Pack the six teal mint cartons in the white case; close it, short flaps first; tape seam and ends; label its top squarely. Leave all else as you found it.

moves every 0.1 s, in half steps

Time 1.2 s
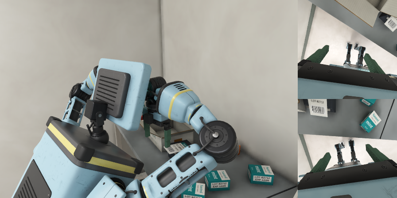C516 R502600447500600500563500422110e544572388 L459591511500600501562500422110e401574546

hold
R500496500e503504507 L500496500
R498488500e508512518 L498486500e497486497
R498476500e510510527 L498476498e495474495
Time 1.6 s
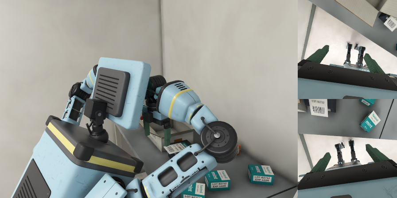C516 R502598447500600500563500422110e545574390 L459589511500600501562500422110e400573546

R500464500e508502526 L500466498e495464495
R500456500e505492526 L500456500e495458493
R498448500500500498500e498478520 L500446500500500498500e498454491
R498454500e495468505 L500454500e497458493
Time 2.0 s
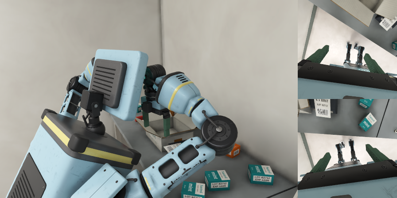C516 R502587446501600500563500422110e546571395 L459579511501600501562500422110e400564544

R500460500e495462497 L498460500e497460495
R502462500e495462495 L500462500e497460495
R500460500e495460495 L500460500e497458493
R500458500e495458495 L500458500e497458493
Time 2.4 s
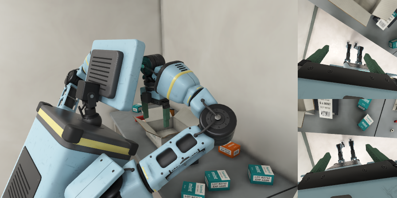C516 R502578446501600500563500422110e545563394 L459570511501600501562500422110e399555543

R500458500e495458495 L500458500e497458493
R500462500e495460495 L500460500e497460495
R500462500e495460495 L500462500e497460495
R500456500e495458495 L500458500e499458494
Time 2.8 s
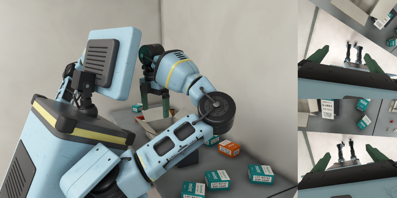C516 R502569446501600500563500422110e543553393 L459561511501600501562500422110e398546542

R500456500e495458495 L500458500e497458495
R498458500e495458495 L500458500e497458495
R500458500e493458494 L500458500e497458495
R500460500e493460494 L500460500e497458495
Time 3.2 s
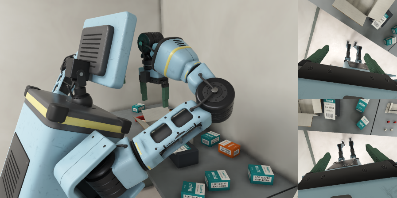C516 R501560446500600500563500422110e542544392 L459551511501600501562500422110e398536541

R502464500e495462493 L500464500e497460495
R502474500e496466491 L502474502e497464497
R502486502500500502500e497478493 L503486503500500502500e496476499
R502498502 L503498503
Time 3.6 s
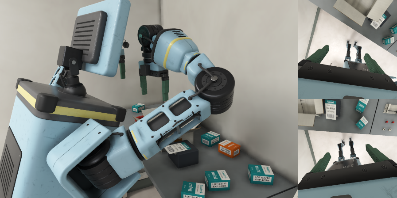C516 R502555447500600500563500422110e541537390 L459546511500600501562500422110e397529540

hold
R502498500
hold
hold
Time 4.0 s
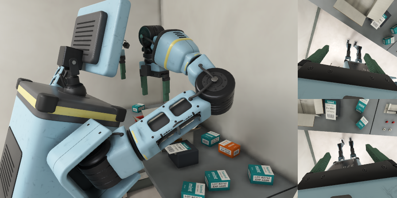C516 R502555447500600500563500422110e541537390 L459547511500600501562501422110e397529540

hold
B502502499
B504506497
B506510495
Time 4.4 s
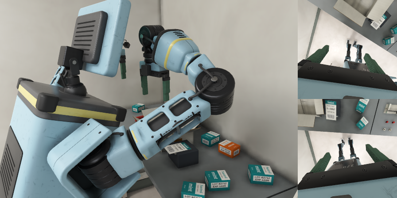C516 R502555448500600500562500422110e541537391 L460546512500600501562501421110e397529541

B509514493
B512518491
R500500502 B514521489
B516524487
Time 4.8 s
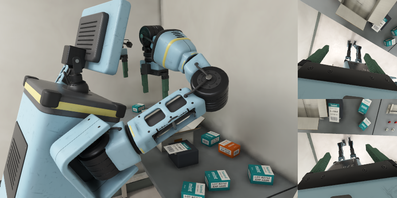C516 R502555455500600500560500420110e540537397 L462546521500600501559501419110e400529551

B518526486
B520529485
B522532484
B523533483
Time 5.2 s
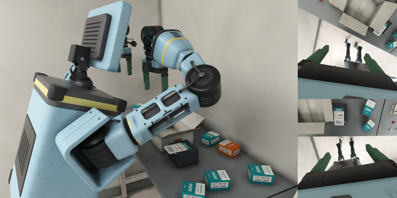C516 R503555468500600500556500417110e538537407 L466546535500600501555501417110e406529567

B524534482
B525536481
B525537480
B526537480
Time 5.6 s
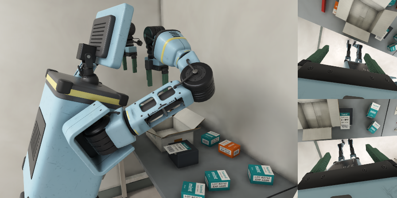C516 R506555482500600500551500414110e536537419 L473546552500600501550501414110e414529587

B526537480
B526537481
B525536481
B524535482
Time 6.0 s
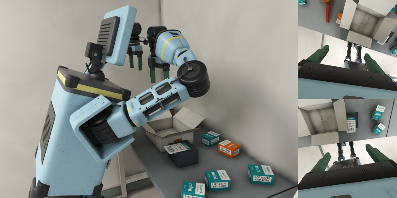C516 R509555497500600500546500411110e536537432 L480546568500600501545501411110e424529607

B522533483
B521531484
B520529485
B518526486
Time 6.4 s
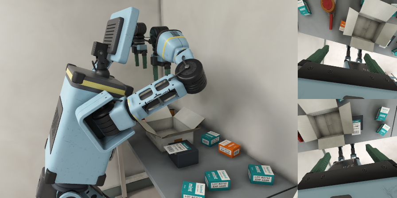C516 R512555509500600500542500409110e535537443 L487546582500600501541501409110e432529623

B516523488
B514520489
B511516491
B508513493
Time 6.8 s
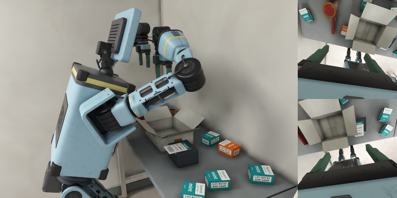C516 R514555516500600500539500408110e536537450 L491546590500600501538500407110e439529633

B506509496
B504505497
hold
hold
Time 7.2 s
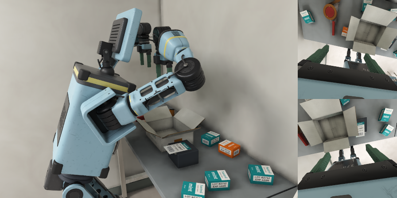C516 R515555517500600500538500408110e536537452 L493546591500600501537500407110e441529636

hold
hold
hold
hold
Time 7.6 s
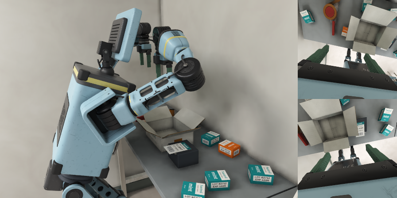C516 R515555517500600500538500408110e536537452 L492546591500600501537501407110e441529636

hold
hold
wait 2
R496502501501502504500
R491504502504504509500
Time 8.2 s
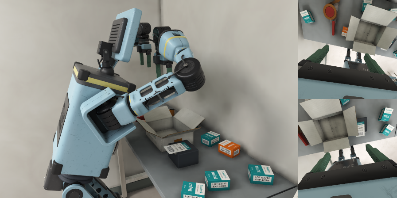C516 R514555517498600500537501407110e536537452 L492546591500600501537501407110e441529636

R487504501505506513500
R484504500506508518500e502506482
R481506502508510520500e501506476
R477504503509512525500e503510478
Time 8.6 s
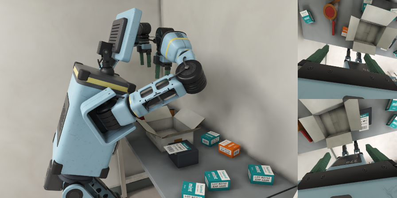C516 R511556517486599506531510406110e537539448 L492546591500600501537501407110e441529636

R472502504508516528500e504514480
R468498505509518533500e503514476
R466492505510520539500e505520470
R464486504509524543500e503520468
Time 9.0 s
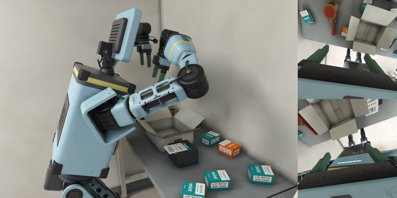C516 R504556519463592516514522403110e537542443 L492546591500600501537500407110e441529636

R464478506508528549500e501520466
R468470507507528553500e502524464
R471460510508532557500e501528459
R477452509505534562500e498528454
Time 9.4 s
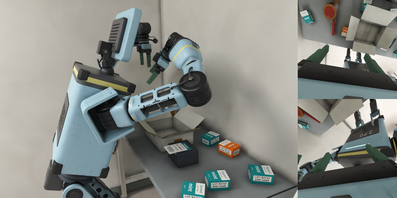C516 R497549520436570532482527405110e538547435 L492546591501600501537500407110e441528636

R486444509501536568500e495530456
R498436510499538571500e494530452
R514428509497540579500e491532449
R531422509494540583500e487530448
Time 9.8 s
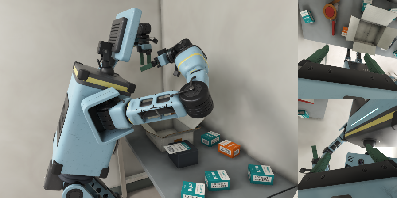C516 R496535522421530553446505416110e536554424 L492546591501600501537500407110e441529636

R552424507491540586500e486532452
R573426504490540590500e481532447
R595438498489538596500e477530446
R614450493488538600500e473528445
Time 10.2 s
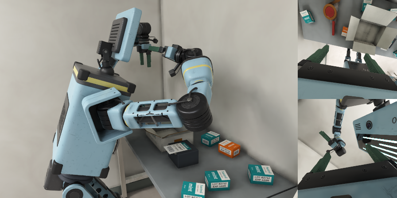C516 R512518523436483575437455437110e532560413 L492546591501600501537500407110e441529636

R631468484488536602500e471530446
R643486474488536608500e467528448
R651512466490536610500e463528447
R655542456490534610500e460524448
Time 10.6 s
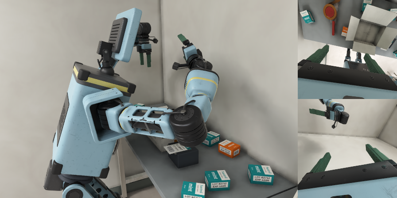C516 R543515518485458589479413456110e525566401 L492546591501600501537500407110e441529636

R651570445491532615500e456518449
R637590434495532614500
R618608428496532612500
R595620431499528608500
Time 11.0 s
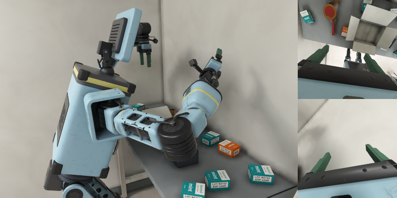C516 R574535504539475589546422457110e515570391 L492546591500600501537501407110e441529636

R569614437502528603500
R551610446498528594500
R540606449494530583500
R533604452490530572500
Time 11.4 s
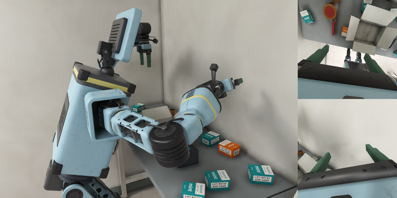C516 R586560492562514577577469444110e510571386 L492546591500600501537501407110e441529636

R525600450488530565500e502492500
R513594450487530561500
R501588447487532559500
R491586447486532556500
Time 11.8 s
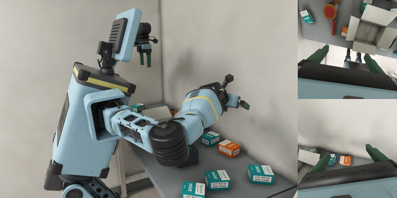C516 R589581481562550560569500428110e510571387 L492546591500600501537501407110e441529636

R483578445484530552500
R475570445485530550500
R469564446485530548500
R466554449484528544500e504492501
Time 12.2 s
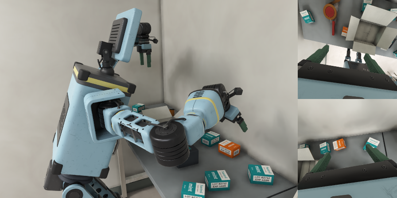C516 R584597469549578540548514414110e511571387 L492546591500600501537501407110e441529636

R464546451485526542500e503488503
R463536453485524538500
R461532454484522533500
R460528458483520531500
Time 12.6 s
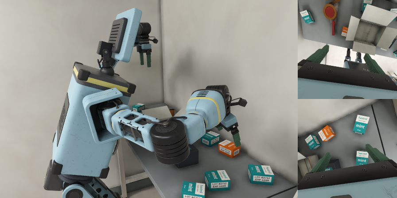C516 R576606458530593523527515405110e511569387 L492546591500600501537501407110e441529636

R464522461486518528500
R467516466486516526500
R468512468487516524500
R471508473487514520500
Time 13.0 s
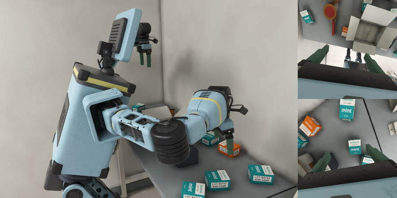C516 R568610450513599509512508401110e511569387 L492546591500600501537501407110e441529636

R475506476490512516500
R480504481491508512500
R483502484492506510500
R488500489494506509500
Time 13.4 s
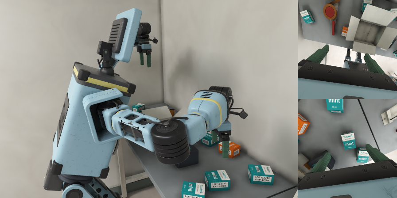C516 R563611446503600502504502400110e511570387 L492546591500600501537501407110e441529636

R492500492497504505500
hold
hold
R500500500
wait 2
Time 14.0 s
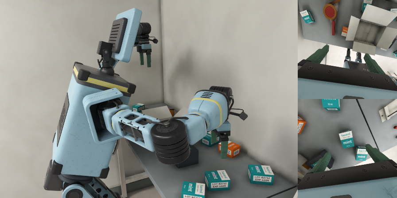C516 R562611445500600500502500400110e511570387 L492546591500600501537501407110e441529636

R500536500500500502500 L494524529500496500500
R500574502500500502497 L487550559500492500500
R499598504500500500496 L480570580500488500500
R500606502500500500497 L478576589500488500500
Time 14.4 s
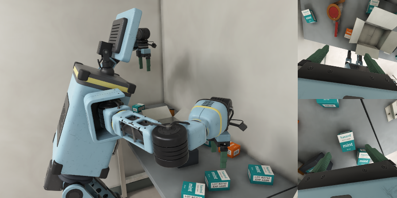C516 R562624445500600500502500400106e511572387 L490556602501600501542501409110e434537643

R498602500e503514503 L477578593500488500500
R500586500500500500497e507508506 L478578591500486500500
R500566502500500498500 L477580593500486500500
R500548502500500498497 L477580595500486502497
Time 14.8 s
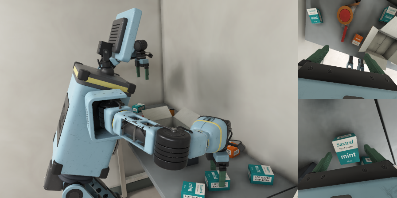C516 R562644445499600500502500400101e512575388 L485573623501600500551500414110e420551651

R500524500 L477578593500486500500
R500508498500500500497 L480578592500488500497e439542507
L477578593500488500500
R500498500500500500497 L477578593502486500497
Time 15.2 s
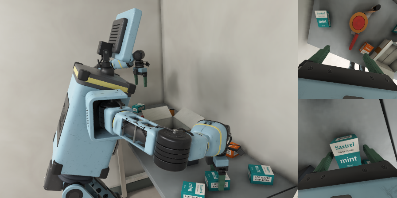C516 R562648445500600500502500400095e512576388 L480591644500600500560500420104e407562653

L480578592502486500500
R500500500500500500497 L480578592500486500497
L479578596500486500500
R500500500500500500497 L479576594502488498497
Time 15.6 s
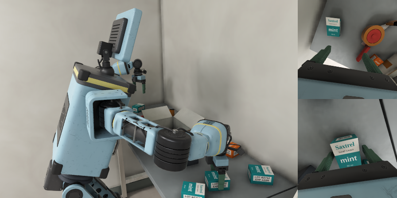C516 R562647445500600500502500400089e512576388 L476608665500600499568500426098e400568653

L480576592502486498500
R500500500500500500497 L481570584500488500497
L485556566500490500500
R500500500500500500497 L492538545502494498497
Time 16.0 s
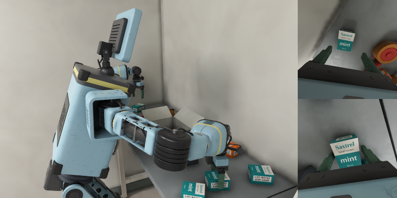C516 R562647445500600500502500400083e512576388 L471624683499600499574500433092e399571653

L498516520502496498500
R500500500500500500497 L501504504500498500497
L502500500500500500500
R500500500500500500497 L500500500500502500497
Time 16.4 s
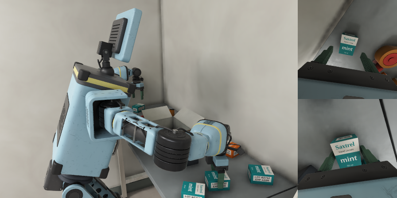C516 R562647445500600500502500400077e512576388 L471626686500600500575500434086e400571653

hold
R500500500500500500497 L500498498500500500497
hold
R500500500500500500497
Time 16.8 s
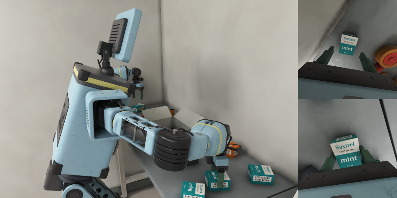C516 R562647445500600500502500400071e512576388 L471626686500600500575500434080e400571653

hold
R500500500500500500497
hold
R500500500500500500497
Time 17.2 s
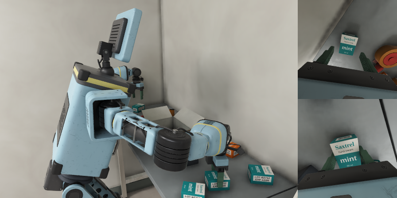C516 R562647445500600500502500400065e512576388 L471626686500600500575500434080e400571653

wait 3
R500502500500500500497
R500502500500500500496
R500500500500500500508
R500496502
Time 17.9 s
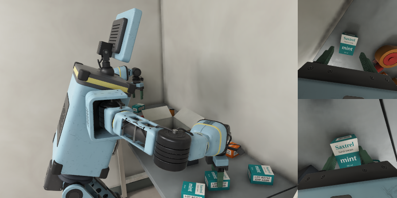C516 R562647445500600500502500400062e512576388 L471626686500600500575500434080e400571653

R496476509
R491452523500498500500
R481434547500496500500
R472422572500492500500
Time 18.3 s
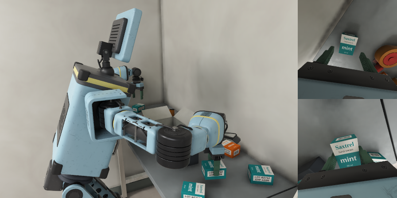C516 R559636453500600500504500400062e513575389 L471626686500600500575500434080e400571653

R466420581500492502500
R465418584500492502500e542472540
R464424586500490500500
R461430592500490500500
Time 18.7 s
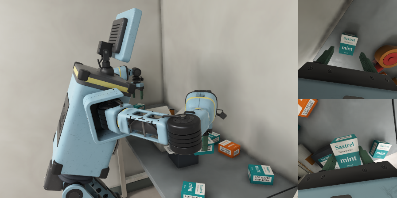C516 R551618472500600499512499401062e522569398 L471626686500600500575500434080e400571653

R460440598502492500500
R459450602502492500500e551470577
R454462607500490500500e550470587
R453474610500490500500e548474599
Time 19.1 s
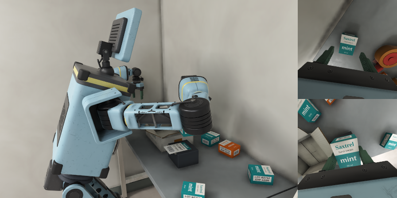C516 R541608494500600499519499402062e534563415 L471626686500600500575500434080e400571653

R453488612502492500500e542482608
R452496614502492500500e535486612
R453502612502492500500e525488616
R453506612502492500500e517492618
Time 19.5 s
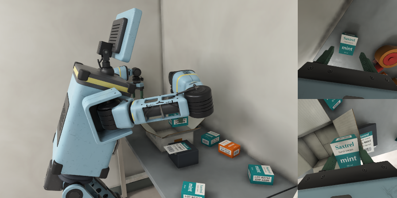C516 R530608520500600499525499403062e542559440 L471626686500600500575500434080e400571653

R451510612502492500500e508496621
R453510610502492500500e499498616
R453514610500490500500e488498618
R453516610500490500500
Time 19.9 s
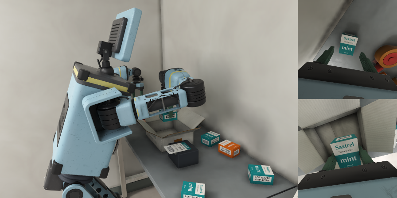C516 R519610544500600499531499405062e542559467 L471625686500600500575500434080e400571653

R453518609502490500500
R458518597502492500500
R469512575502494498500
R481510549
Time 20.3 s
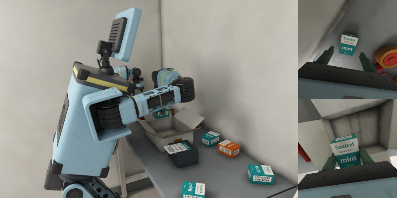C516 R510614563500600500536500407062e535561489 L471626686500600500575500434080e400571653

R491504523502498500500
R499500506
hold
hold
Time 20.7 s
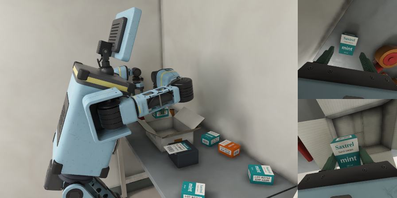C516 R510614565499600500537500407062e534562491 L471626686500600500575500434080e400571653

R481522494498500502500e499504506
R461548489495498505500
R463562490
R479568493500500502500
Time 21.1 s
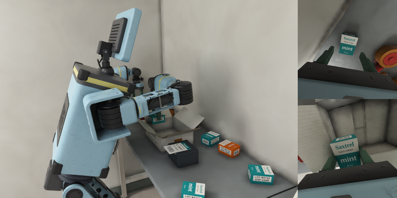C516 R503625564497600498537499407062e534565493 L471626686500600500575500434080e400571653

R491572496500500502500
R496568499
R500558500e500526502
R500546500
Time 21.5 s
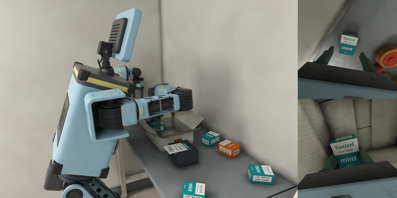C516 R503639563497600498537499407062e534574493 L471626686500600500575500434080e400571653

R500538500
R500534500 L500500500
R498520500
hold
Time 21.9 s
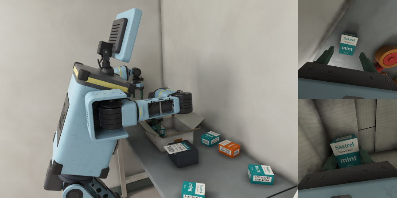C516 R503645563497600498537499407062e534578494 L471626686500600500575500434080e400571653

hold
hold
R502500500500500500510 L500532498
R502494500500500500507 L500564498500498500500
R500468500 L500576498
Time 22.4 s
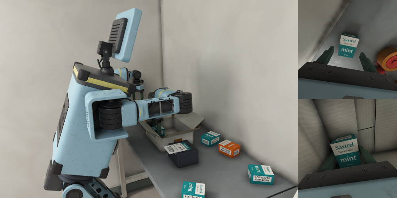C516 R503644563497600498537499407069e534577494 L471633686500600500575500434080e400572653

R501440496 L500572498
R505430479500504500500 L500558498e508504502
R512432456500508500500 L500544498500498500497e510498502
R518440426500510500500e528458430 L500522500
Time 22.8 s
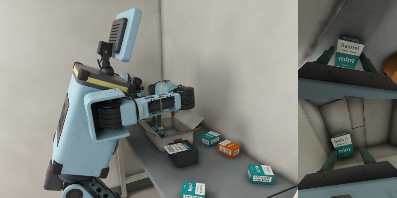C516 R504630558497600498535499406069e536570488 L471646685500600500576500435079e402573653

R524448403500514500500e531460408 L500506500
R526450393500516500500 L500498498500502500497
R524454391498516500500
R527458387498516500500 L500498500500500498497
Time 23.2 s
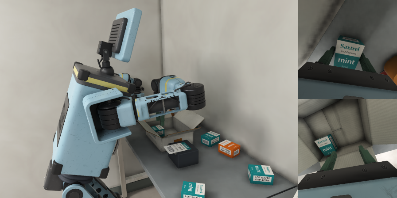C516 R509619536497600499524500403069e542562466 L471647685500600500575500434074e402573653

R527468385498516500500 L500500502
R526476385500516500500e493486374 L500500500500500500497
R528482383500516500500 L500500500
R528488381498516500500 L500500500500500500497
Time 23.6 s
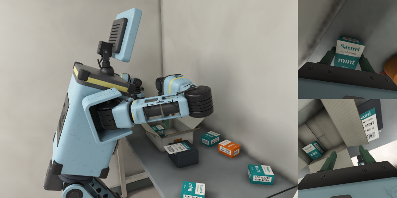C516 R515613511498600500512500401069e541560437 L471647685500600500575500434068e402573653

R528494381498516500505
R526500381498516500500 L500500500500500500497
R527506379498516500505
R526510383498514500500
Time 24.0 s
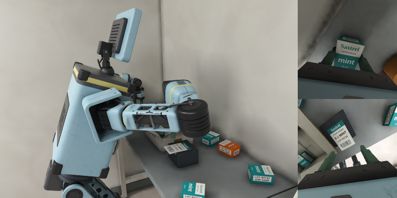C516 R522613484498600500500500400078e530564408 L471647685500600500576500434063e402573653

R528516383498514500500
R528520383498516500500 L500500500500500500497
R526524385498516500500 L500500500500500500496
R525528387498516498500 L500500500500500500508
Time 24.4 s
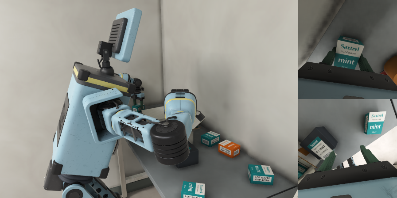C516 R528617459498600500489500401078e508570385 L471647685500600500576500434062e402573653

R526530385498518498500
R526532391498516500500
R524532399498514500500e419514468
R517526422500512500500e441514479
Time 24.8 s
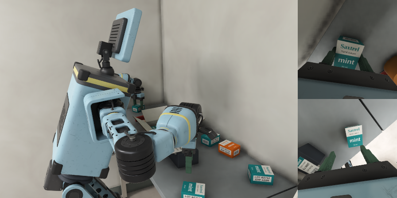C516 R533624435499600500477500403078e486573374 L471647685500600500576500434063e402574653

R511516449500508498500e463510490
R508508475
hold
hold
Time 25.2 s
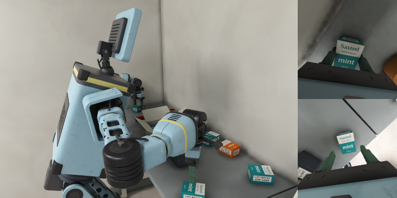C516 R535626428500600500473500404078e481575373 L471647685500600500576500434063e402573653

hold
hold
L504476491
L509452477500502500500
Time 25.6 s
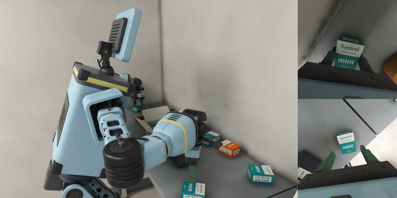C516 R535626428500600500473500404078e481575373 L471645685500600500575500434063e402573653

L517436451500506500500
L525430426500510500500
L529424414500510502500
L530422410500510502500
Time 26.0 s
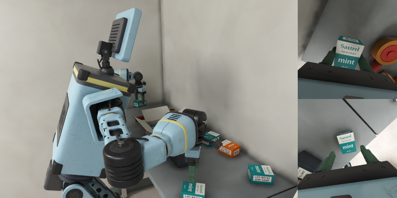C516 R535626428500600500473500404078e481575373 L476630670500600500572500430063e400571653

L531426406500510500500
L532432403498512500500
L535440399498512502500
L535448395498510502500e550472505
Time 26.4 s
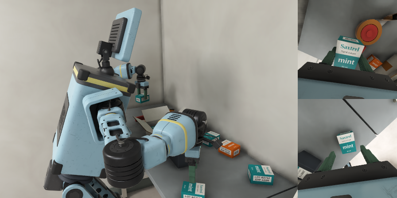C516 R535626428500600500473500404078e481575373 L483615649500600500565500424063e405568654

L536458391500510500500e555470500
L537468387500512500500e564472500
L538480385498512500500e573474494
L540490386498510500500e580474489
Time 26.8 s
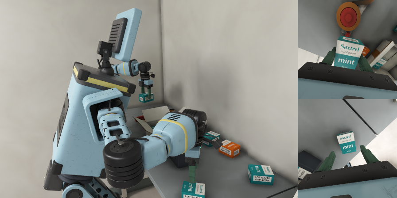C516 R535626428500600500473500404078e481575373 L491607624500600501559501419063e419561653

L540498384498510500500e587474485
L540502382498510500500e595476476
L538504383500510500500e599478469
L538506385500510500500e601482459
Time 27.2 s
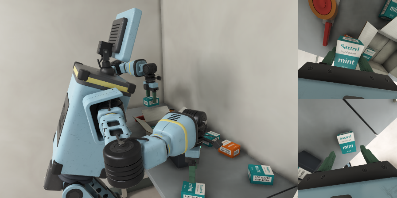C516 R535626428500600500473500404078e481575373 L500608598500600501552501415063e440556648

L540508386498510500500e601484451
L540510384498512500500e601484440
L539512388500512500500
L539516388500510500500
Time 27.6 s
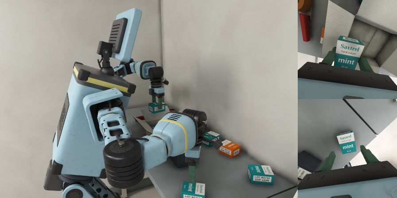C516 R535626428500600500473500404078e481575373 L508610572499600501545501411063e463553635

L539516390498510500500
L535514397498510500500e572502424
L526512420498508498500e551496437
L518508447
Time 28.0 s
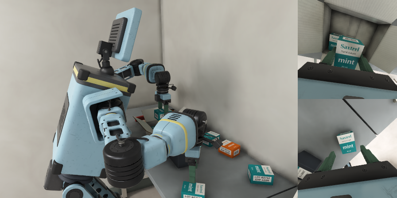C516 R535626428500600500473500404078e481574373 L516613550500600500538500408063e479553619

L510504475500502500500
hold
hold
hold
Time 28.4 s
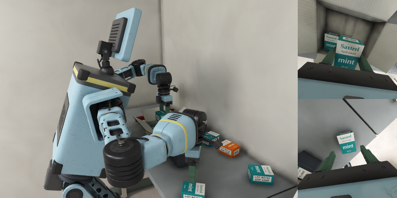C516 R535626428500600500473500404078e481575373 L517614547500600500538500407063e481553616

hold
L484524490498502502500
L469550483497502505500
L473568484499502506500
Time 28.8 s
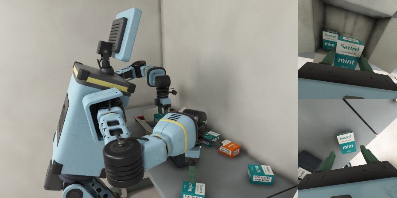C516 R535626428500600500473500404078e481575373 L514619545498600499537500407063e482556616

L486572491
L493572496
L498568500e507534497
L500560500e508528493
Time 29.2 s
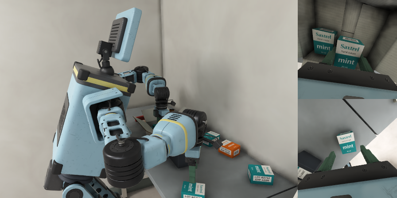C516 R535626428500600500473500404078e481575373 L512635544497600499536500407063e484565615

L500550502e505524497
L496534509
L494518519
L491510523
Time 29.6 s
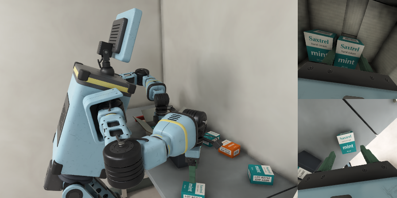C516 R535626428500600500473500404078e481575373 L511643546497600499536500407063e484569616

L489508522
L493506513
hold
L500500500
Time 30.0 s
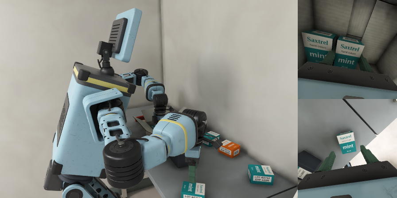C516 R535626428500600500473500404078e481575373 L510645549497600499536500407063e482570619

hold
R500506500 L500500500500500500510
R500532500 L500500500500500500507
R500562500 L500494500
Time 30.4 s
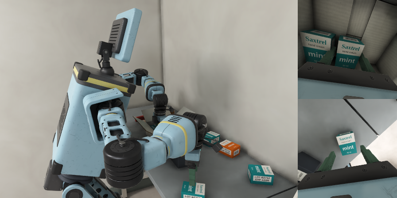C516 R535631428500600500473500404078e481575373 L510645549497600499536500407070e482570619

R500574500 L500468500
R500570500 L501440504
R500558500 L498428516
R500544500500502500497 L495430534e471456528
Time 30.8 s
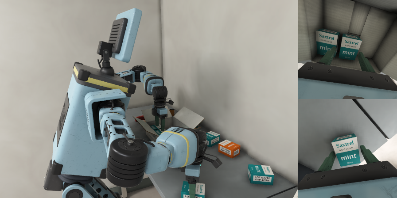C516 R535646428500600500473500404078e483574373 L509632551497600499536500407070e480564621

R500524500500502500496 L491432561e453458547
L486434583500500498500e432464565
R498500502500500500497 L483438597e421474569
L482440599500500498503e419482562
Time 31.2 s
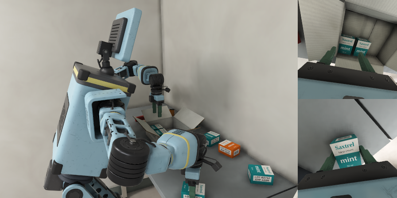C516 R535648428500600500472500404071e483574373 L506617570498600499536500407070e466556634

R500500500500498500497 L484446601e418486554
L483452603502500500507e417492549
R500500500500500500497 L483460605e419498543
L482470609500498498500e416504537
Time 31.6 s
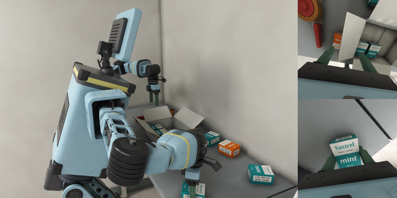C516 R535648428500600500473500404065e483574373 L502607593499600499536500407079e447554645

R500498500500500500497 L482478609
L483488603
R502500500500500500497 L488494581
L490500555502500500500
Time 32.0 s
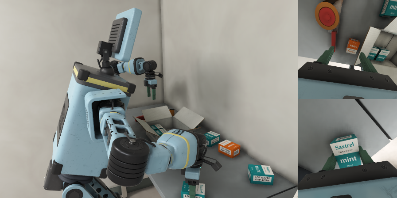C516 R535648428500600500473500404063e483574373 L499605614500600499537499407079e432557651

L496500528
L500500508
hold
hold
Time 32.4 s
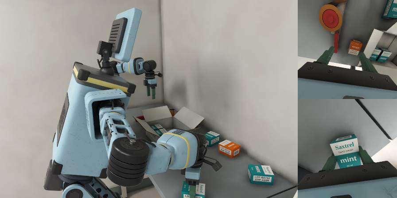C516 R535648428500600500473500404062e483574373 L499605616500600500537500407079e429558651

R499476504
R500448510500498500500
R499424524500492500500
R496408538500486500500
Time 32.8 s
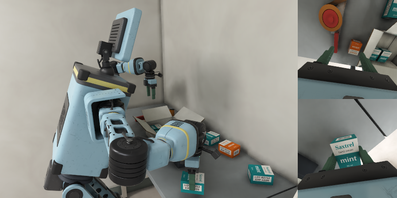C516 R535635432500600500477500403062e483574373 L499605616500600500537500407079e430558651

R497398549500484500500
R496398556500484502500
R494410574500482502500
R490428590500482500500
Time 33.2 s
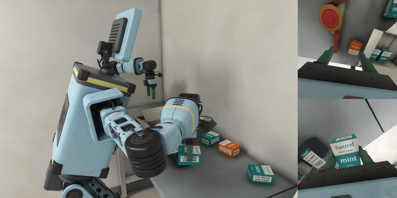C516 R533614446500600500490500400062e495572377 L499605616500600500537500407079e430558651

R489448604500480500500e600474555
R489466612500480500500e605466570
R488482618500482500500e602466584
R486494620502482500500e595472597
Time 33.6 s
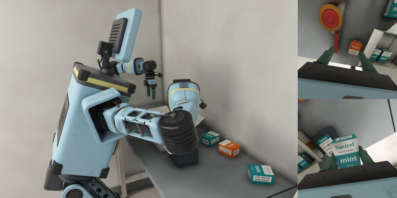C516 R530607471500600499505499400062e517565393 L499605616499600500537500407079e430558651

R488498620502482500500e586472603 L500498500500500498500
R488502618502484500500
R488502620502484500500
R485504622502482500500
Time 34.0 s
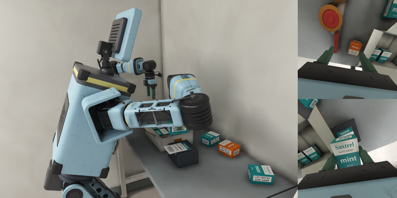C516 R527607497500600499518499402062e535560418 L499605616500600500537500407079e429558651

R486506620502480500500e543486622
R489512616502482500500
R489518614502484500500
R488526608500486500500
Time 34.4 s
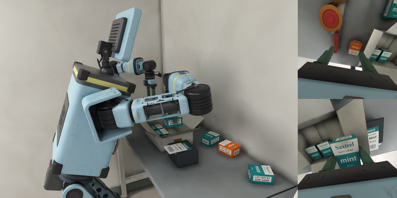C516 R524610523499600499531500405062e542559445 L499605616500600500537500407079e429558651

R492524584500488498500
R494520556502492498500
R498510528502496500500
hold
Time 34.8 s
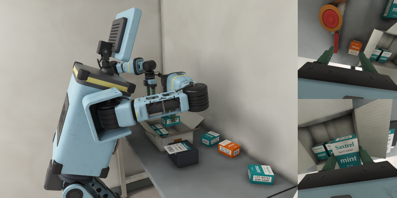C516 R523614534499600499535500407062e543561459 L499605616500600500537500407079e429558651

hold
hold
R484518497500500502500e500500500
R467538493497500503500e501510504
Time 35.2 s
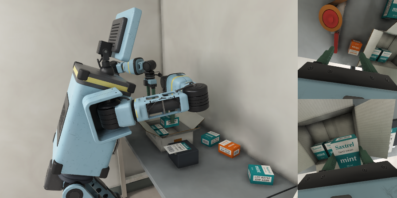C516 R520617533498600499536500407062e543561459 L499605616500600500537500407079e429558651

R465552492497500503500
R473556494497500503500
R484550497
R494540499
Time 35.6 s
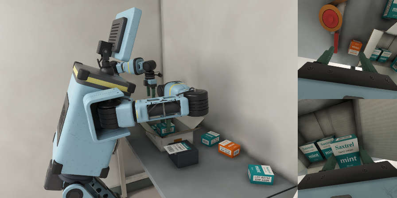C516 R516628532497600497535499406062e543567461 L499605616500600500537500407079e429558651

R498536500
R500534498
R504532491
R506530483
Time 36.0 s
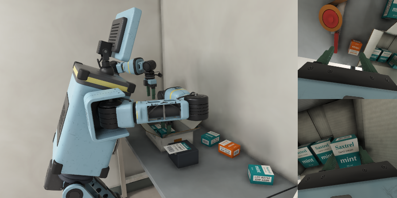C516 R516636531497600497535499407062e543572460 L499605616500600500537500407079e429558651

R503530486
R501532494
R499534506
R495542511
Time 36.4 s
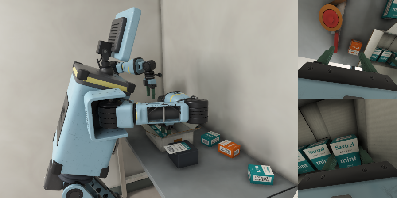C516 R516643530497600497535498407062e543576460 L498605616500600500537500407079e429558651

R498526510e500510508
hold
hold
hold
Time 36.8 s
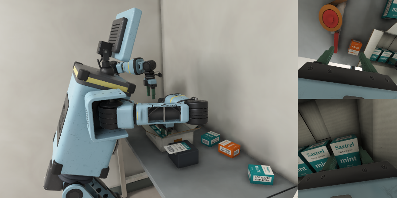C516 R516645531497600497535499406062e543577461 L499605616500600500537500407079e429558651

hold
R500500500
R500500500500500500507
hold
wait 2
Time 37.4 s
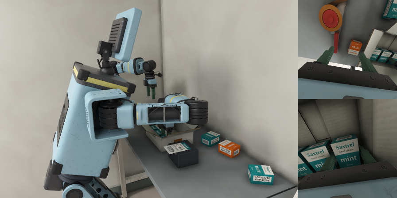C516 R516645531497600497535499406069e543577461 L499605616500600500537500407079e429558651

R500482500
R500452500
R507430495500502500500
R518422485500504500500
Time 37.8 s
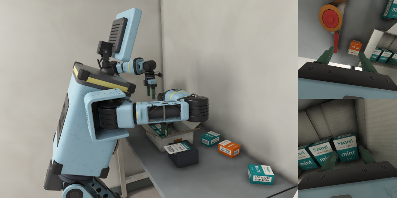C516 R516635531497600498535499406069e544572460 L499605616500600500537500407079e429558651

R536420469500508500500
R553420454500512500500e497454438
R568430441500514500500e494462427
R581444432500514500500e489474420 Le502494502
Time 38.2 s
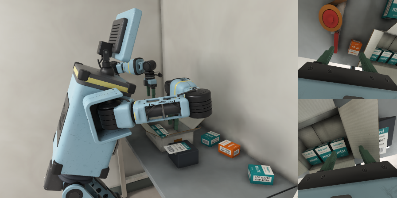C516 R527618522497600498527499404069e543563446 L499605616500600500537500407079e429559651

R586464425498514500500
R591478424498516498500
R591490422498518498500
R591494422500516498500
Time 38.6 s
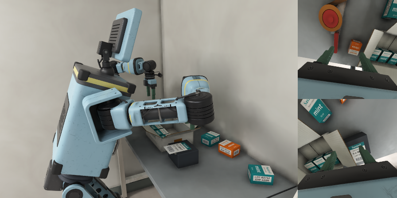C516 R547612505497600498515499401069e540563429 L499605616500600500537500407079e429558651

R591500422500516498500e480502444
R591502420498516498500
R591500420498514498504
R591504420500514500500
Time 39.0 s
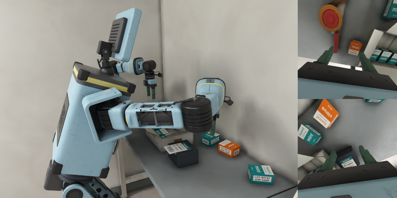C516 R567612487498600499504499400073e535564418 L499605616500600500537500407079e429557651

R591504422500516498503
R593508422498516498500e494504489
R591516424498516498500e498500498
R588524425498516498500
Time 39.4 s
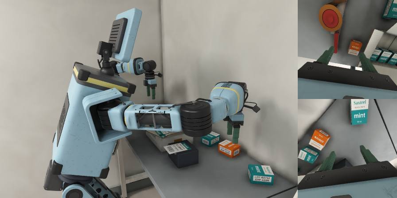C516 R588614470498600500491500400076e534565415 L499605616500600500537500407079e429558651

R584534426500514498500
R581546432500514498500
R570546442498512498503
R549538462498508498500
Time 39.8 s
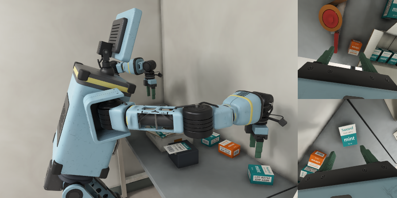C516 R605623455499600500481500402080e537569420 L499605616500600500537500407079e429558651

R528526477498506498500
R511510494
R502502500
hold
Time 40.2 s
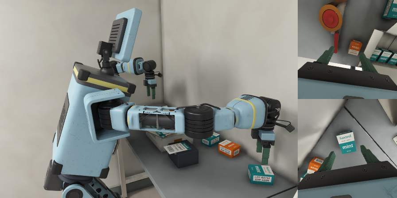C516 R609626452500600500478500402079e538571422 L499605616500600500537500407079e429558651

hold
hold
hold
R502532500
R504566499
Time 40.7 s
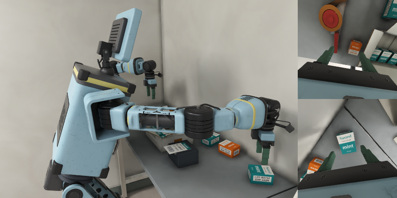C516 R609629452500600500478500402079e538572422 L499605616500600500537500407079e429558651

R504578499e502528509
R502570500e502524509
R500558500e502524509
R500544498500502500500
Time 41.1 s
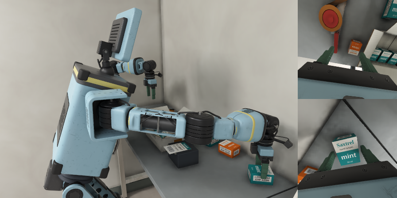C516 R609644452500600500478499402079e538578424 L499605616500600500537500407079e429557651

R500524500
hold
hold
R500498500500500500497
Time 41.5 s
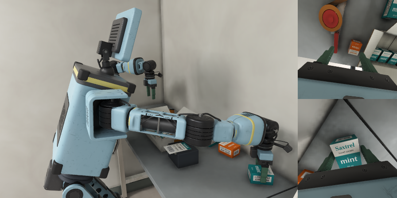C516 R610647452499600500477500403079e538580425 L499605616500600500537500407079e429557651

R500500500500500500496
R500500500500500500497
hold
R500500500500500500497
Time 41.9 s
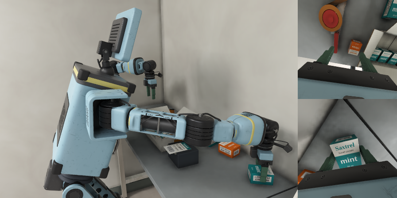C516 R610647452499600500477499403073e538580425 L499605616500600500537500407079e429557651

hold
R500500500500500500497
hold
R500500500500500500497
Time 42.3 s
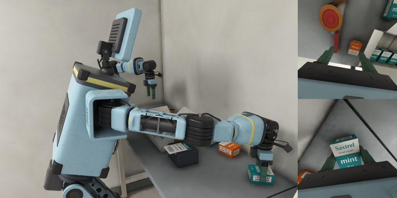C516 R610647452499600500477500403067e538580425 L499605616500600500537500407079e429557651

hold
R500500500500500500497
hold
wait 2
R494478509500498500500
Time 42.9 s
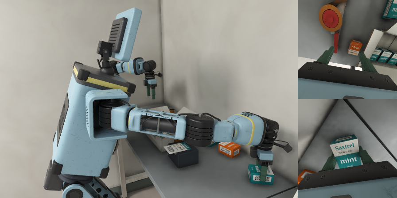C516 R610647452500600500477500403063e538580425 L499605616500600500537500407079e429557651

R487452522500496500500
R472434545500492500500
R455428564500490500500
R449422575500488500500e496462489
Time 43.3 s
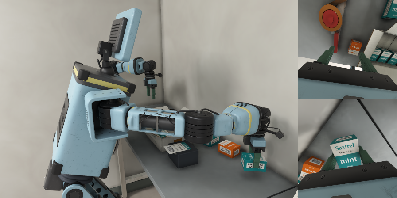C516 R603634461500600500483500401063e537574421 L499605616500600500537500407079e429557651

R446422578500488500500e498462498
R443426584502486500500e504468509
R442430586502486500500e508468520
R439438589500486502500e508470528
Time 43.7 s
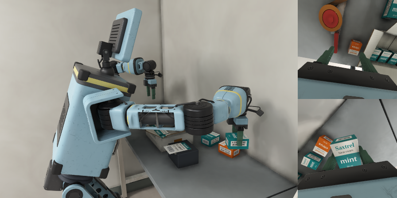C516 R591618479500600500493500400063e538567422 L499605616500600500537500407079e429558651

R437446592500486502500e511476535
R436460596502486500500e513482542
R433472600502486500500e513482550
R431478599500486500500e512482556
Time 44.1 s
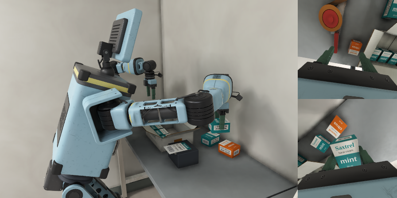C516 R576609500500600500504500400063e540562431 L499605616500600500537500407079e429558651

R428488601500486502500e512488564
R430498601502488502500e511492570
R430500603502488500500
R430504601500488500500
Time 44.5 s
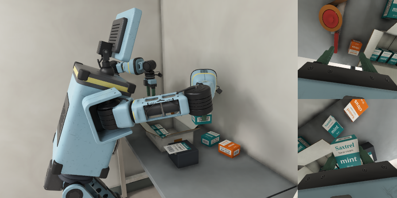C516 R560607522500600500514500401063e543559447 L499605616500600500537500407079e429557651

R428508603500488500500
R430510601502486500500e496500591
R430510601502486500500e490498592
R430512601500486500500e483500597
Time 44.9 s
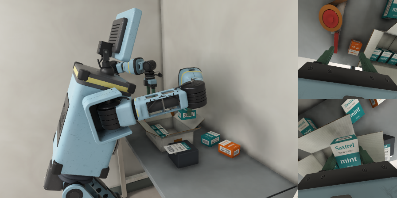C516 R544609545500600500524500403063e542559467 L499605616500600500537500407079e429558651

R431514599500486500500e476504597
R434514596502486500500e471506594
R437514591502488500500e466508589
R450512571500490500500e468508569
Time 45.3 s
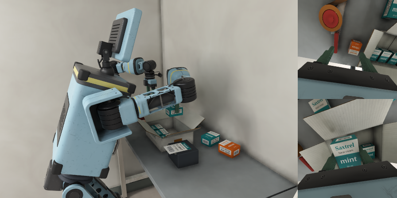C516 R529613566499600499533500406063e535561489 L499605616500600500537500407079e429558651

R467508546e476502544
R485504521502498500500e489502520
hold
hold
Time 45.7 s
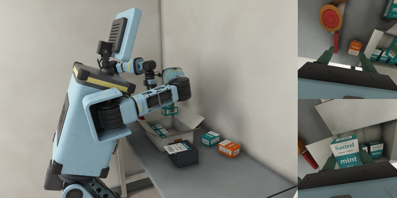C516 R525614572499600500536500407063e532561495 L499605616500600500537500407079e429558651

hold
R496528499500498502500
R495558497499498506500
R497572497
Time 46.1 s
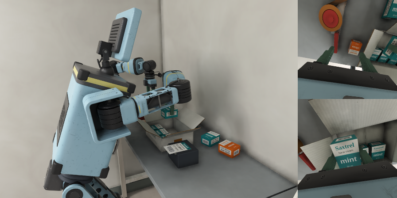C516 R524620572497600499537500407063e533565495 L499605616500600500537500407079e429557651

R498572498498500502500
R498570500
R498564500e500530502
R498552500e500522502
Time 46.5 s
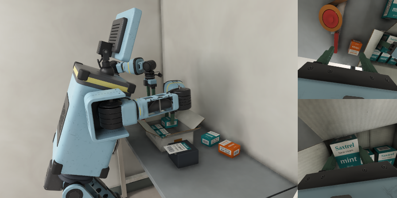C516 R524636572496600498537500407063e533574496 L499605616500600500537500407079e429558651

R498544500e498520502
R500536500
R500534500
R500520500
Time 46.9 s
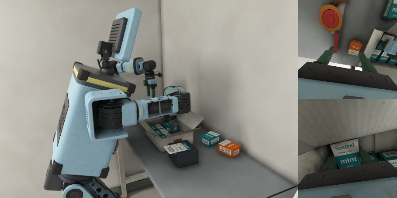C516 R524645572496600498537500407063e532578496 L499605616500600500537500407079e429557651

hold
hold
R500500500500498500507
hold
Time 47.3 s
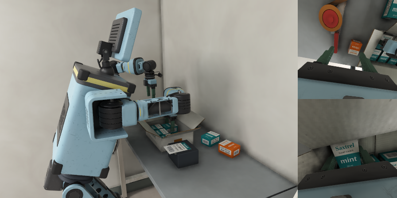C516 R524645572497600498537500407070e532579496 L499605616500600500537500407079e429557651

hold
hold
R500494500
R500470500
R498444498
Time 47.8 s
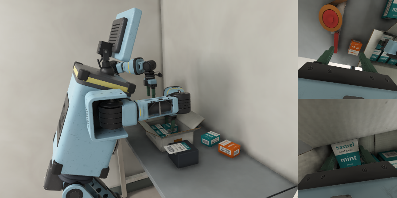C516 R524643572497600498537500407070e532577496 L499605616500600500537500407079e429558651

R489442485
R476456470500502500500
R455480445502502498500e524478454
R439500425502500498530e527484444
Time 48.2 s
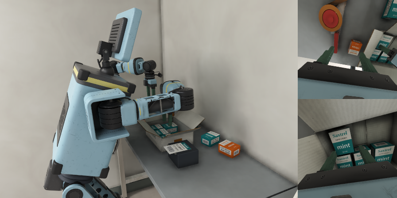C516 R518633565497600499537500407070e536572490 L499605616500600500537500407079e429558651

R431510415500500498500
R436510420500502498500
R446510437500500498500
R461508454
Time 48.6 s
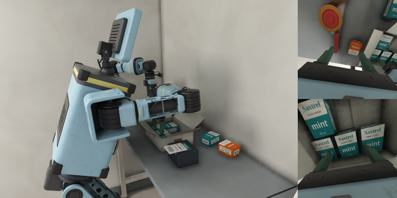C516 R505635548500600500537500407100e540571479 L499605616500600500537500407079e429558651

R471508473
R472510486
R470506489
R468502489e499494506
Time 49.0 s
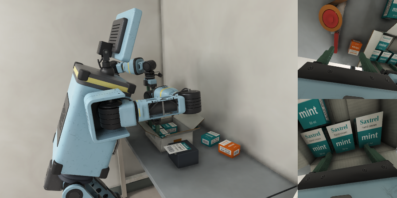C516 R499637543500600500537500407100e540572479 L499605616500600500537500407079e429558651

R466500486
R468500487
R468500489
R472500490
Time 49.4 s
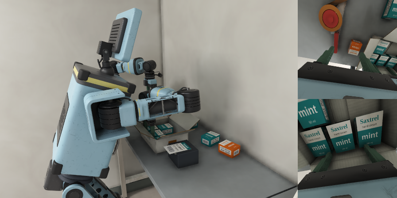C516 R491637541500600500537500407100e539571481 L499605616500600500537500407079e429558651

R483500494
hold
hold
hold
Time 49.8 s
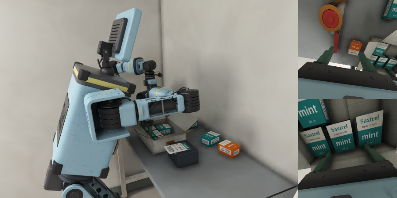C516 R489637540500600500537500407100e539571481 L499605616500600500537500407079e429558651

R500468500 L532506485499498504500
R502436498 L567514468497496505500
R520432484 L592520457496496507500
R536444467 L603524451496496509500
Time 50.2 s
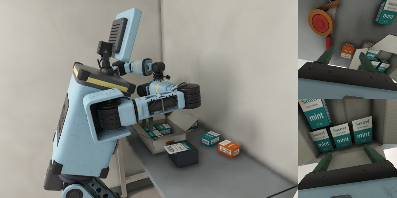C516 R492625538500600500537500407100e540566478 L514608609495600497540500408079e444557647

R557456445 L608524448496494509500e613498441
R577466429e516478391 L608522448496494507500
R585468421 L608524446498494508500
R583468422 L606526448496496507500
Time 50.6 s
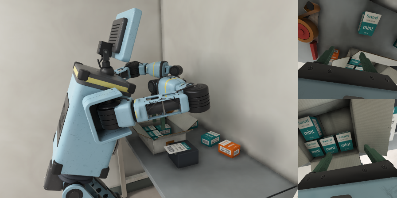C516 R508617522499600500537501407100e543561456 L537613596488599494543500410079e469558632

R575468429 L594534455496496507500
R568468435 L582538463496494507500
R570470434498500500486 L564544471496494507500
R578470427 L539548482
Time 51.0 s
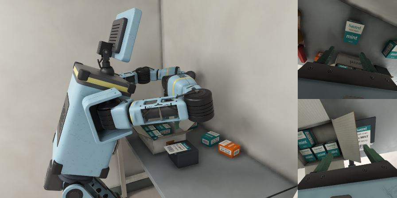C516 R525610507499600500537500407089e541561434 L553622588482598490547500412079e486565612

R583472422498500498483 L518540492500498502500
R583478420e467500417 L506518499
R583484420e467502429
R583490422e469510438
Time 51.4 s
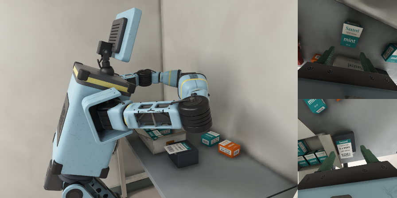C516 R543605489500600500537500407079e534561415 L555626588482598490547500412079e488569608

R572496432e475508456
R552500450
R531498472
R513500488
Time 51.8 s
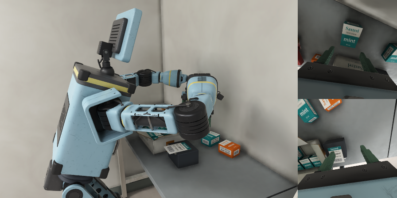C516 R553605480500600500537500407079e529563407 L555626588482598490547500412079e488569608

hold
hold
L498532498
L497564495e500526498
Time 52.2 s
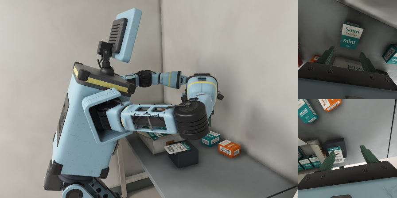C516 R553605480500600500537500407079e529563407 L554631588481598490547500412079e488570608

R500500500500500502500 L497576495
L501570496
L498562498
L500542498
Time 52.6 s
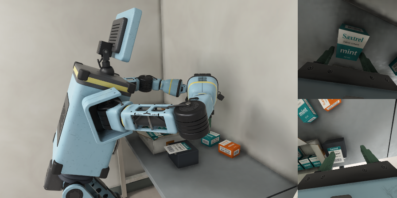C516 R553605480499600500537500407079e529563407 L554645587481598490547500412079e489578607

L500522500
hold
hold
L500500500500498500497
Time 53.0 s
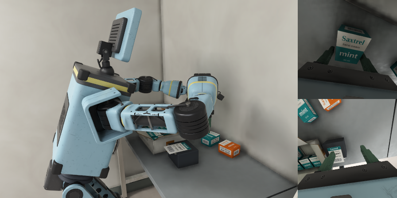C516 R553605480499600500537500407079e529563407 L554647587482598490547500412079e489580606

hold
L500500500500500500500
hold
hold
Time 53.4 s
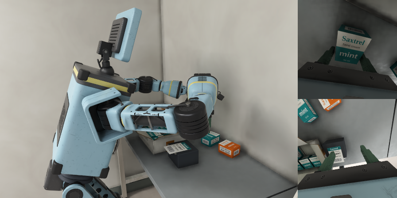C516 R553605480499600500537500407079e529563407 L554647587482598490548500412076e489580606

L500500500500500500497
hold
L500500500500500500497
hold
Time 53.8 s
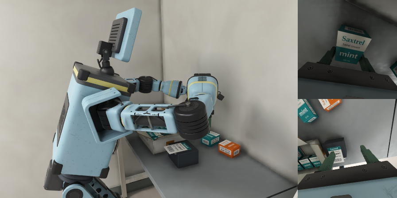C516 R553605480499600500537500407079e529563407 L554647587482598490548500412070e489580606

L500500500500500500497
hold
L500500500500500500497
hold
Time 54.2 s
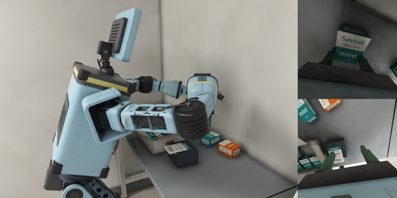C516 R553605480499600500537500407079e529563407 L554647587482598490548500412063e489580606

L500500500500500500497
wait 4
L500474500
L500446500
L500418500500502500500e498450510
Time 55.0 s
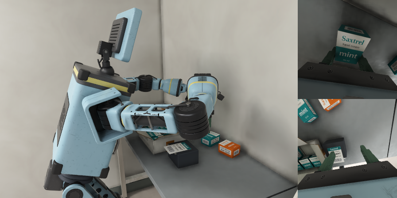C516 R553605480499600500537500407079e529563407 L554641587482598490548500412063e489577607

L500400500500504500500
R500500500 L500384500500504500500
L495382495500504500500
L480390479500504500500e488436508
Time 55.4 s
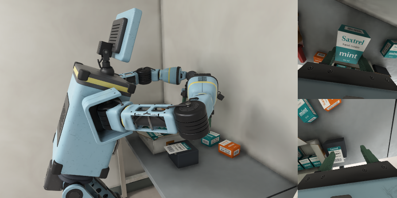C516 R553605480499600500537500407079e529563407 L554617586482598491545500411063e488564608

L466400460500506500500
L446430439500506502500
L429460421500504502500
L421482413500504500500e477482528
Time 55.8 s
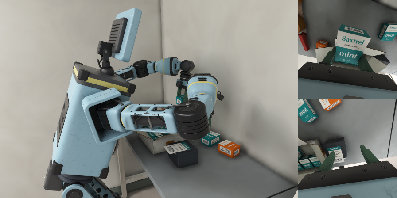C516 R553605480499600500537500407079e529563407 L542601574481598492542501409063e483554613

L419496412498504500500e484484519
L419502410498504502500e493484505
L421508411500504502500
L426530418500504502500
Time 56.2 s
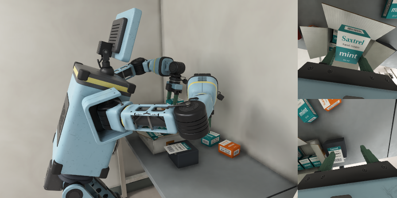C516 R553605480499600500537500407079e529563408 L525602555481598493539501408063e481551615

L436548428498504502500
L459558454498504502500
L484552480
L497530493
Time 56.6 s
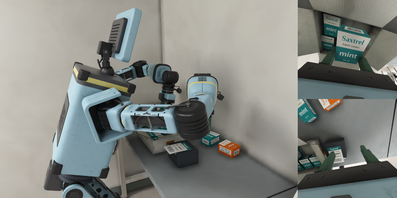C516 R553605480499600500537500407079e529563408 L515612544480598493536500407063e483555614

hold
L500500500
hold
L500506500
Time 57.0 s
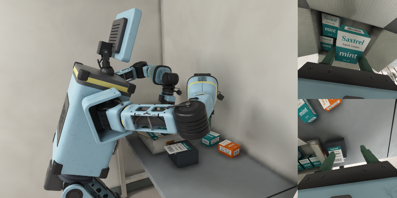C516 R553605480499600500537500407079e529563408 L515614544480598492536500407063e483556614

L500530502e502510500
L500558502e504522501
L502570502
L502572500
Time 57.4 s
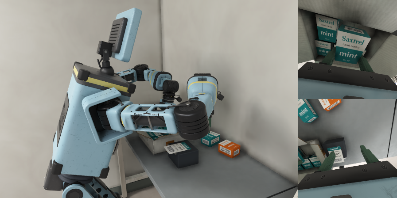C516 R553605480499600500537500407079e529563407 L516626545480598492536500407063e484561614

L500572500
L498566500
L500556500
L500548502e503520497
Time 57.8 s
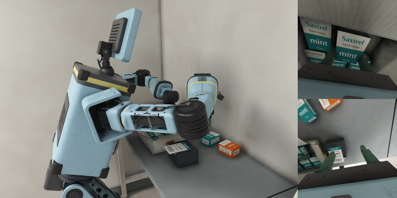C516 R553605480499600500537500407079e529563407 L516640544480598492536500407063e485570613

L495532511
L492518519
L491512523
L491508523
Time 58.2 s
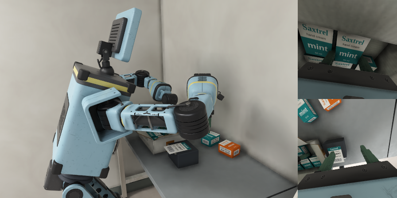C516 R553605480499600500537500407079e529563407 L514645548480598492536500407063e484571616

L495504515
hold
hold
hold
R517506536500496500500 L500500500500500500507
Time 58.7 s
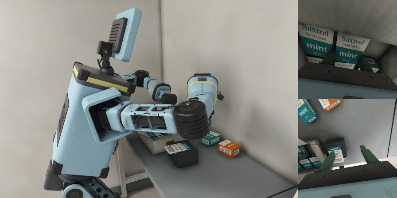C516 R554605481499600500537500407079e529563407 L513645550480598492536500407063e483572617

R533512575500490500500 L500494500
R541518601500486500500 L502470502
R547518611500484498500 L501442504
R549518613500484498500 L497428514500498498500
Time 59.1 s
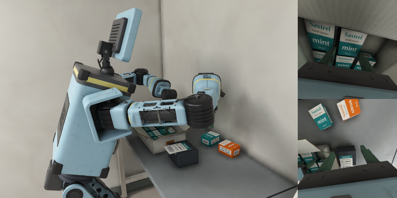C516 R563608503499600500547500412079e539563427 L514636550481598492536500407070e482568618

R549520613500484500500 L491428531501500496500e476454527
R549520613500484500500e520502621 L485432558503500495500e458452544
R546518608500484498500e509500617 L482434580504500493500e442458559
R536512588500488498500e501502597 L480436592502500492500e427466564
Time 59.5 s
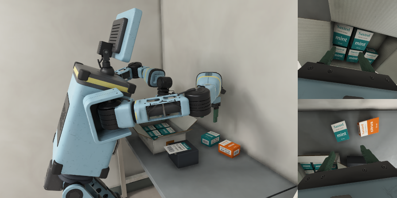C516 R573613527499600499557500418079e543564453 L510621565486599494536500407070e473558628

R525510561500492498500e497504569 L477440595504500493503e421472560
R514504530 L478444598504500493500e420476556
L478452598504500493506
L478460602504500491500
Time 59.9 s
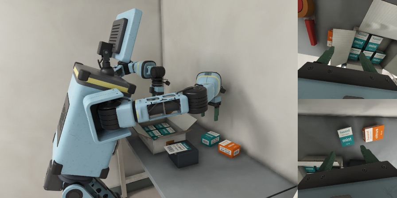C516 R575614533500600499559500419079e543565463 L505609587492600496537500407079e455554641

L476468607504500491500
L474480607504500493500
L478486602504498493500e420510529
R502500500 L482492580503498495500e438506519
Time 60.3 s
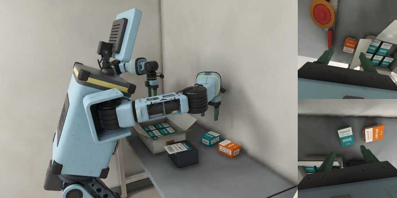C516 R575613533500600500559500419079e543565463 L500604610499600499537499407079e436556650

L488498555503500497500e459506511
L494502527502500498500
hold
hold
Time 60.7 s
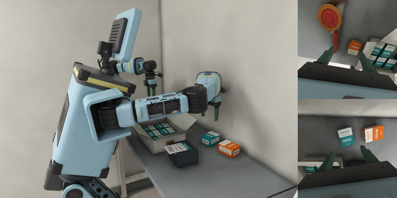C516 R576614533500600500559500419079e543565463 L499605615500600500537500407079e430557651

hold
R500534500
R502568500500498500500
R502594502 L502502500
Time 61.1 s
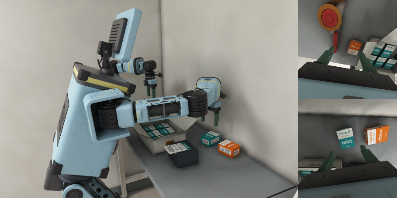C516 R576623533500600500560500420079e543569463 L499605615500600500537500407079e430557651

R503598503
R502596502e499544506
R502576502e498532508
R500558502
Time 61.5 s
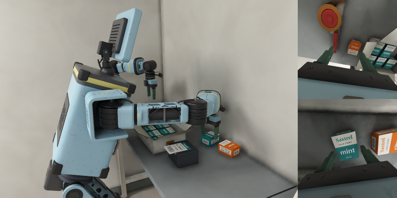C516 R576642534500600500560500420079e543578464 L499605615500600500537500407079e430557651

R500546500
R500524500
R500508500
hold
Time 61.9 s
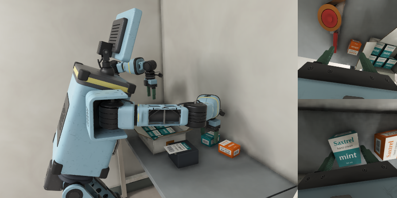C516 R576647534500600500560500420079e543582465 L499605615500600500537500407079e430557651

R500498500500500500497
R500498500500500500496
R500500500500500500497
hold
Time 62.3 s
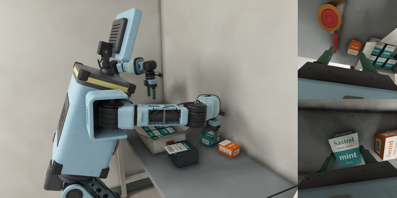C516 R576647534500600500560500420073e543582465 L499605615500600500537500407079e430557651

R500500500500500500497
hold
R500500500500500500497
hold
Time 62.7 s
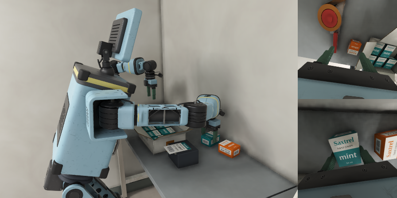C516 R576647534500600500560500420067e543582465 L499605615500600500537500407079e430557651

R500500500500500500497
hold
R500500500500500500497
hold
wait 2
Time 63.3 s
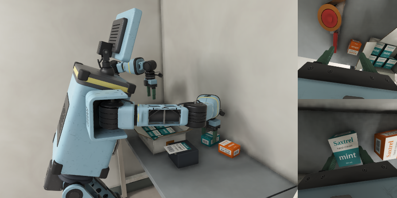C516 R576647534500600500560500420063e543582465 L499605615500600500537500407079e430557651

R500474500
R502446500500502500500
R502418500500506500500
R500400500500508500500e503446497
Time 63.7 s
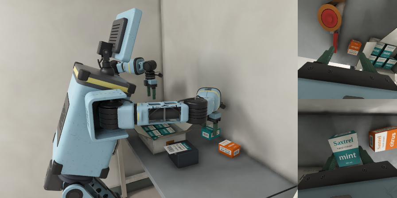C516 R577634534500600500557500418063e543577464 L499605615500600500537500407079e430557651

R502386500500508500500e500438500
R498380500500508500500e499438506
R485386503500508500500e494442499
R467396503500508500500e495446497
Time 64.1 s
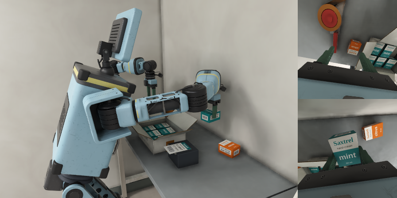C516 R574608534500600500552500415063e543563464 L499605615500600500537500407079e430557651

R432428503500508500500
R399466504500510500500
R382490505500510502500
R380496504500508502500e500492484
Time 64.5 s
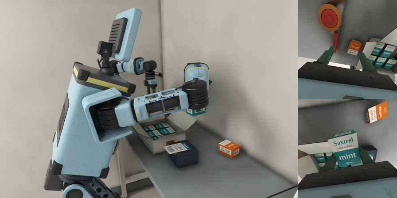C516 R552601535500600500546500411063e542558459 L499605615500600500537500407079e430557651

R380500504500508500500e498488489
R380506506502508500500e498488502
R390528506502508502500
R411550503500510502500
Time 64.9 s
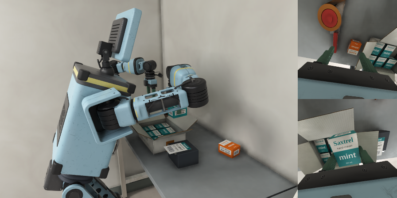C516 R528605535500600500541500409063e542556459 L499605615500600500537500407079e430557651

R446558502500508502500
R477552501
R494532501
hold
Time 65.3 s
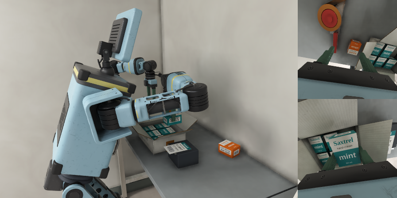C516 R523614535500600500538500407063e543561461 L499605615500600500537500407079e430557651

R500500500
hold
R500504500
R500522500500502502500
R500544500499502504500
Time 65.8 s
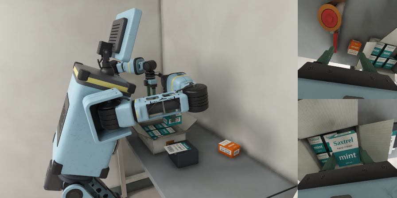C516 R523616535499600500538500407063e543563461 L499605615500600500537500407079e430557651

R498556500499500504500
R498558500
R498546500e502518502
R500536500
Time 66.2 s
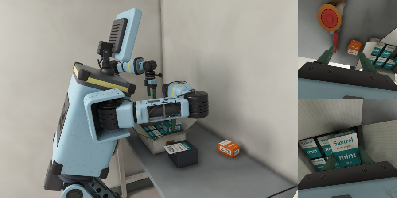C516 R522628535497600499537500407063e544569461 L499605615500600500537500407079e430557651

R500532500500500500500
R500534498
R503532488
R506530481
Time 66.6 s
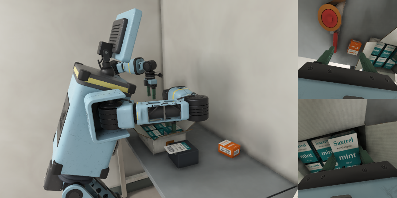C516 R523635534497600499537500407063e544573460 L499605615500600500537500407079e430557651

R505530485
R503534497
R498536508
R496544509
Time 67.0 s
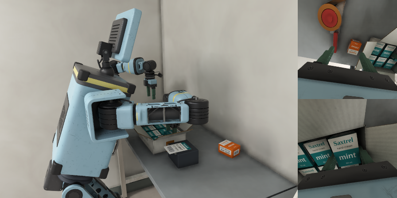C516 R523641533498600498537499407063e544577460 L499605615500600500537500407079e430557651

R498528508
R499504504
hold
hold
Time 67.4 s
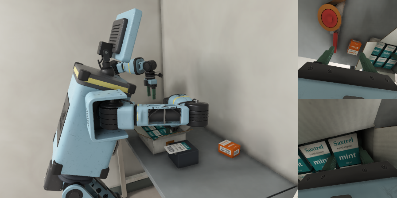C516 R523645534497600499537500407063e544579460 L499605615500600500537500407079e430557651

hold
R500500500500500500507
hold
hold
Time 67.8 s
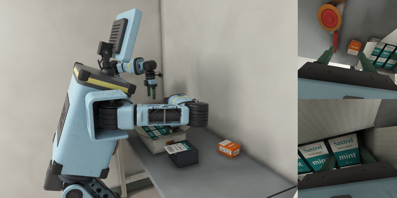C516 R523645534497600499537500407070e544579460 L499605615500600500537500407079e430557651

hold
R500492500
R500468500e500476500
R501446504
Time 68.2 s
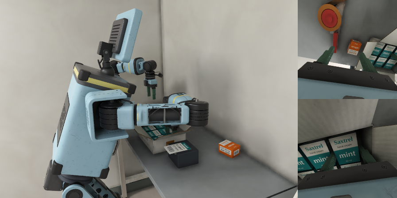C516 R523642534497600499537500407070e544577460 L499605615500600500537500407079e430557651

R504444517
R508462537500500500530
R514486567500500498500
R516510585501500496500
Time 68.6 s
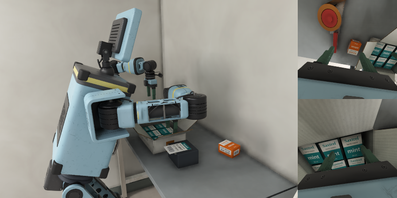C516 R525634543498600499537500407087e543573468 L499605615500600500537500407079e430557651

R514516575
R513512552
R520510531e492500527
R529508519
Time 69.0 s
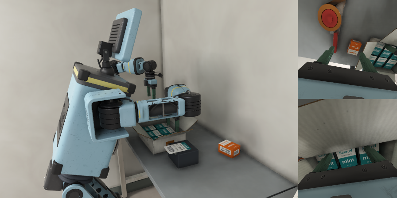C516 R528636555499600499537500407100e540574479 L499605615500600500537500407079e430557651

R536504514
R538504515
R540504515
R540502513
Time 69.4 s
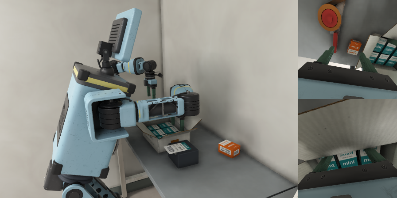C516 R536637558499600500538500407100e539575481 L499605615500600500537500407079e430557651

R540502515
R538502515
R538500515
R538500515
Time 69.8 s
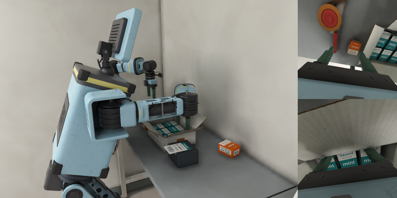C516 R544637561499600500537500407100e538576485 L499605615500600500537500407079e430557651

R537500516
R538502515
R536502514
R532502511
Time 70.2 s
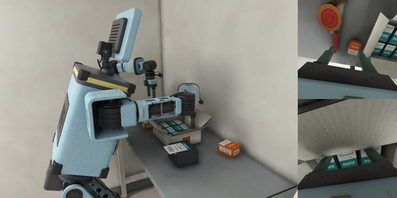C516 R552637565499600500538500407100e536577489 L499605615500600500537500407079e430557651

R519502506
hold
R502500500
L500500500
R502494500e500488502 L506502499
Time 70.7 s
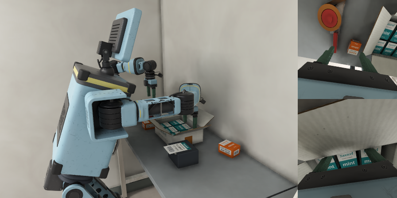C516 R555637566499600500538500407100e535577491 L499605615500600500537500407079e430557651

R502466500 L527506498
R500440498 L550512497500500500460
R502436482 L565518494500500500460
R505444458 L569518495500500500460
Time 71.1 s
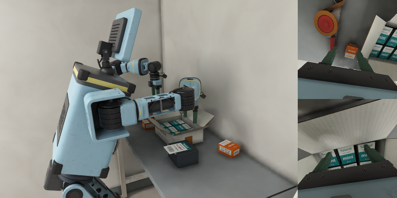C516 R555627564499600500538500407100e536571489 L508607614500600500537500407056e439557649

R509456424 L556514496500500500460
R510468400e532476394 L538508496500500498460
R510472390 L519504498502500498473
R508470389500500500460
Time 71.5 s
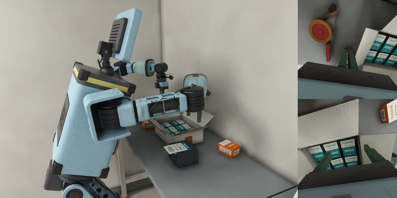C516 R557618544500600500538500407100e542566468 L518609613500600500537500407000e447557646

R508472389498500500460
R510472390498500502460e500484398
R512474392500500502460
R509476402500500502460
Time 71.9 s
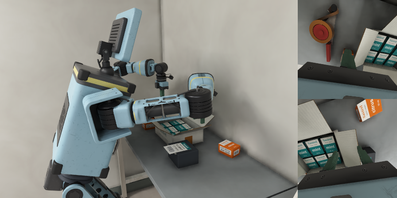C516 R559612520500600500537500407052e543563444 L518609613500600500537500407000e446557646

R507482422498500500460
R503488449498500500462
R501494476 L500500500
R501498494
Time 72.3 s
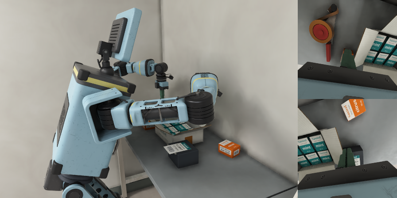C516 R560609508500600500538500407000e541563433 L518609613500600500537500407000e447557646

hold
hold
B498500500
B489500500
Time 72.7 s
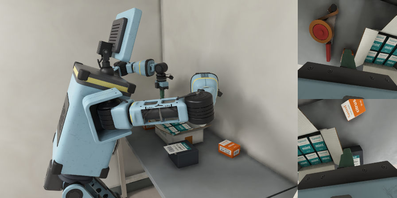C516 R560609508500600500538500407000e541563433 L517609613500600500537500407000e446557646

B475499499
B463499498
B462499498
B472499499
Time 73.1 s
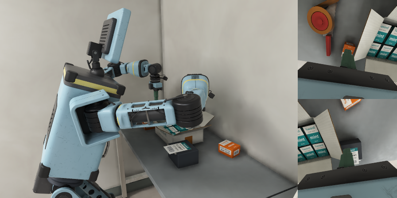C516 R547609501500600500537500407000e528563428 L505609607500600501537500407000e435557640

B488500500
hold
hold
hold
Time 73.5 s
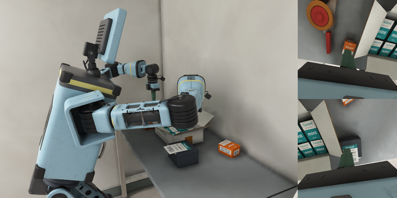C516 R546610501500600499537500407000e525563426 L503610607500600500537500407000e432557639

hold
hold
hold
R502506500 L502506500
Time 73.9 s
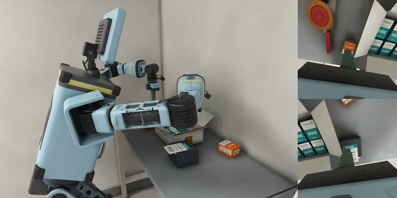C516 R545609501500600500537500407000e525563426 L503609606500600500537500407000e432557639

R500530498 L503530497
R496556499 L506556491
R495564505 L509564486
R494552517502500500500 L513552478498500500500
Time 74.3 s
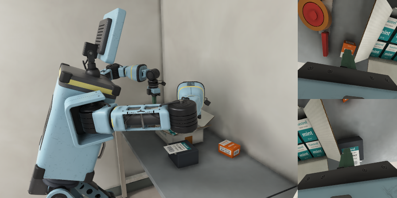C516 R545619501500600500537500407000e525568426 L504619604500600500537500407000e434561639

R488518528504500501500 L515520470
R484482535504500501500 L516486463496500499500
R483464541506500501500 L517468459495500497500e520478486
R481468549505500503500 L519468453495500497500e522480484
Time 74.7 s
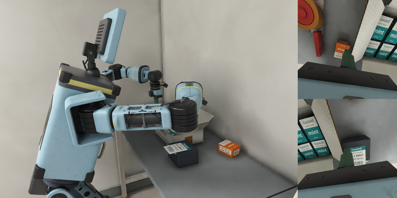C516 R542617508499600503537503407000e526568431 L507618597501600498537498407000e439560636

R480478553505500503500 L521476449494500499500e526492483
R480486553505500503500 L522484447492500498500e529496482
R480488555508500502500 L522486447491500496500e527492481
R479492557510500502500e503494533 L522490446489500495500
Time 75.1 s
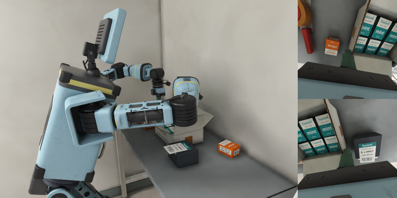C516 R537614519497600507537508407000e528566439 L512614586503600492537492407000e444559633

R477500556511500505500 L523498444481500492500
R479508557513500505500 L525508442472500488500
R480518553513500505500 L522518446468498487500
R479526549509500504500 L519528453468498487500
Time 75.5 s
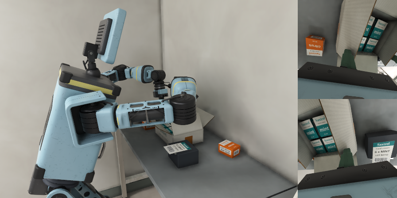C516 R533615531494599516536517408000e528568446 L517616574510596474536473411000e447564632

R483534541498500500500 L514538464470500487500
R486540536487500495500 L510546475472500488500
R490542528483500492500 L502550490470500489500
R491542521485500493500e494502546 L498552502468500489500
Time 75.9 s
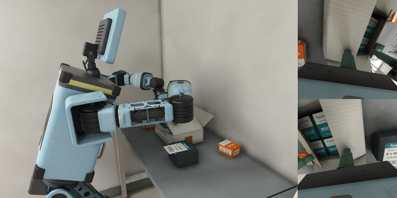C516 R529623539496600509537510407000e528571457 L519624567519586453532449420000e443575635

R495540513485500495500 L495544511470500487500
R496536509487500495525 L495534513475500490500
R495526515 L495524511485500495500
R490508526498500500540 L496512507496500499500
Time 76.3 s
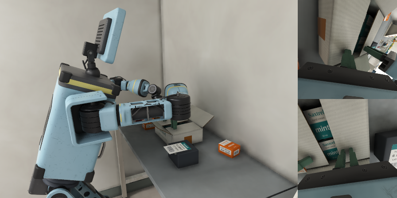C516 R528630542500600500537500407020e526572464 L519630568525574437527432432000e435584638

R489502532500500500530
R488502534500500500540
R489502532500500500527
R489504530500500500526
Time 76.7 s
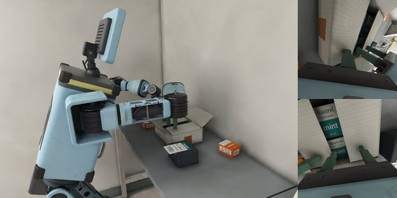C516 R525630549500600499537500407077e524572472 L519630569525574437527432432000e435584638

R490508525
R494512519
R495510511
hold
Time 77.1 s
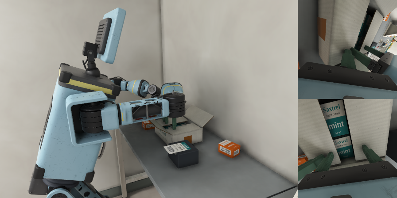C516 R524632553500600499537499407090e523573476 L519630569525574437527432432000e435584638

L499504504
hold
L501498506
L505472515506498499500
L510444527511496496500
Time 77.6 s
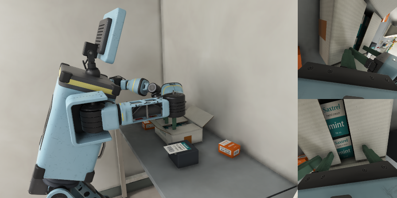C516 R524632553500600499537499407090e523573476 L519626571527575440528434430000e435583639

L523430534516494493500e505450503
Re503496497 L539432537520492494500e520446492
L574448537526492493500e548454476
L606464538531490490500e573460457
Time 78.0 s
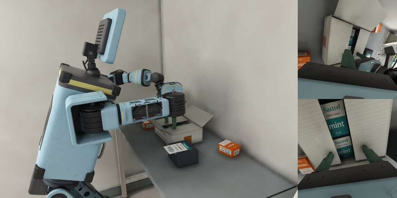C516 R524632553500600499537499407090e523573476 L532613579534583455529445421000e440572637

L621476537533488491500e584464443
L623476537533488491500e585466433
L623480537533490491500e583470422
L615484538530492492500e578478415
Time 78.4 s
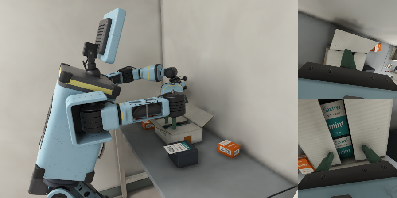C516 R524632553500600499537499407090e523573476 L558608587542588478533463413000e458565623

L597492532522494493500e567490421
L574504525515496495500
L565506523511496494500
L559514519511498496500
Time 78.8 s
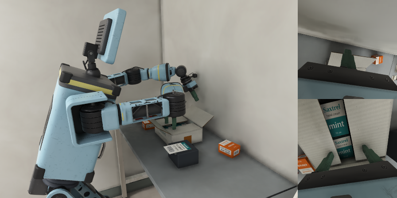C516 R524632553500600499537499407090e523573476 L574607592545588489534472410000e471565606

L542542513509498498500
L521562505
L496560499
L475538492498500500500
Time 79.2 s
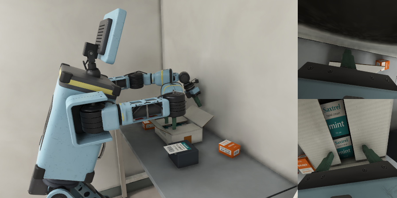C516 R524632553500600500537500407090e523573476 L577618592546589492535474410000e475571599

L463502490495502503500
L458474487492504507500e474476543
L454464486490504508500
L448474484488504510500
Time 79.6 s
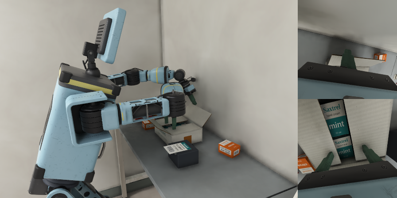C516 R523632553500600500537500407090e523572476 L568612589543589486534470411000e468567610

L442488483489504512500
L439498480489504512500
L437510480486504509500
L441514481480504506500e459512548
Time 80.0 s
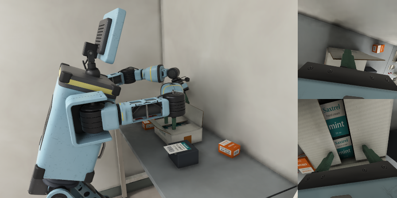C516 R523632553500600500537500407090e523573476 L555611585537590476533463413000e461566619

L442514483475506503500e454518549
L444518484471506500500
L447528488471504500500
L451538491474504498500
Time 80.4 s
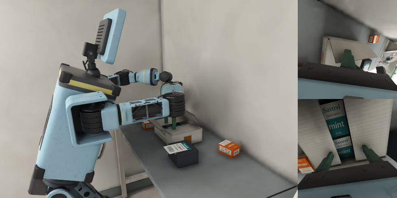C516 R523632553500600500537500407090e523573476 L544614582537582457530446422000e451572630

L459540489478504497500
L465546490484502498500
L473548492488500497500
L480546496490500498500
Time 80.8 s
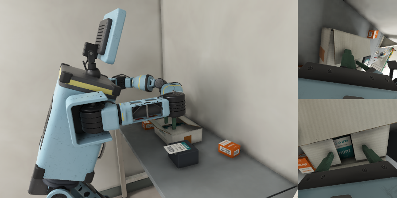C516 R523632553500600500537500407090e523573476 L537623580539575447527436429000e442580635

L486544497492502498500
L492538498494502499500
L496524499
hold
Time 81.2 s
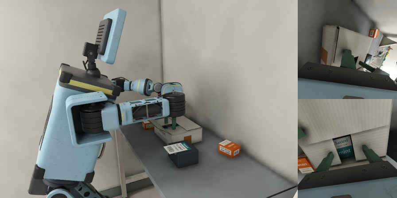C516 R523632553500600500537500407090e523573476 L536628579540573444526433431000e440585636

L500506500
hold
R502494498
R496466499500500500500 L500508500
R484438498500498500476
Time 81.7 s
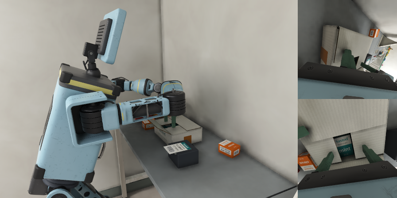C516 R522627553500600500538500407090e523571476 L536629579540573444526433431000e440585636

R464426494500494500500
R441432487500488500460e500460492 L500508500
R416440481502482500460e498456489
R398452478500478500460e497468493
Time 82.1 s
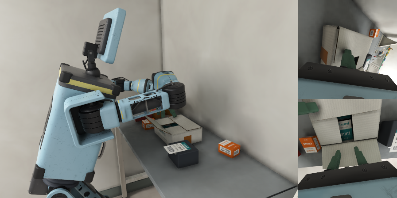C516 R507612550500600501547500412035e523563474 L536629579540573444526433431000e440585636

R390472478500476500460e497484505
R393498483500478502472e495496515 Le502498500
R415524487500484502500
R444544494500490500500
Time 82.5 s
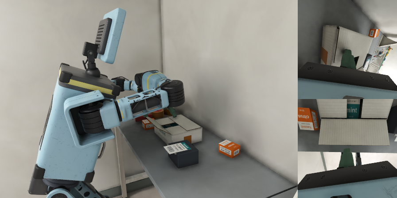C516 R487614546500600500559500420000e522561476 L536629579540573444526433431000e440584636

R482556500
R508546508
R530514513503500497500
R542482515508500490500
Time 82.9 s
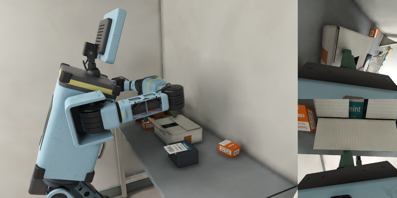C516 R489620548502600502560500420000e522566477 L536629579540573444526433431000e440584636

R547468519511500486500
R555472520512500484500
R560478524512500484500
R560482524512500484500e500478490
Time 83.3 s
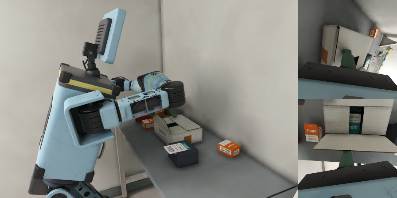C516 R500614552514598511561500420000e522561475 L535629579540573444526433431000e440584636

R558486523515500481500
R556490523518500475500
R556496527523500468500
R555502529528500465500
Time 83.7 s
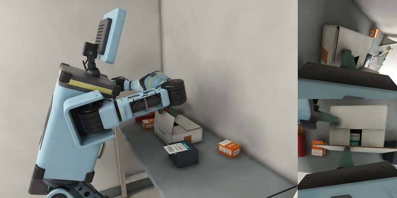C516 R512612558533591525561500420000e523559472 L535629579540573444526433431000e440584636

R553514528526500465500
R549524527526502465500
R543530526526500465500e504524499
R536532524526498467500e501526506
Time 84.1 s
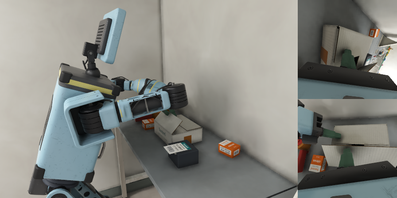C516 R522618563555573541560500420000e524562471 L535629579540573444526433431000e440584636

R528534521523500468500
R522534519523500472500 L502508500
R517536516520498476500
R515532516519498478500
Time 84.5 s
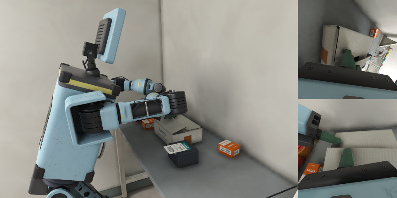C516 R527624566568552552560500420000e524571473 L535629579540573444526433431000e440584636

R519522515517500479500e495532513
R524516511515500479500e496524509
R526510512515500479500e496526507
R526510510515500481500e497526505
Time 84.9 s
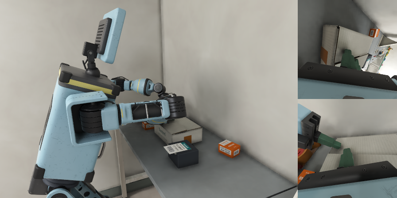C516 R532627569575533557561500420000e523577475 L535629579540573444526433431000e440584636

R523512507511500486500
R515512505508500492500
R508510502503502495500
hold
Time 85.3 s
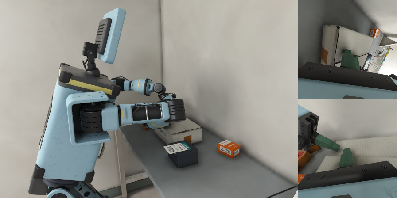C516 R534628570577525559560500420000e523581476 L535629579540573444526433431000e440584636

hold
hold
R502504500e502518492
Re503544478
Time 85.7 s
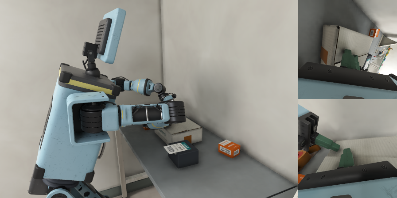C516 R534628570577525558560500420000e523582475 L535629579540573444526433431000e440584636

Re498562471
Re494566472
Re492566474
Re487568475
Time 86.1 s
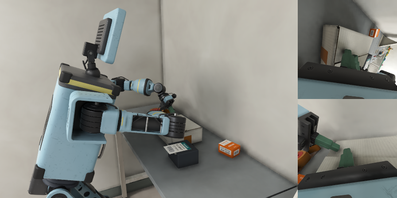C516 R534628570577525559560500420000e522596469 L535629579540573444526433431000e440584636

Re482568478
Re478566481
R502504498e479556485
Re486532491
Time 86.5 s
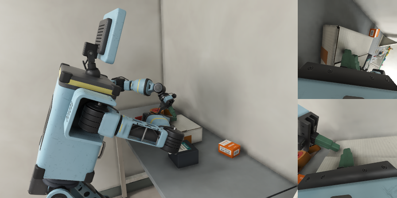C516 R534628571577525559561500420000e518609465 L535629579540573444526433431000e440584636

hold
hold
hold
R502506498 L496482507
R500508498 L490462518504498501500
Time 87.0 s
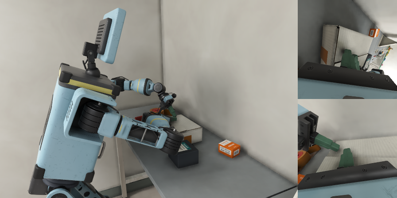C516 R534628571577525559561500421000e517610465 L535627580539573444526433431000e439584636

L475468540513496499500
L456492560525492499500
L442512577534490501500
L438518587539488500512e437470527
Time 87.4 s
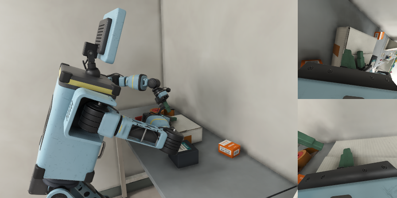C516 R534628571577525559561500420000e517611465 L526624592542581460530445422000e429578642

L433522592541488501500e433474524
L430522593541488501540e432482520
L433522592541488501538
L433520590541488501500
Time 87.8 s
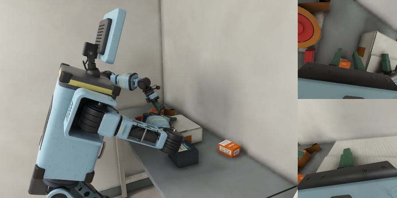C516 R534628571577525559561500420000e517611465 L511629613545589491538471412041e414574646

L435520588541488501500
L439518583538488502500
L451512565529490500500
L468508542518494500500
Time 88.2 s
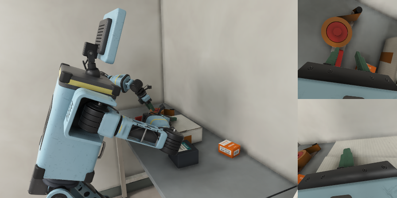C516 R534628571577525559561500420000e517611465 L498632630545587519546496411050e401575648

L485506521510496500500
L496502507504498501500
hold
hold
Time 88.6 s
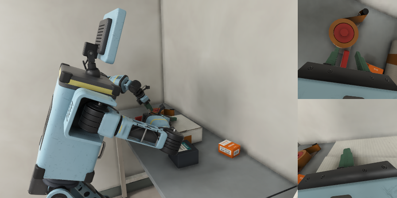C516 R534628571577525559561500420000e517611465 L496633633544587524548500412050e399575648

hold
hold
L502528498500502500500e506500499
L503554497
L500556498500502500500
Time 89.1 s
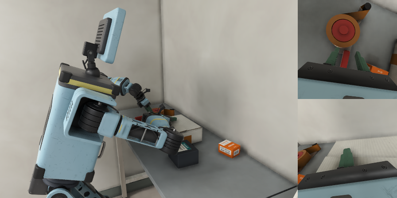C516 R534628571577525559561500420000e517610465 L496640633544587523547500412050e401575648

L498552498
L500546500
L500538500
L500522500
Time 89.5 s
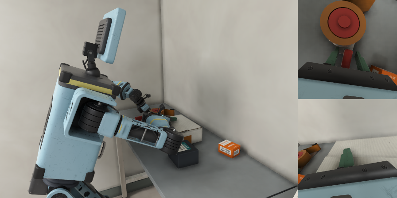C516 R534628571577525559561500420000e517610465 L496649633544587523546500411050e402579647

hold
hold
L500500500500500500460
L500500500500500500460
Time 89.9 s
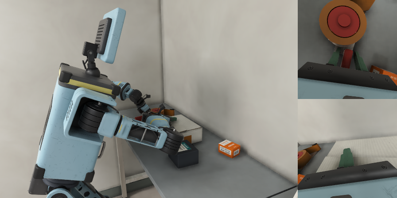C516 R534628571577525559561500420000e517610465 L496650632544587523546500411035e402579647

L500500500500500500460
L500500500500500500473
hold
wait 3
L502466500
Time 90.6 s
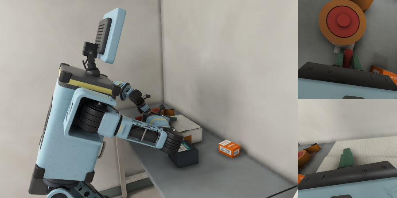C516 R534628571577525559561500420000e517610465 L496650632544587523546500411022e402579647

L502432500
L508412493
L512412482e506472501
L527418453e537472498
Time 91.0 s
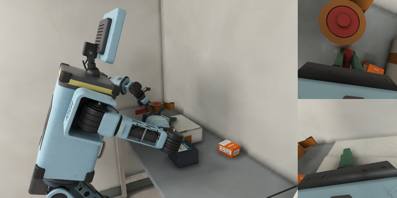C516 R534628571577525559561500420000e517611465 L497633631544587522547499412022e402574648

L541430425e567476494
L551440407e589478487
L553446401e599476479
L553444401e601472471
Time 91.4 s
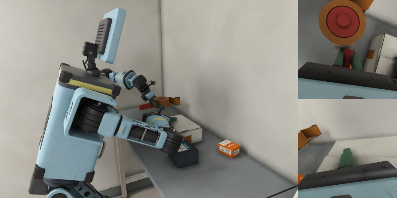C516 R534628571577525559560500420000e517610465 L507619611544587523547500412022e420569645

L549448406504504501500e598472464
L543456426520520504500e587466460
L535464444535536508500
L526470455541544509500
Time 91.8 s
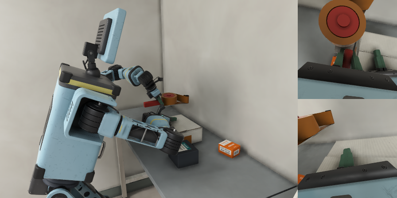C516 R534628571577525559561500420000e517611465 L516610594544585528533514407022e439562636

L526472457543546510500
L528470455545544510500
L529468453545544510500e550458452
L529468453543546510500e544458448
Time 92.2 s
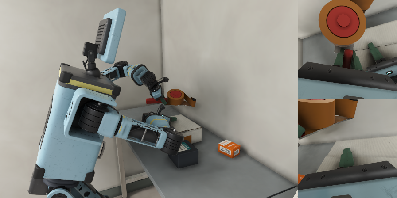C516 R534628571577525559561500420000e517611465 L522604584548578540498546411022e452554626

L529468453543544510500e537460453
L529468451543544510500
L529468451543546510500
L531468452543544510500
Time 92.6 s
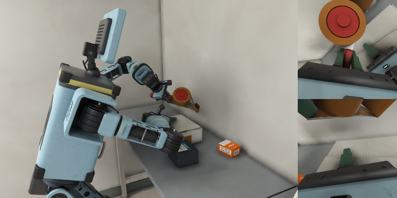C516 R534628571577525559561500420000e517611465 L528597573556569546466570438022e460546615

L529468451543544510500
L529468451543546510500
L529468451541546509500e510462455
L530468449541544509500
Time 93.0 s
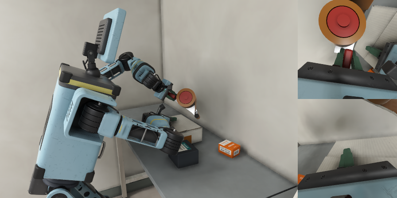C516 R534628571577525559561500420000e517611465 L535591562567559546444580480022e464539604

L530468447543544510500
L530468447543546511500
L530468447541544511500
L530468447541544509500
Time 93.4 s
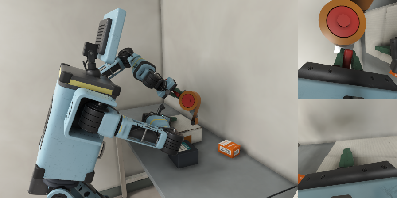C516 R534628571577525559561500420000e517611465 L541584550576551540437573526022e465533594

L528470447541546509500
L528470447541546511500e495472468
L527470444541546511500
L526472446541544509500
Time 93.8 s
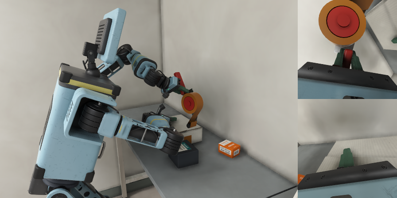C516 R534628571577525559561500420000e517611465 L548578538583548528447551568022e465527587

L525474452537540508500
L518480465527530506500
L511486478518520504500
L505492489508510502500
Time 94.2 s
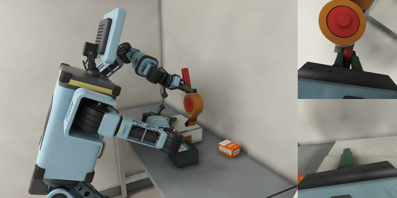C516 R534628571577525559561500420000e517611465 L552574530586547520463530588022e465525583

L501496496
hold
L500500500498500500500
L500504500
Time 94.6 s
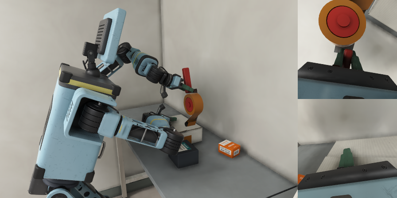C516 R534628571577525559561500420000e517611465 L552574529586548519465529589022e465525582

L500524500
L498548500502500498500
L498560500503498497500e515518487
L498558500502498498500
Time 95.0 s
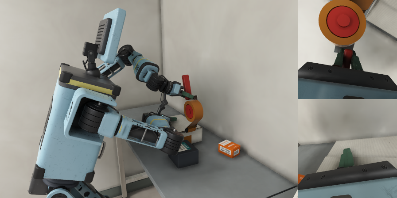C516 R534628571577525559561500420000e517611465 L552584529587546520464528589022e467528581

L498556500
L497552503
L494538509
L493520513
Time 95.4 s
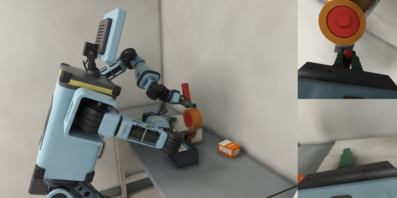C516 R534628571577525559561500420000e517611465 L551594530586546520464527589022e471534580

L492506519
L491502521
L494500517
hold
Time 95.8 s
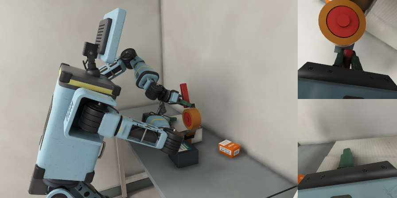C516 R534628571577525559561500420000e517611465 L550595533587546518465531588022e470534584

hold
hold
L496486509506500501500
L495474511504500501500
L495468513504500501500
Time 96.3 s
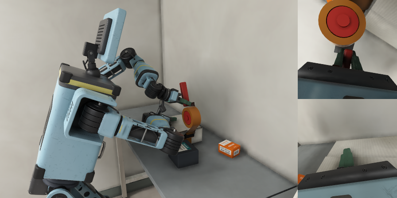C516 R534628571577525559561501421000e517611465 L550592533587545518465532588022e469533586

L497468512504500501500
L497472516502498500500
L494478519500498500500e486482509
L491484521500500500500
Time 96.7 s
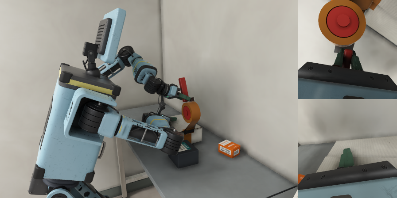C516 R534628571577525559561500421000e517611465 L549586536588545517465535587022e466530589

L491488521498500500500
L491494523495498497500
L490498525495498497500
L490502526494500499500
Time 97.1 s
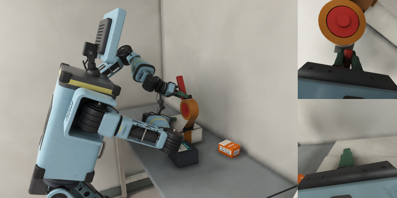C516 R534628571577525559561500421000e517611465 L547585540589543514466541585022e464530595

R503508497 L488504526494500499500
L488506526496500499500
L490508526496500499500
L490506525493500496500
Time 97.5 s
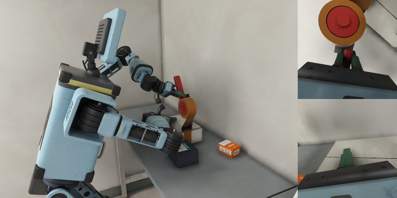C516 R534628570577525559561500420000e517611465 L545585545590542512467547582022e461531602

L491504521493500496500
L495502513496500499500
hold
hold
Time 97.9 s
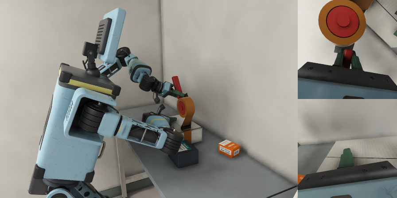C516 R534628570577525559561500420000e517611465 L544586548590541510468550580022e459533606

L499504506496500499500
L497510514493500496500
L493512523491500496500e489510524
L490514528491500496500
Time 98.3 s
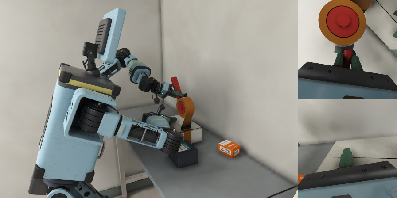C516 R534628570577525559561500420000e517611465 L543587551592540508470556577022e458535610

L487516532491498496500
L487516532488498497500
L489516532490500498500
L489516532492500498500
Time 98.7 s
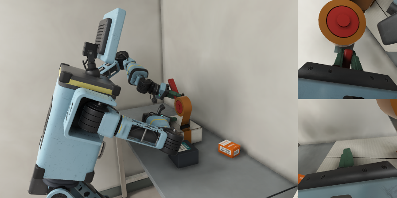C516 R534628570577525559561500420000e517611465 L540589557593536504472565571022e453540618

L489518532490500498500
L489518532491500496500
L487516532493500496500
L487518532492500498500
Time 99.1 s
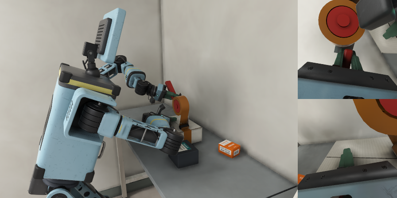C516 R534628570577525559561500420000e517611465 L537592564595532500475573563022e447547627

L489518530492500498500
R500506500 L490520528490500498500
R500496500 L489520530492498498500e477518520
R495484497 L489520530492498498500
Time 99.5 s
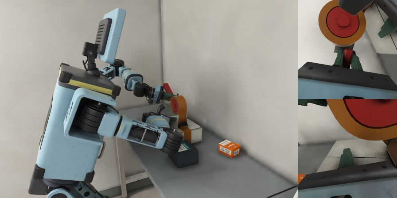C516 R534628570577525559561500420000e517611465 L535595571596528497478580555022e441554634

R474480488 L489522530492500498500
R449488479e498504500 L487522530492500498500
R442500477e494510501 L487522530494500499500
R449506479e491516502 L488520528494500499500
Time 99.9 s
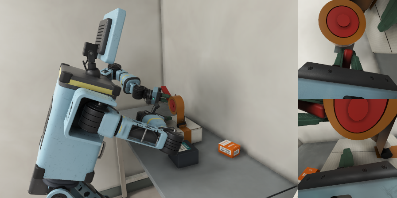C516 R525625566577526558560500420000e517611464 L532599577597524494482586547022e434561639

R468518487e490516500 L490516525498498500500
R487526495e492514498 L493512521502498500500
R498518500 L494508519503500503500
L493510521
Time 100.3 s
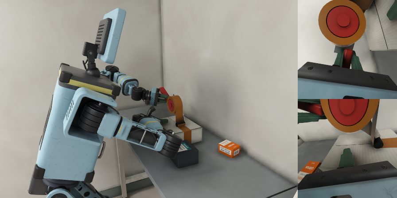C516 R521628565577525559560500420000e515614464 L530600581597522493483589543022e429564642

L493508521503500503500
L493510521
L492508527504500501500
L489508532
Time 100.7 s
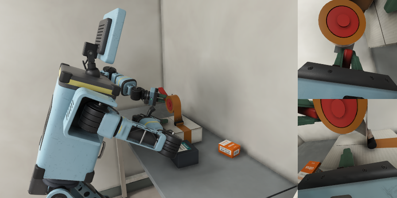C516 R521628565577525559560500420000e515614464 L528601586598521492484590541022e423566644

L485508538503500503500
L485508542
L484506544
L484506544504498501500
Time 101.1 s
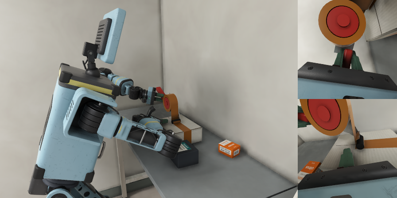C516 R520628565577525559560500420000e515614464 L525602595598521492484590540022e413568646

L484508544e462496506
L486506544e462496504
L486506546505500503500e463500502
L484506546503500503500
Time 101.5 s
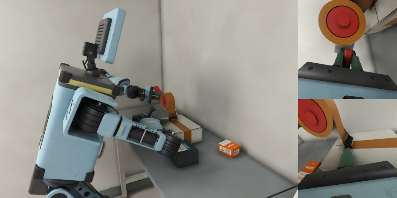C516 R521628565577525559560500420000e515614464 L521602604598520492485591539022e404569647

L484508544
L484506544
L486508544504500501500
L486508544
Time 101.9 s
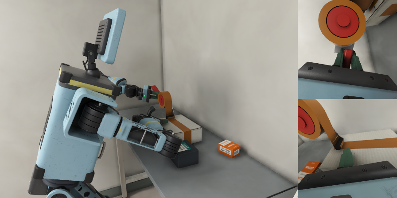C516 R520628565577525559560500420000e515614464 L518603613598519491485591538022e395571648

L484506544503498503500
L484506544
L487508540
L490510537504500501500
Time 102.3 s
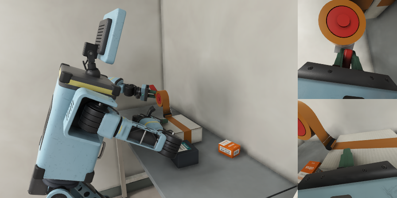C516 R520628565577525559560500420000e515614464 L514603622598520492485591537022e388573647

L492514527
L495510515
L499510504
L504510493
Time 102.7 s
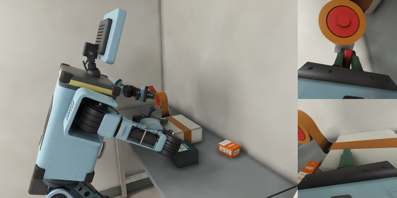C516 R521628565577525559560500420000e515614464 L513607626598521492484590539022e386574647

L507506485
L506504483
L505500489
hold
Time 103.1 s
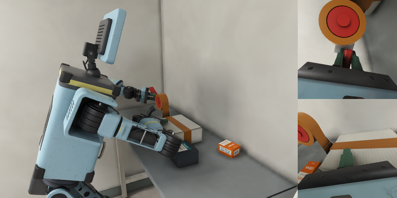C516 R521628565577525559560500420000e515614464 L514609624598521493484590540022e388574647

hold
hold
L501504494
L501512494
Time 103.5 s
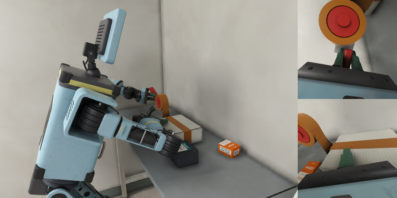C516 R520628565577525559560500420000e515614464 L514610624598521493484590541022e388574647

L501516494
L501518494
L503520495
L503520495
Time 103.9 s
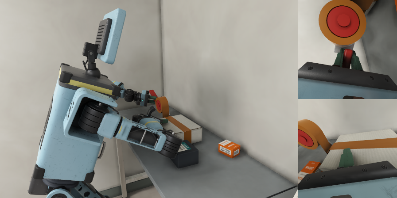C516 R521628565577525559560500420000e515614464 L514615624598521493484590540022e389576647

L501518494
L502516492496500499500
L509498479507500504500
L516476467517500506500e530472503
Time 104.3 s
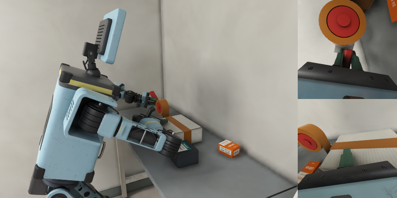C516 R520628565577525559560500420000e515614464 L514617622597524495481587546022e391577647

L518464457523502509500
L519460453525502510500
L519460453525502510500e541466499
L518460455525502510500e542474497
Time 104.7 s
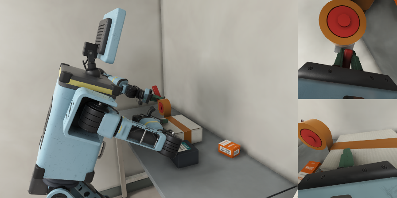C516 R521628565577525559560500420000e515614464 L518609614594534502474571566022e400567648

L515462458523502509500e544472493
L514466464521502509500e543466493
L510476474511500505500e530478494
hold
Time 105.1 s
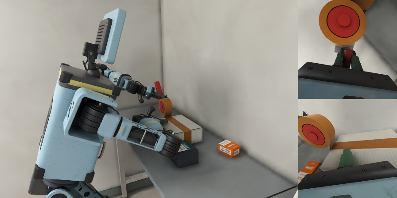C516 R521628565577525559560500420000e515614464 L520604608591540508469557576022e408560646

hold
L495486511
L490472526e457514507
L489452532e452506502
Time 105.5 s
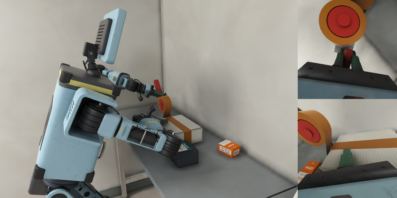C516 R521628565577525559560500420000e515614464 L518600611592539507469559575022e404561647

R500506500 L490436526
R500488498 L489434524491492496500
R499466496 L482450527480480496500
R494442490e511476505 L472476533466468497500
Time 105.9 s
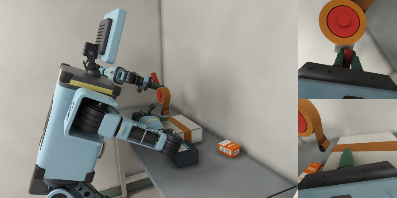C516 R520623564577526558560500420000e516613464 L515588617592538512463567565022e396560647

R490438479498500500500e517468498 L468502534458460497500
R505454452483496494500e526460467 L471518530454456494500
R525472424465490490500e536448432 L476526525454454494500
R539488406454486488500e535438407 L479532522454456496500
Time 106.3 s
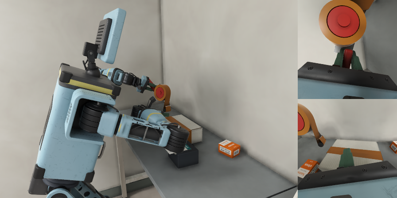C516 R523614551575532557564483425000e522604457 L509593624586542528451584524022e393563647

R543498397450486485500e527436395 L477538521454456496500
R544500395450486485500e516434391 L474546523454456494500
R546500393450486485510e504432388 L475556519454456494500
R548498396452486485508e492436390 L482548515454456494500
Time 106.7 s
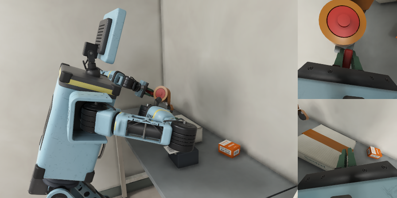C516 R533614528574544551567450446010e525589433 L504604629576551540455586477022e395565647

R548500394450486485524e481438391 L488540510452456495500
R546500393450486485500e471442397 L489536506454456496500
R546498393450486485500e461450399 L489538506454456494500
R546500393450486487500e453460406 L489540506454456494500
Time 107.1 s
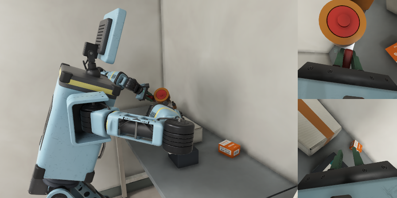C516 R544614504575553541564427477030e519577409 L501613631564564544473572436022e400566647

R546496393450486485500e447464415 L489540506454456494500
R545498397452486485500 L487546503454456494500
R542496405456488486500 L489544504457456492500
R533498425463490490500 L489546504457456492500
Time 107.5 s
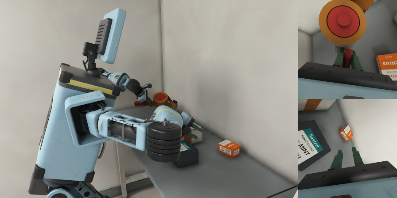C516 R553613482577557529557418510030e507571391 L499623632552576539502544410022e403568647

R523498450475494492500 L489544502457456492500
R511500476489498495500 L489544502456456494500
R504500493496500499500 L491544502457458492500
L492544500461460493500
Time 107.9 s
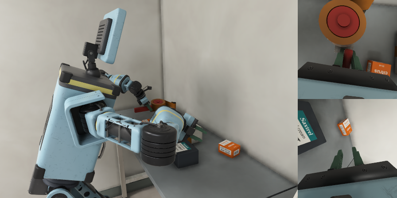C516 R555613478577558526555418518030e503571387 L497634632544586527535512407022e403571648

L492544500466466495500
L496550501480480496500e500510500
L498554502e511510498
L500544500
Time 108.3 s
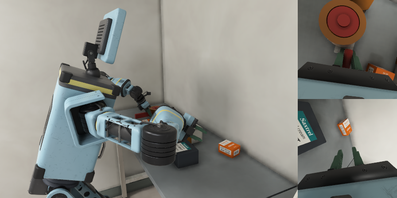C516 R555613478578558526555418518030e503571387 L496646632542588521546499411022e403573648

L498530498
L498516498
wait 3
L498500502502500502520
hold
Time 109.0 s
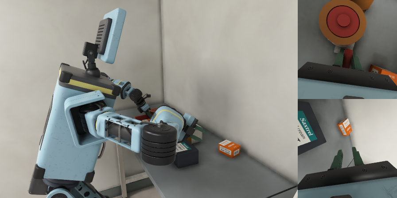C516 R555613478577558526555418518030e503571387 L496649632543588522546500411022e404575648

hold
hold
hold
hold
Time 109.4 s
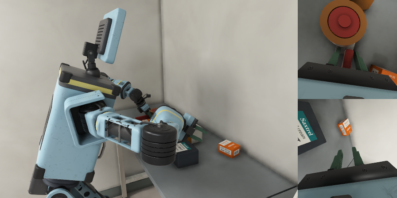C516 R555613478577558526555418518030e503571387 L496649632542588522546500411042e404575648

hold
hold
L500484498
L502452498
L511428496
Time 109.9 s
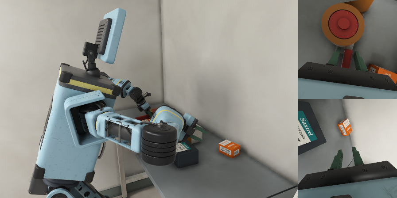C516 R555613478577558526555418518030e503571387 L496644632542588522546500411042e403574648

L527420490
L552422479e546468496
L576424470e574462490
L590426465500500500508e590464481
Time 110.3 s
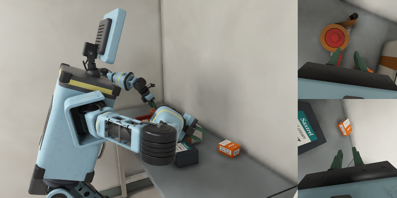C516 R555613478577558526555418518030e503571387 L507627628542588522546500411042e412567646

L590428463e590466475
L579438468e580472473
L559454476e559476476
L536472485500500500500
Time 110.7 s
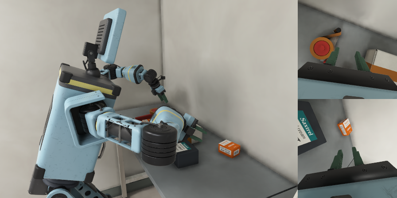C516 R555613478577558526555418518030e503571387 L523613620542588522546500411050e429561641

L513486495
L502498498
hold
hold
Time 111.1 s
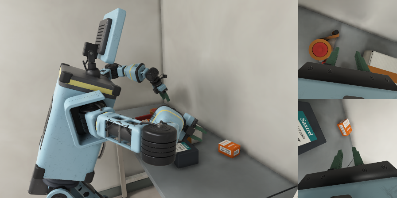C516 R555613478577558526555418518030e503571387 L525611620542588522546500411050e431560640

B497502500
B488506500
L496500501 B476513500
B464520501
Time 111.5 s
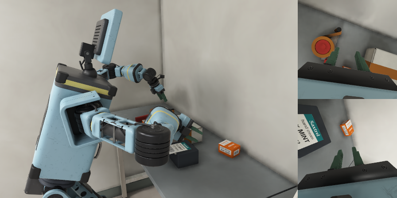C516 R548614479577558526555418518030e498571388 L518612620542588522546500411050e425560641

R490494500 B455525501
B449528501
B448528501
B450527501
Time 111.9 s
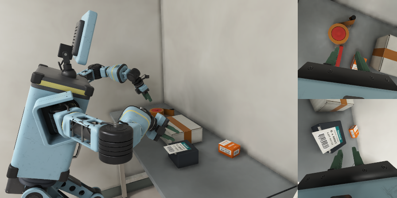C516 R522613482577558526554418518030e474571391 L491611624542588522547500412050e401560644

B455525501
B462521500
B472515500
B485508500
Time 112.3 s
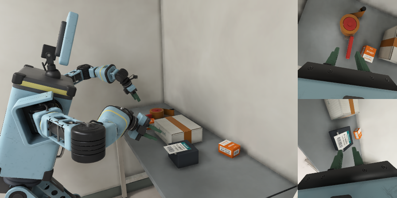C516 R504612485578557526554418519030e454571394 L473611627542588522547500412050e381560646

hold
hold
hold
hold
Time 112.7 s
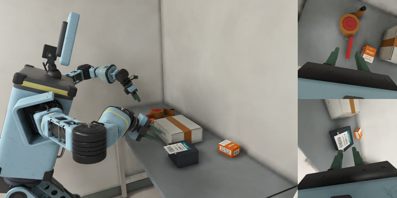C516 R506613485577558526555418518030e453571394 L475612626542588522547500412050e380560646

hold
hold
hold
R508526502505500487500
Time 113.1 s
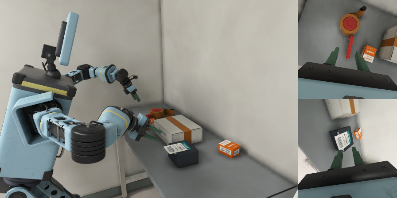C516 R506613485578556527553417518030e453571394 L474611626542588522547500412050e380560646

R511550505510500472500
R511562506512500466500
R511560506512500464500
R513554505512500466500
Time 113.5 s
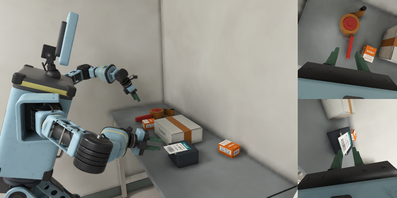C516 R508627486590532530531405510030e455581396 L474611626542588522547500412050e380560646

R515544507511498470500
R521528509506498483500
R526516510e516506522
R530506511
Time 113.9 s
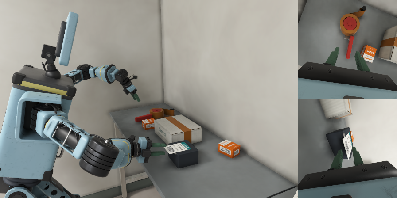C516 R513633488592521532520402507030e458587401 L474611626542588522547500412050e380560646

R528502510500500500470
R517500506
hold
hold
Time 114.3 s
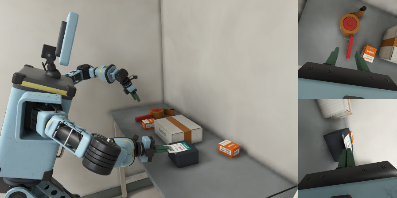C516 R516633489592521532520402506000e459587402 L474611626542588522547500412050e380560646

hold
hold
hold
hold
R496492499
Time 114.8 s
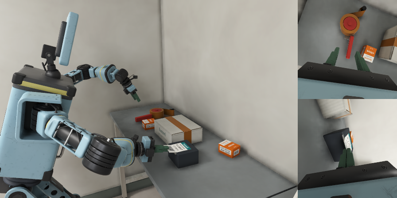C516 R516633489593521532520402507000e459587402 L474611627542588522547500412050e380560646

R494484499
R493480496
R495476497
R496468499497500503500
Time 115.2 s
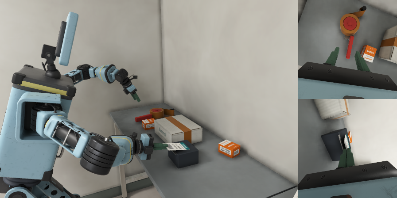C516 R515629488592521532520402507000e458585401 L474611626542588522547500412050e380560646

R496458499496500509500
R496446499495500513500
R496440499495500515500e493458486
R496436501494500517500
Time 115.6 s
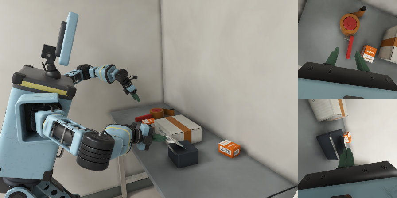C516 R514617488590531531529405510000e456578398 L474611626542588522547500412050e380560646

R496438507494500519500
R504448529495500515500
R512456558498498510500
R519476582499498506500e555478574
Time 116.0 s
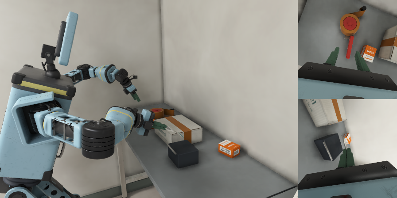C516 R515605495586542530539409514000e460571402 L474611626542588522547500412050e380560646

R525490598e561482593
R526498604500498500500e556490600
R526498604
R524500604500498500500
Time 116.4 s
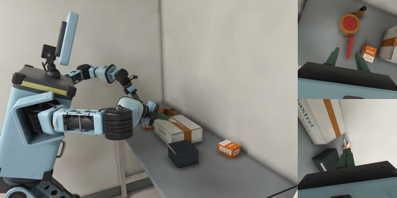C516 R520604517585543531540410515000e472569424 L474612627542588522547500412050e380560646

R524496604500496500500
R526496604e522496597
R526498604500498500500e515496600
R525498600500498498500e508500594
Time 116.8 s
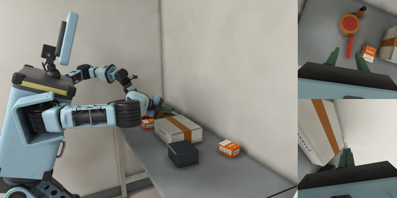C516 R526603541584543533540410515000e478568446 L474611626542588522547500412050e380560646

R522500593500496500500
R515500569
R511498543
R506498520
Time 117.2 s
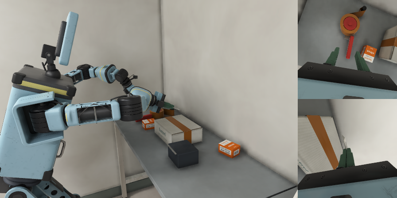C516 R529603557584543534540410516000e478569461 L474612627542588522547500412050e380560646

hold
hold
hold
R500502500
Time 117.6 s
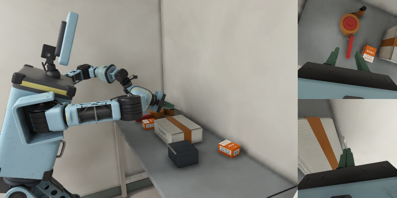C516 R530603557584543534540410516000e477569462 L474611626542588522547500412050e380560646

hold
R502502500
hold
hold
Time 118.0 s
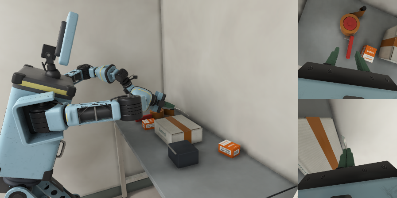C516 R530603557584543534540410516000e477570462 L474611626542588522547500412050e380560646

hold
R498530498
R499556496500502500500
R497564495
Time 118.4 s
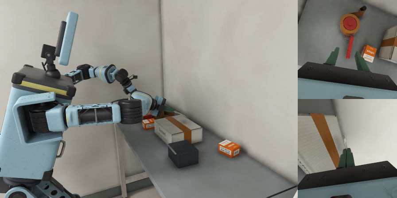C516 R530611557584543533540410516000e477573462 L474612626542588522547500412050e380560646

R495554497e499524504
R491546496
R487540495
R487536495
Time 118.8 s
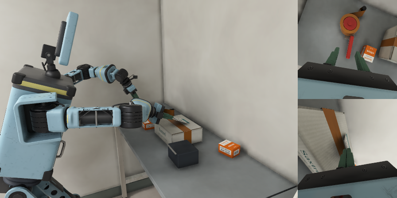C516 R527621556584543533540410516000e477579462 L474611626542588522547500412050e380560646

R489532495
R491526496501500496500
R493518496504500493514
R497510497
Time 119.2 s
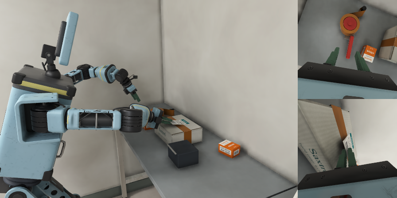C516 R526626555585540534537408514013e477583462 L474611627542588522547500412050e380560646

R498502500
hold
hold
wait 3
R500498500
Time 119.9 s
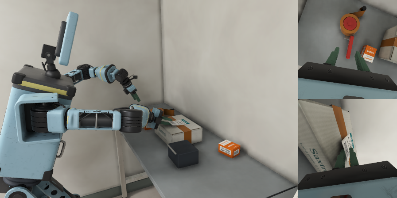C516 R526626555585539534537408514014e477583462 L474611626542588522547500412050e380560646

hold
hold
hold
R483494492497500503500
R470486487496500509500e505478489
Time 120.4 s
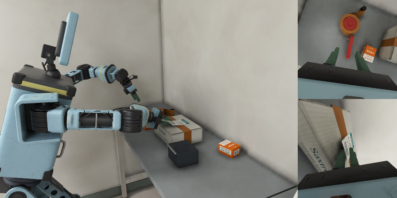C516 R524626554585541534538409515014e477583461 L474612627542588522547500412050e380560646

R481474492494500517500
R502470500491500523496
R532478513488502526500
R554492522488500528494
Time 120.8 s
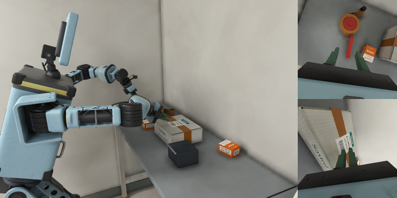C516 R525620554578556530552417520010e478575462 L474611626542588522547500412050e380560647

R566504527490500526500
R568512525491500523495
R564518524491500521500
R558518523494500517500
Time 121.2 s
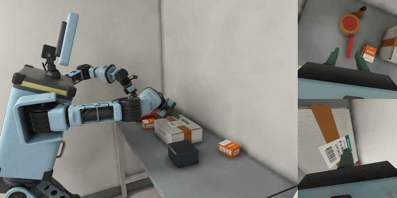C516 R539622560566571526566430526000e475575474 L474611626542588522547500412050e380560646

R542526515495500513500
R525534508496500509500
R511532505497500505500
R504526501
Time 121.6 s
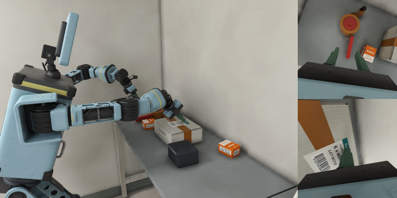C516 R545628563560577524571436528000e472579484 L474611626542588522547500412050e380560646

R500516500
hold
hold
hold
R498498500
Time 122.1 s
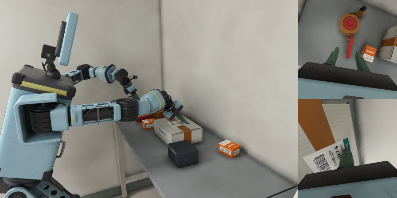C516 R545629563560576524571435528000e472579485 L474611626542588522547500412050e380560646

R495486497
R477482491e510478472
R462486485
R461500483
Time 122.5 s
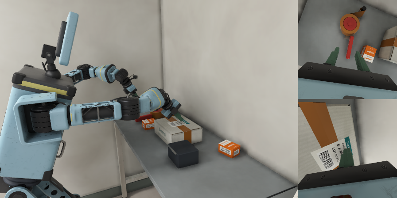C516 R541626561560577524571436528000e474576479 L474611627542588522547500412050e380560646

R470514487
R485520495
R494520499
R498512500
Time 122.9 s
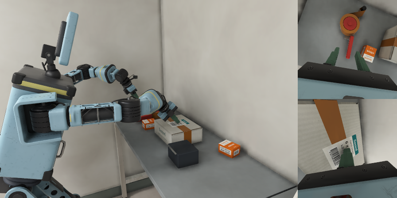C516 R537629560560576524571436528000e475577475 L474611626542588522547500412050e380560646

R498508500
R497496497
R493484496
R477480491
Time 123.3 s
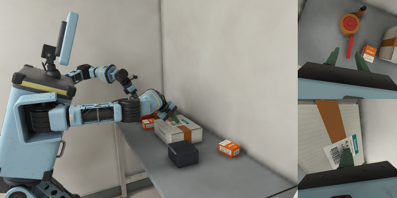C516 R536627559560577523571436528000e475576475 L474612627542588522547500412050e380560646

R462486485
R462502485
R472514490e504496480
R483520494
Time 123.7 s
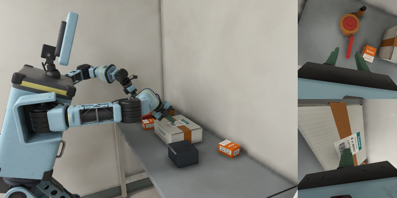C516 R529627556560577523571436528000e477575469 L474611626542588522547500412050e380560646

R494520499
R498512500
hold
hold
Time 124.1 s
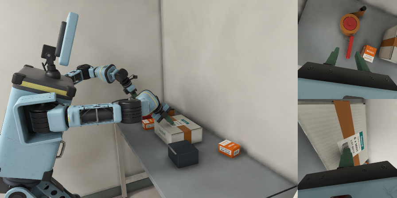C516 R528629556560576524571435528000e477575469 L474611626542588522547500412050e380560647

hold
hold
R498486498
R497462493500500502516
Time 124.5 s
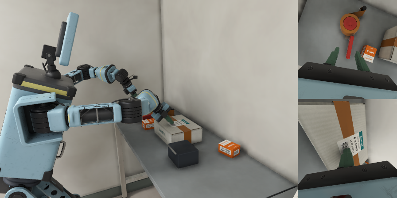C516 R528627556560577523571436528000e477575468 L474612627542588522547500412050e380560647

R489442475500500502500
R477440456499500506530
R472438443498500508500
R469436438496500507521e500456436
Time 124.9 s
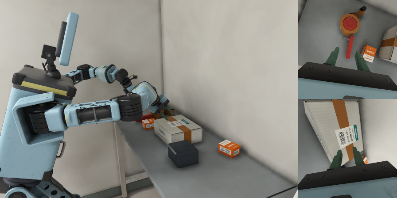C516 R523613545557579523574439529040e478568459 L474611626542588522547500412050e380560647

R469436438497500505500e497458440
R470438440499500506513e494460443
R474452451499500506500e494474454
R483464466497500505500
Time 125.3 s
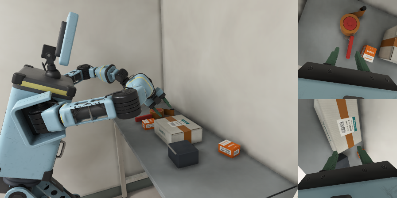C516 R516601534554581522576442530060e477560446 L474611626542588522547500412050e380560647

R492484482
hold
R500500500
hold
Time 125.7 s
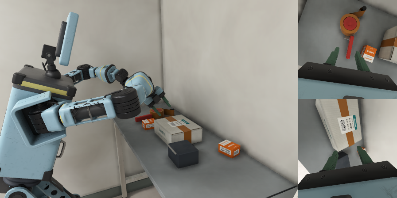C516 R516600532553582521576443530060e476559444 L474611627542588522547500412050e380560647

hold
hold
hold
hold
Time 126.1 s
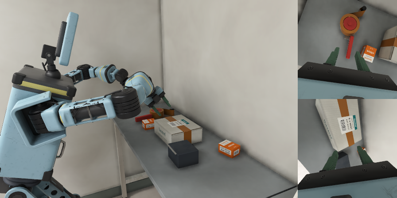C516 R516599532553582521576443530060e476559444 L474611627542588522547500412050e380560647

done
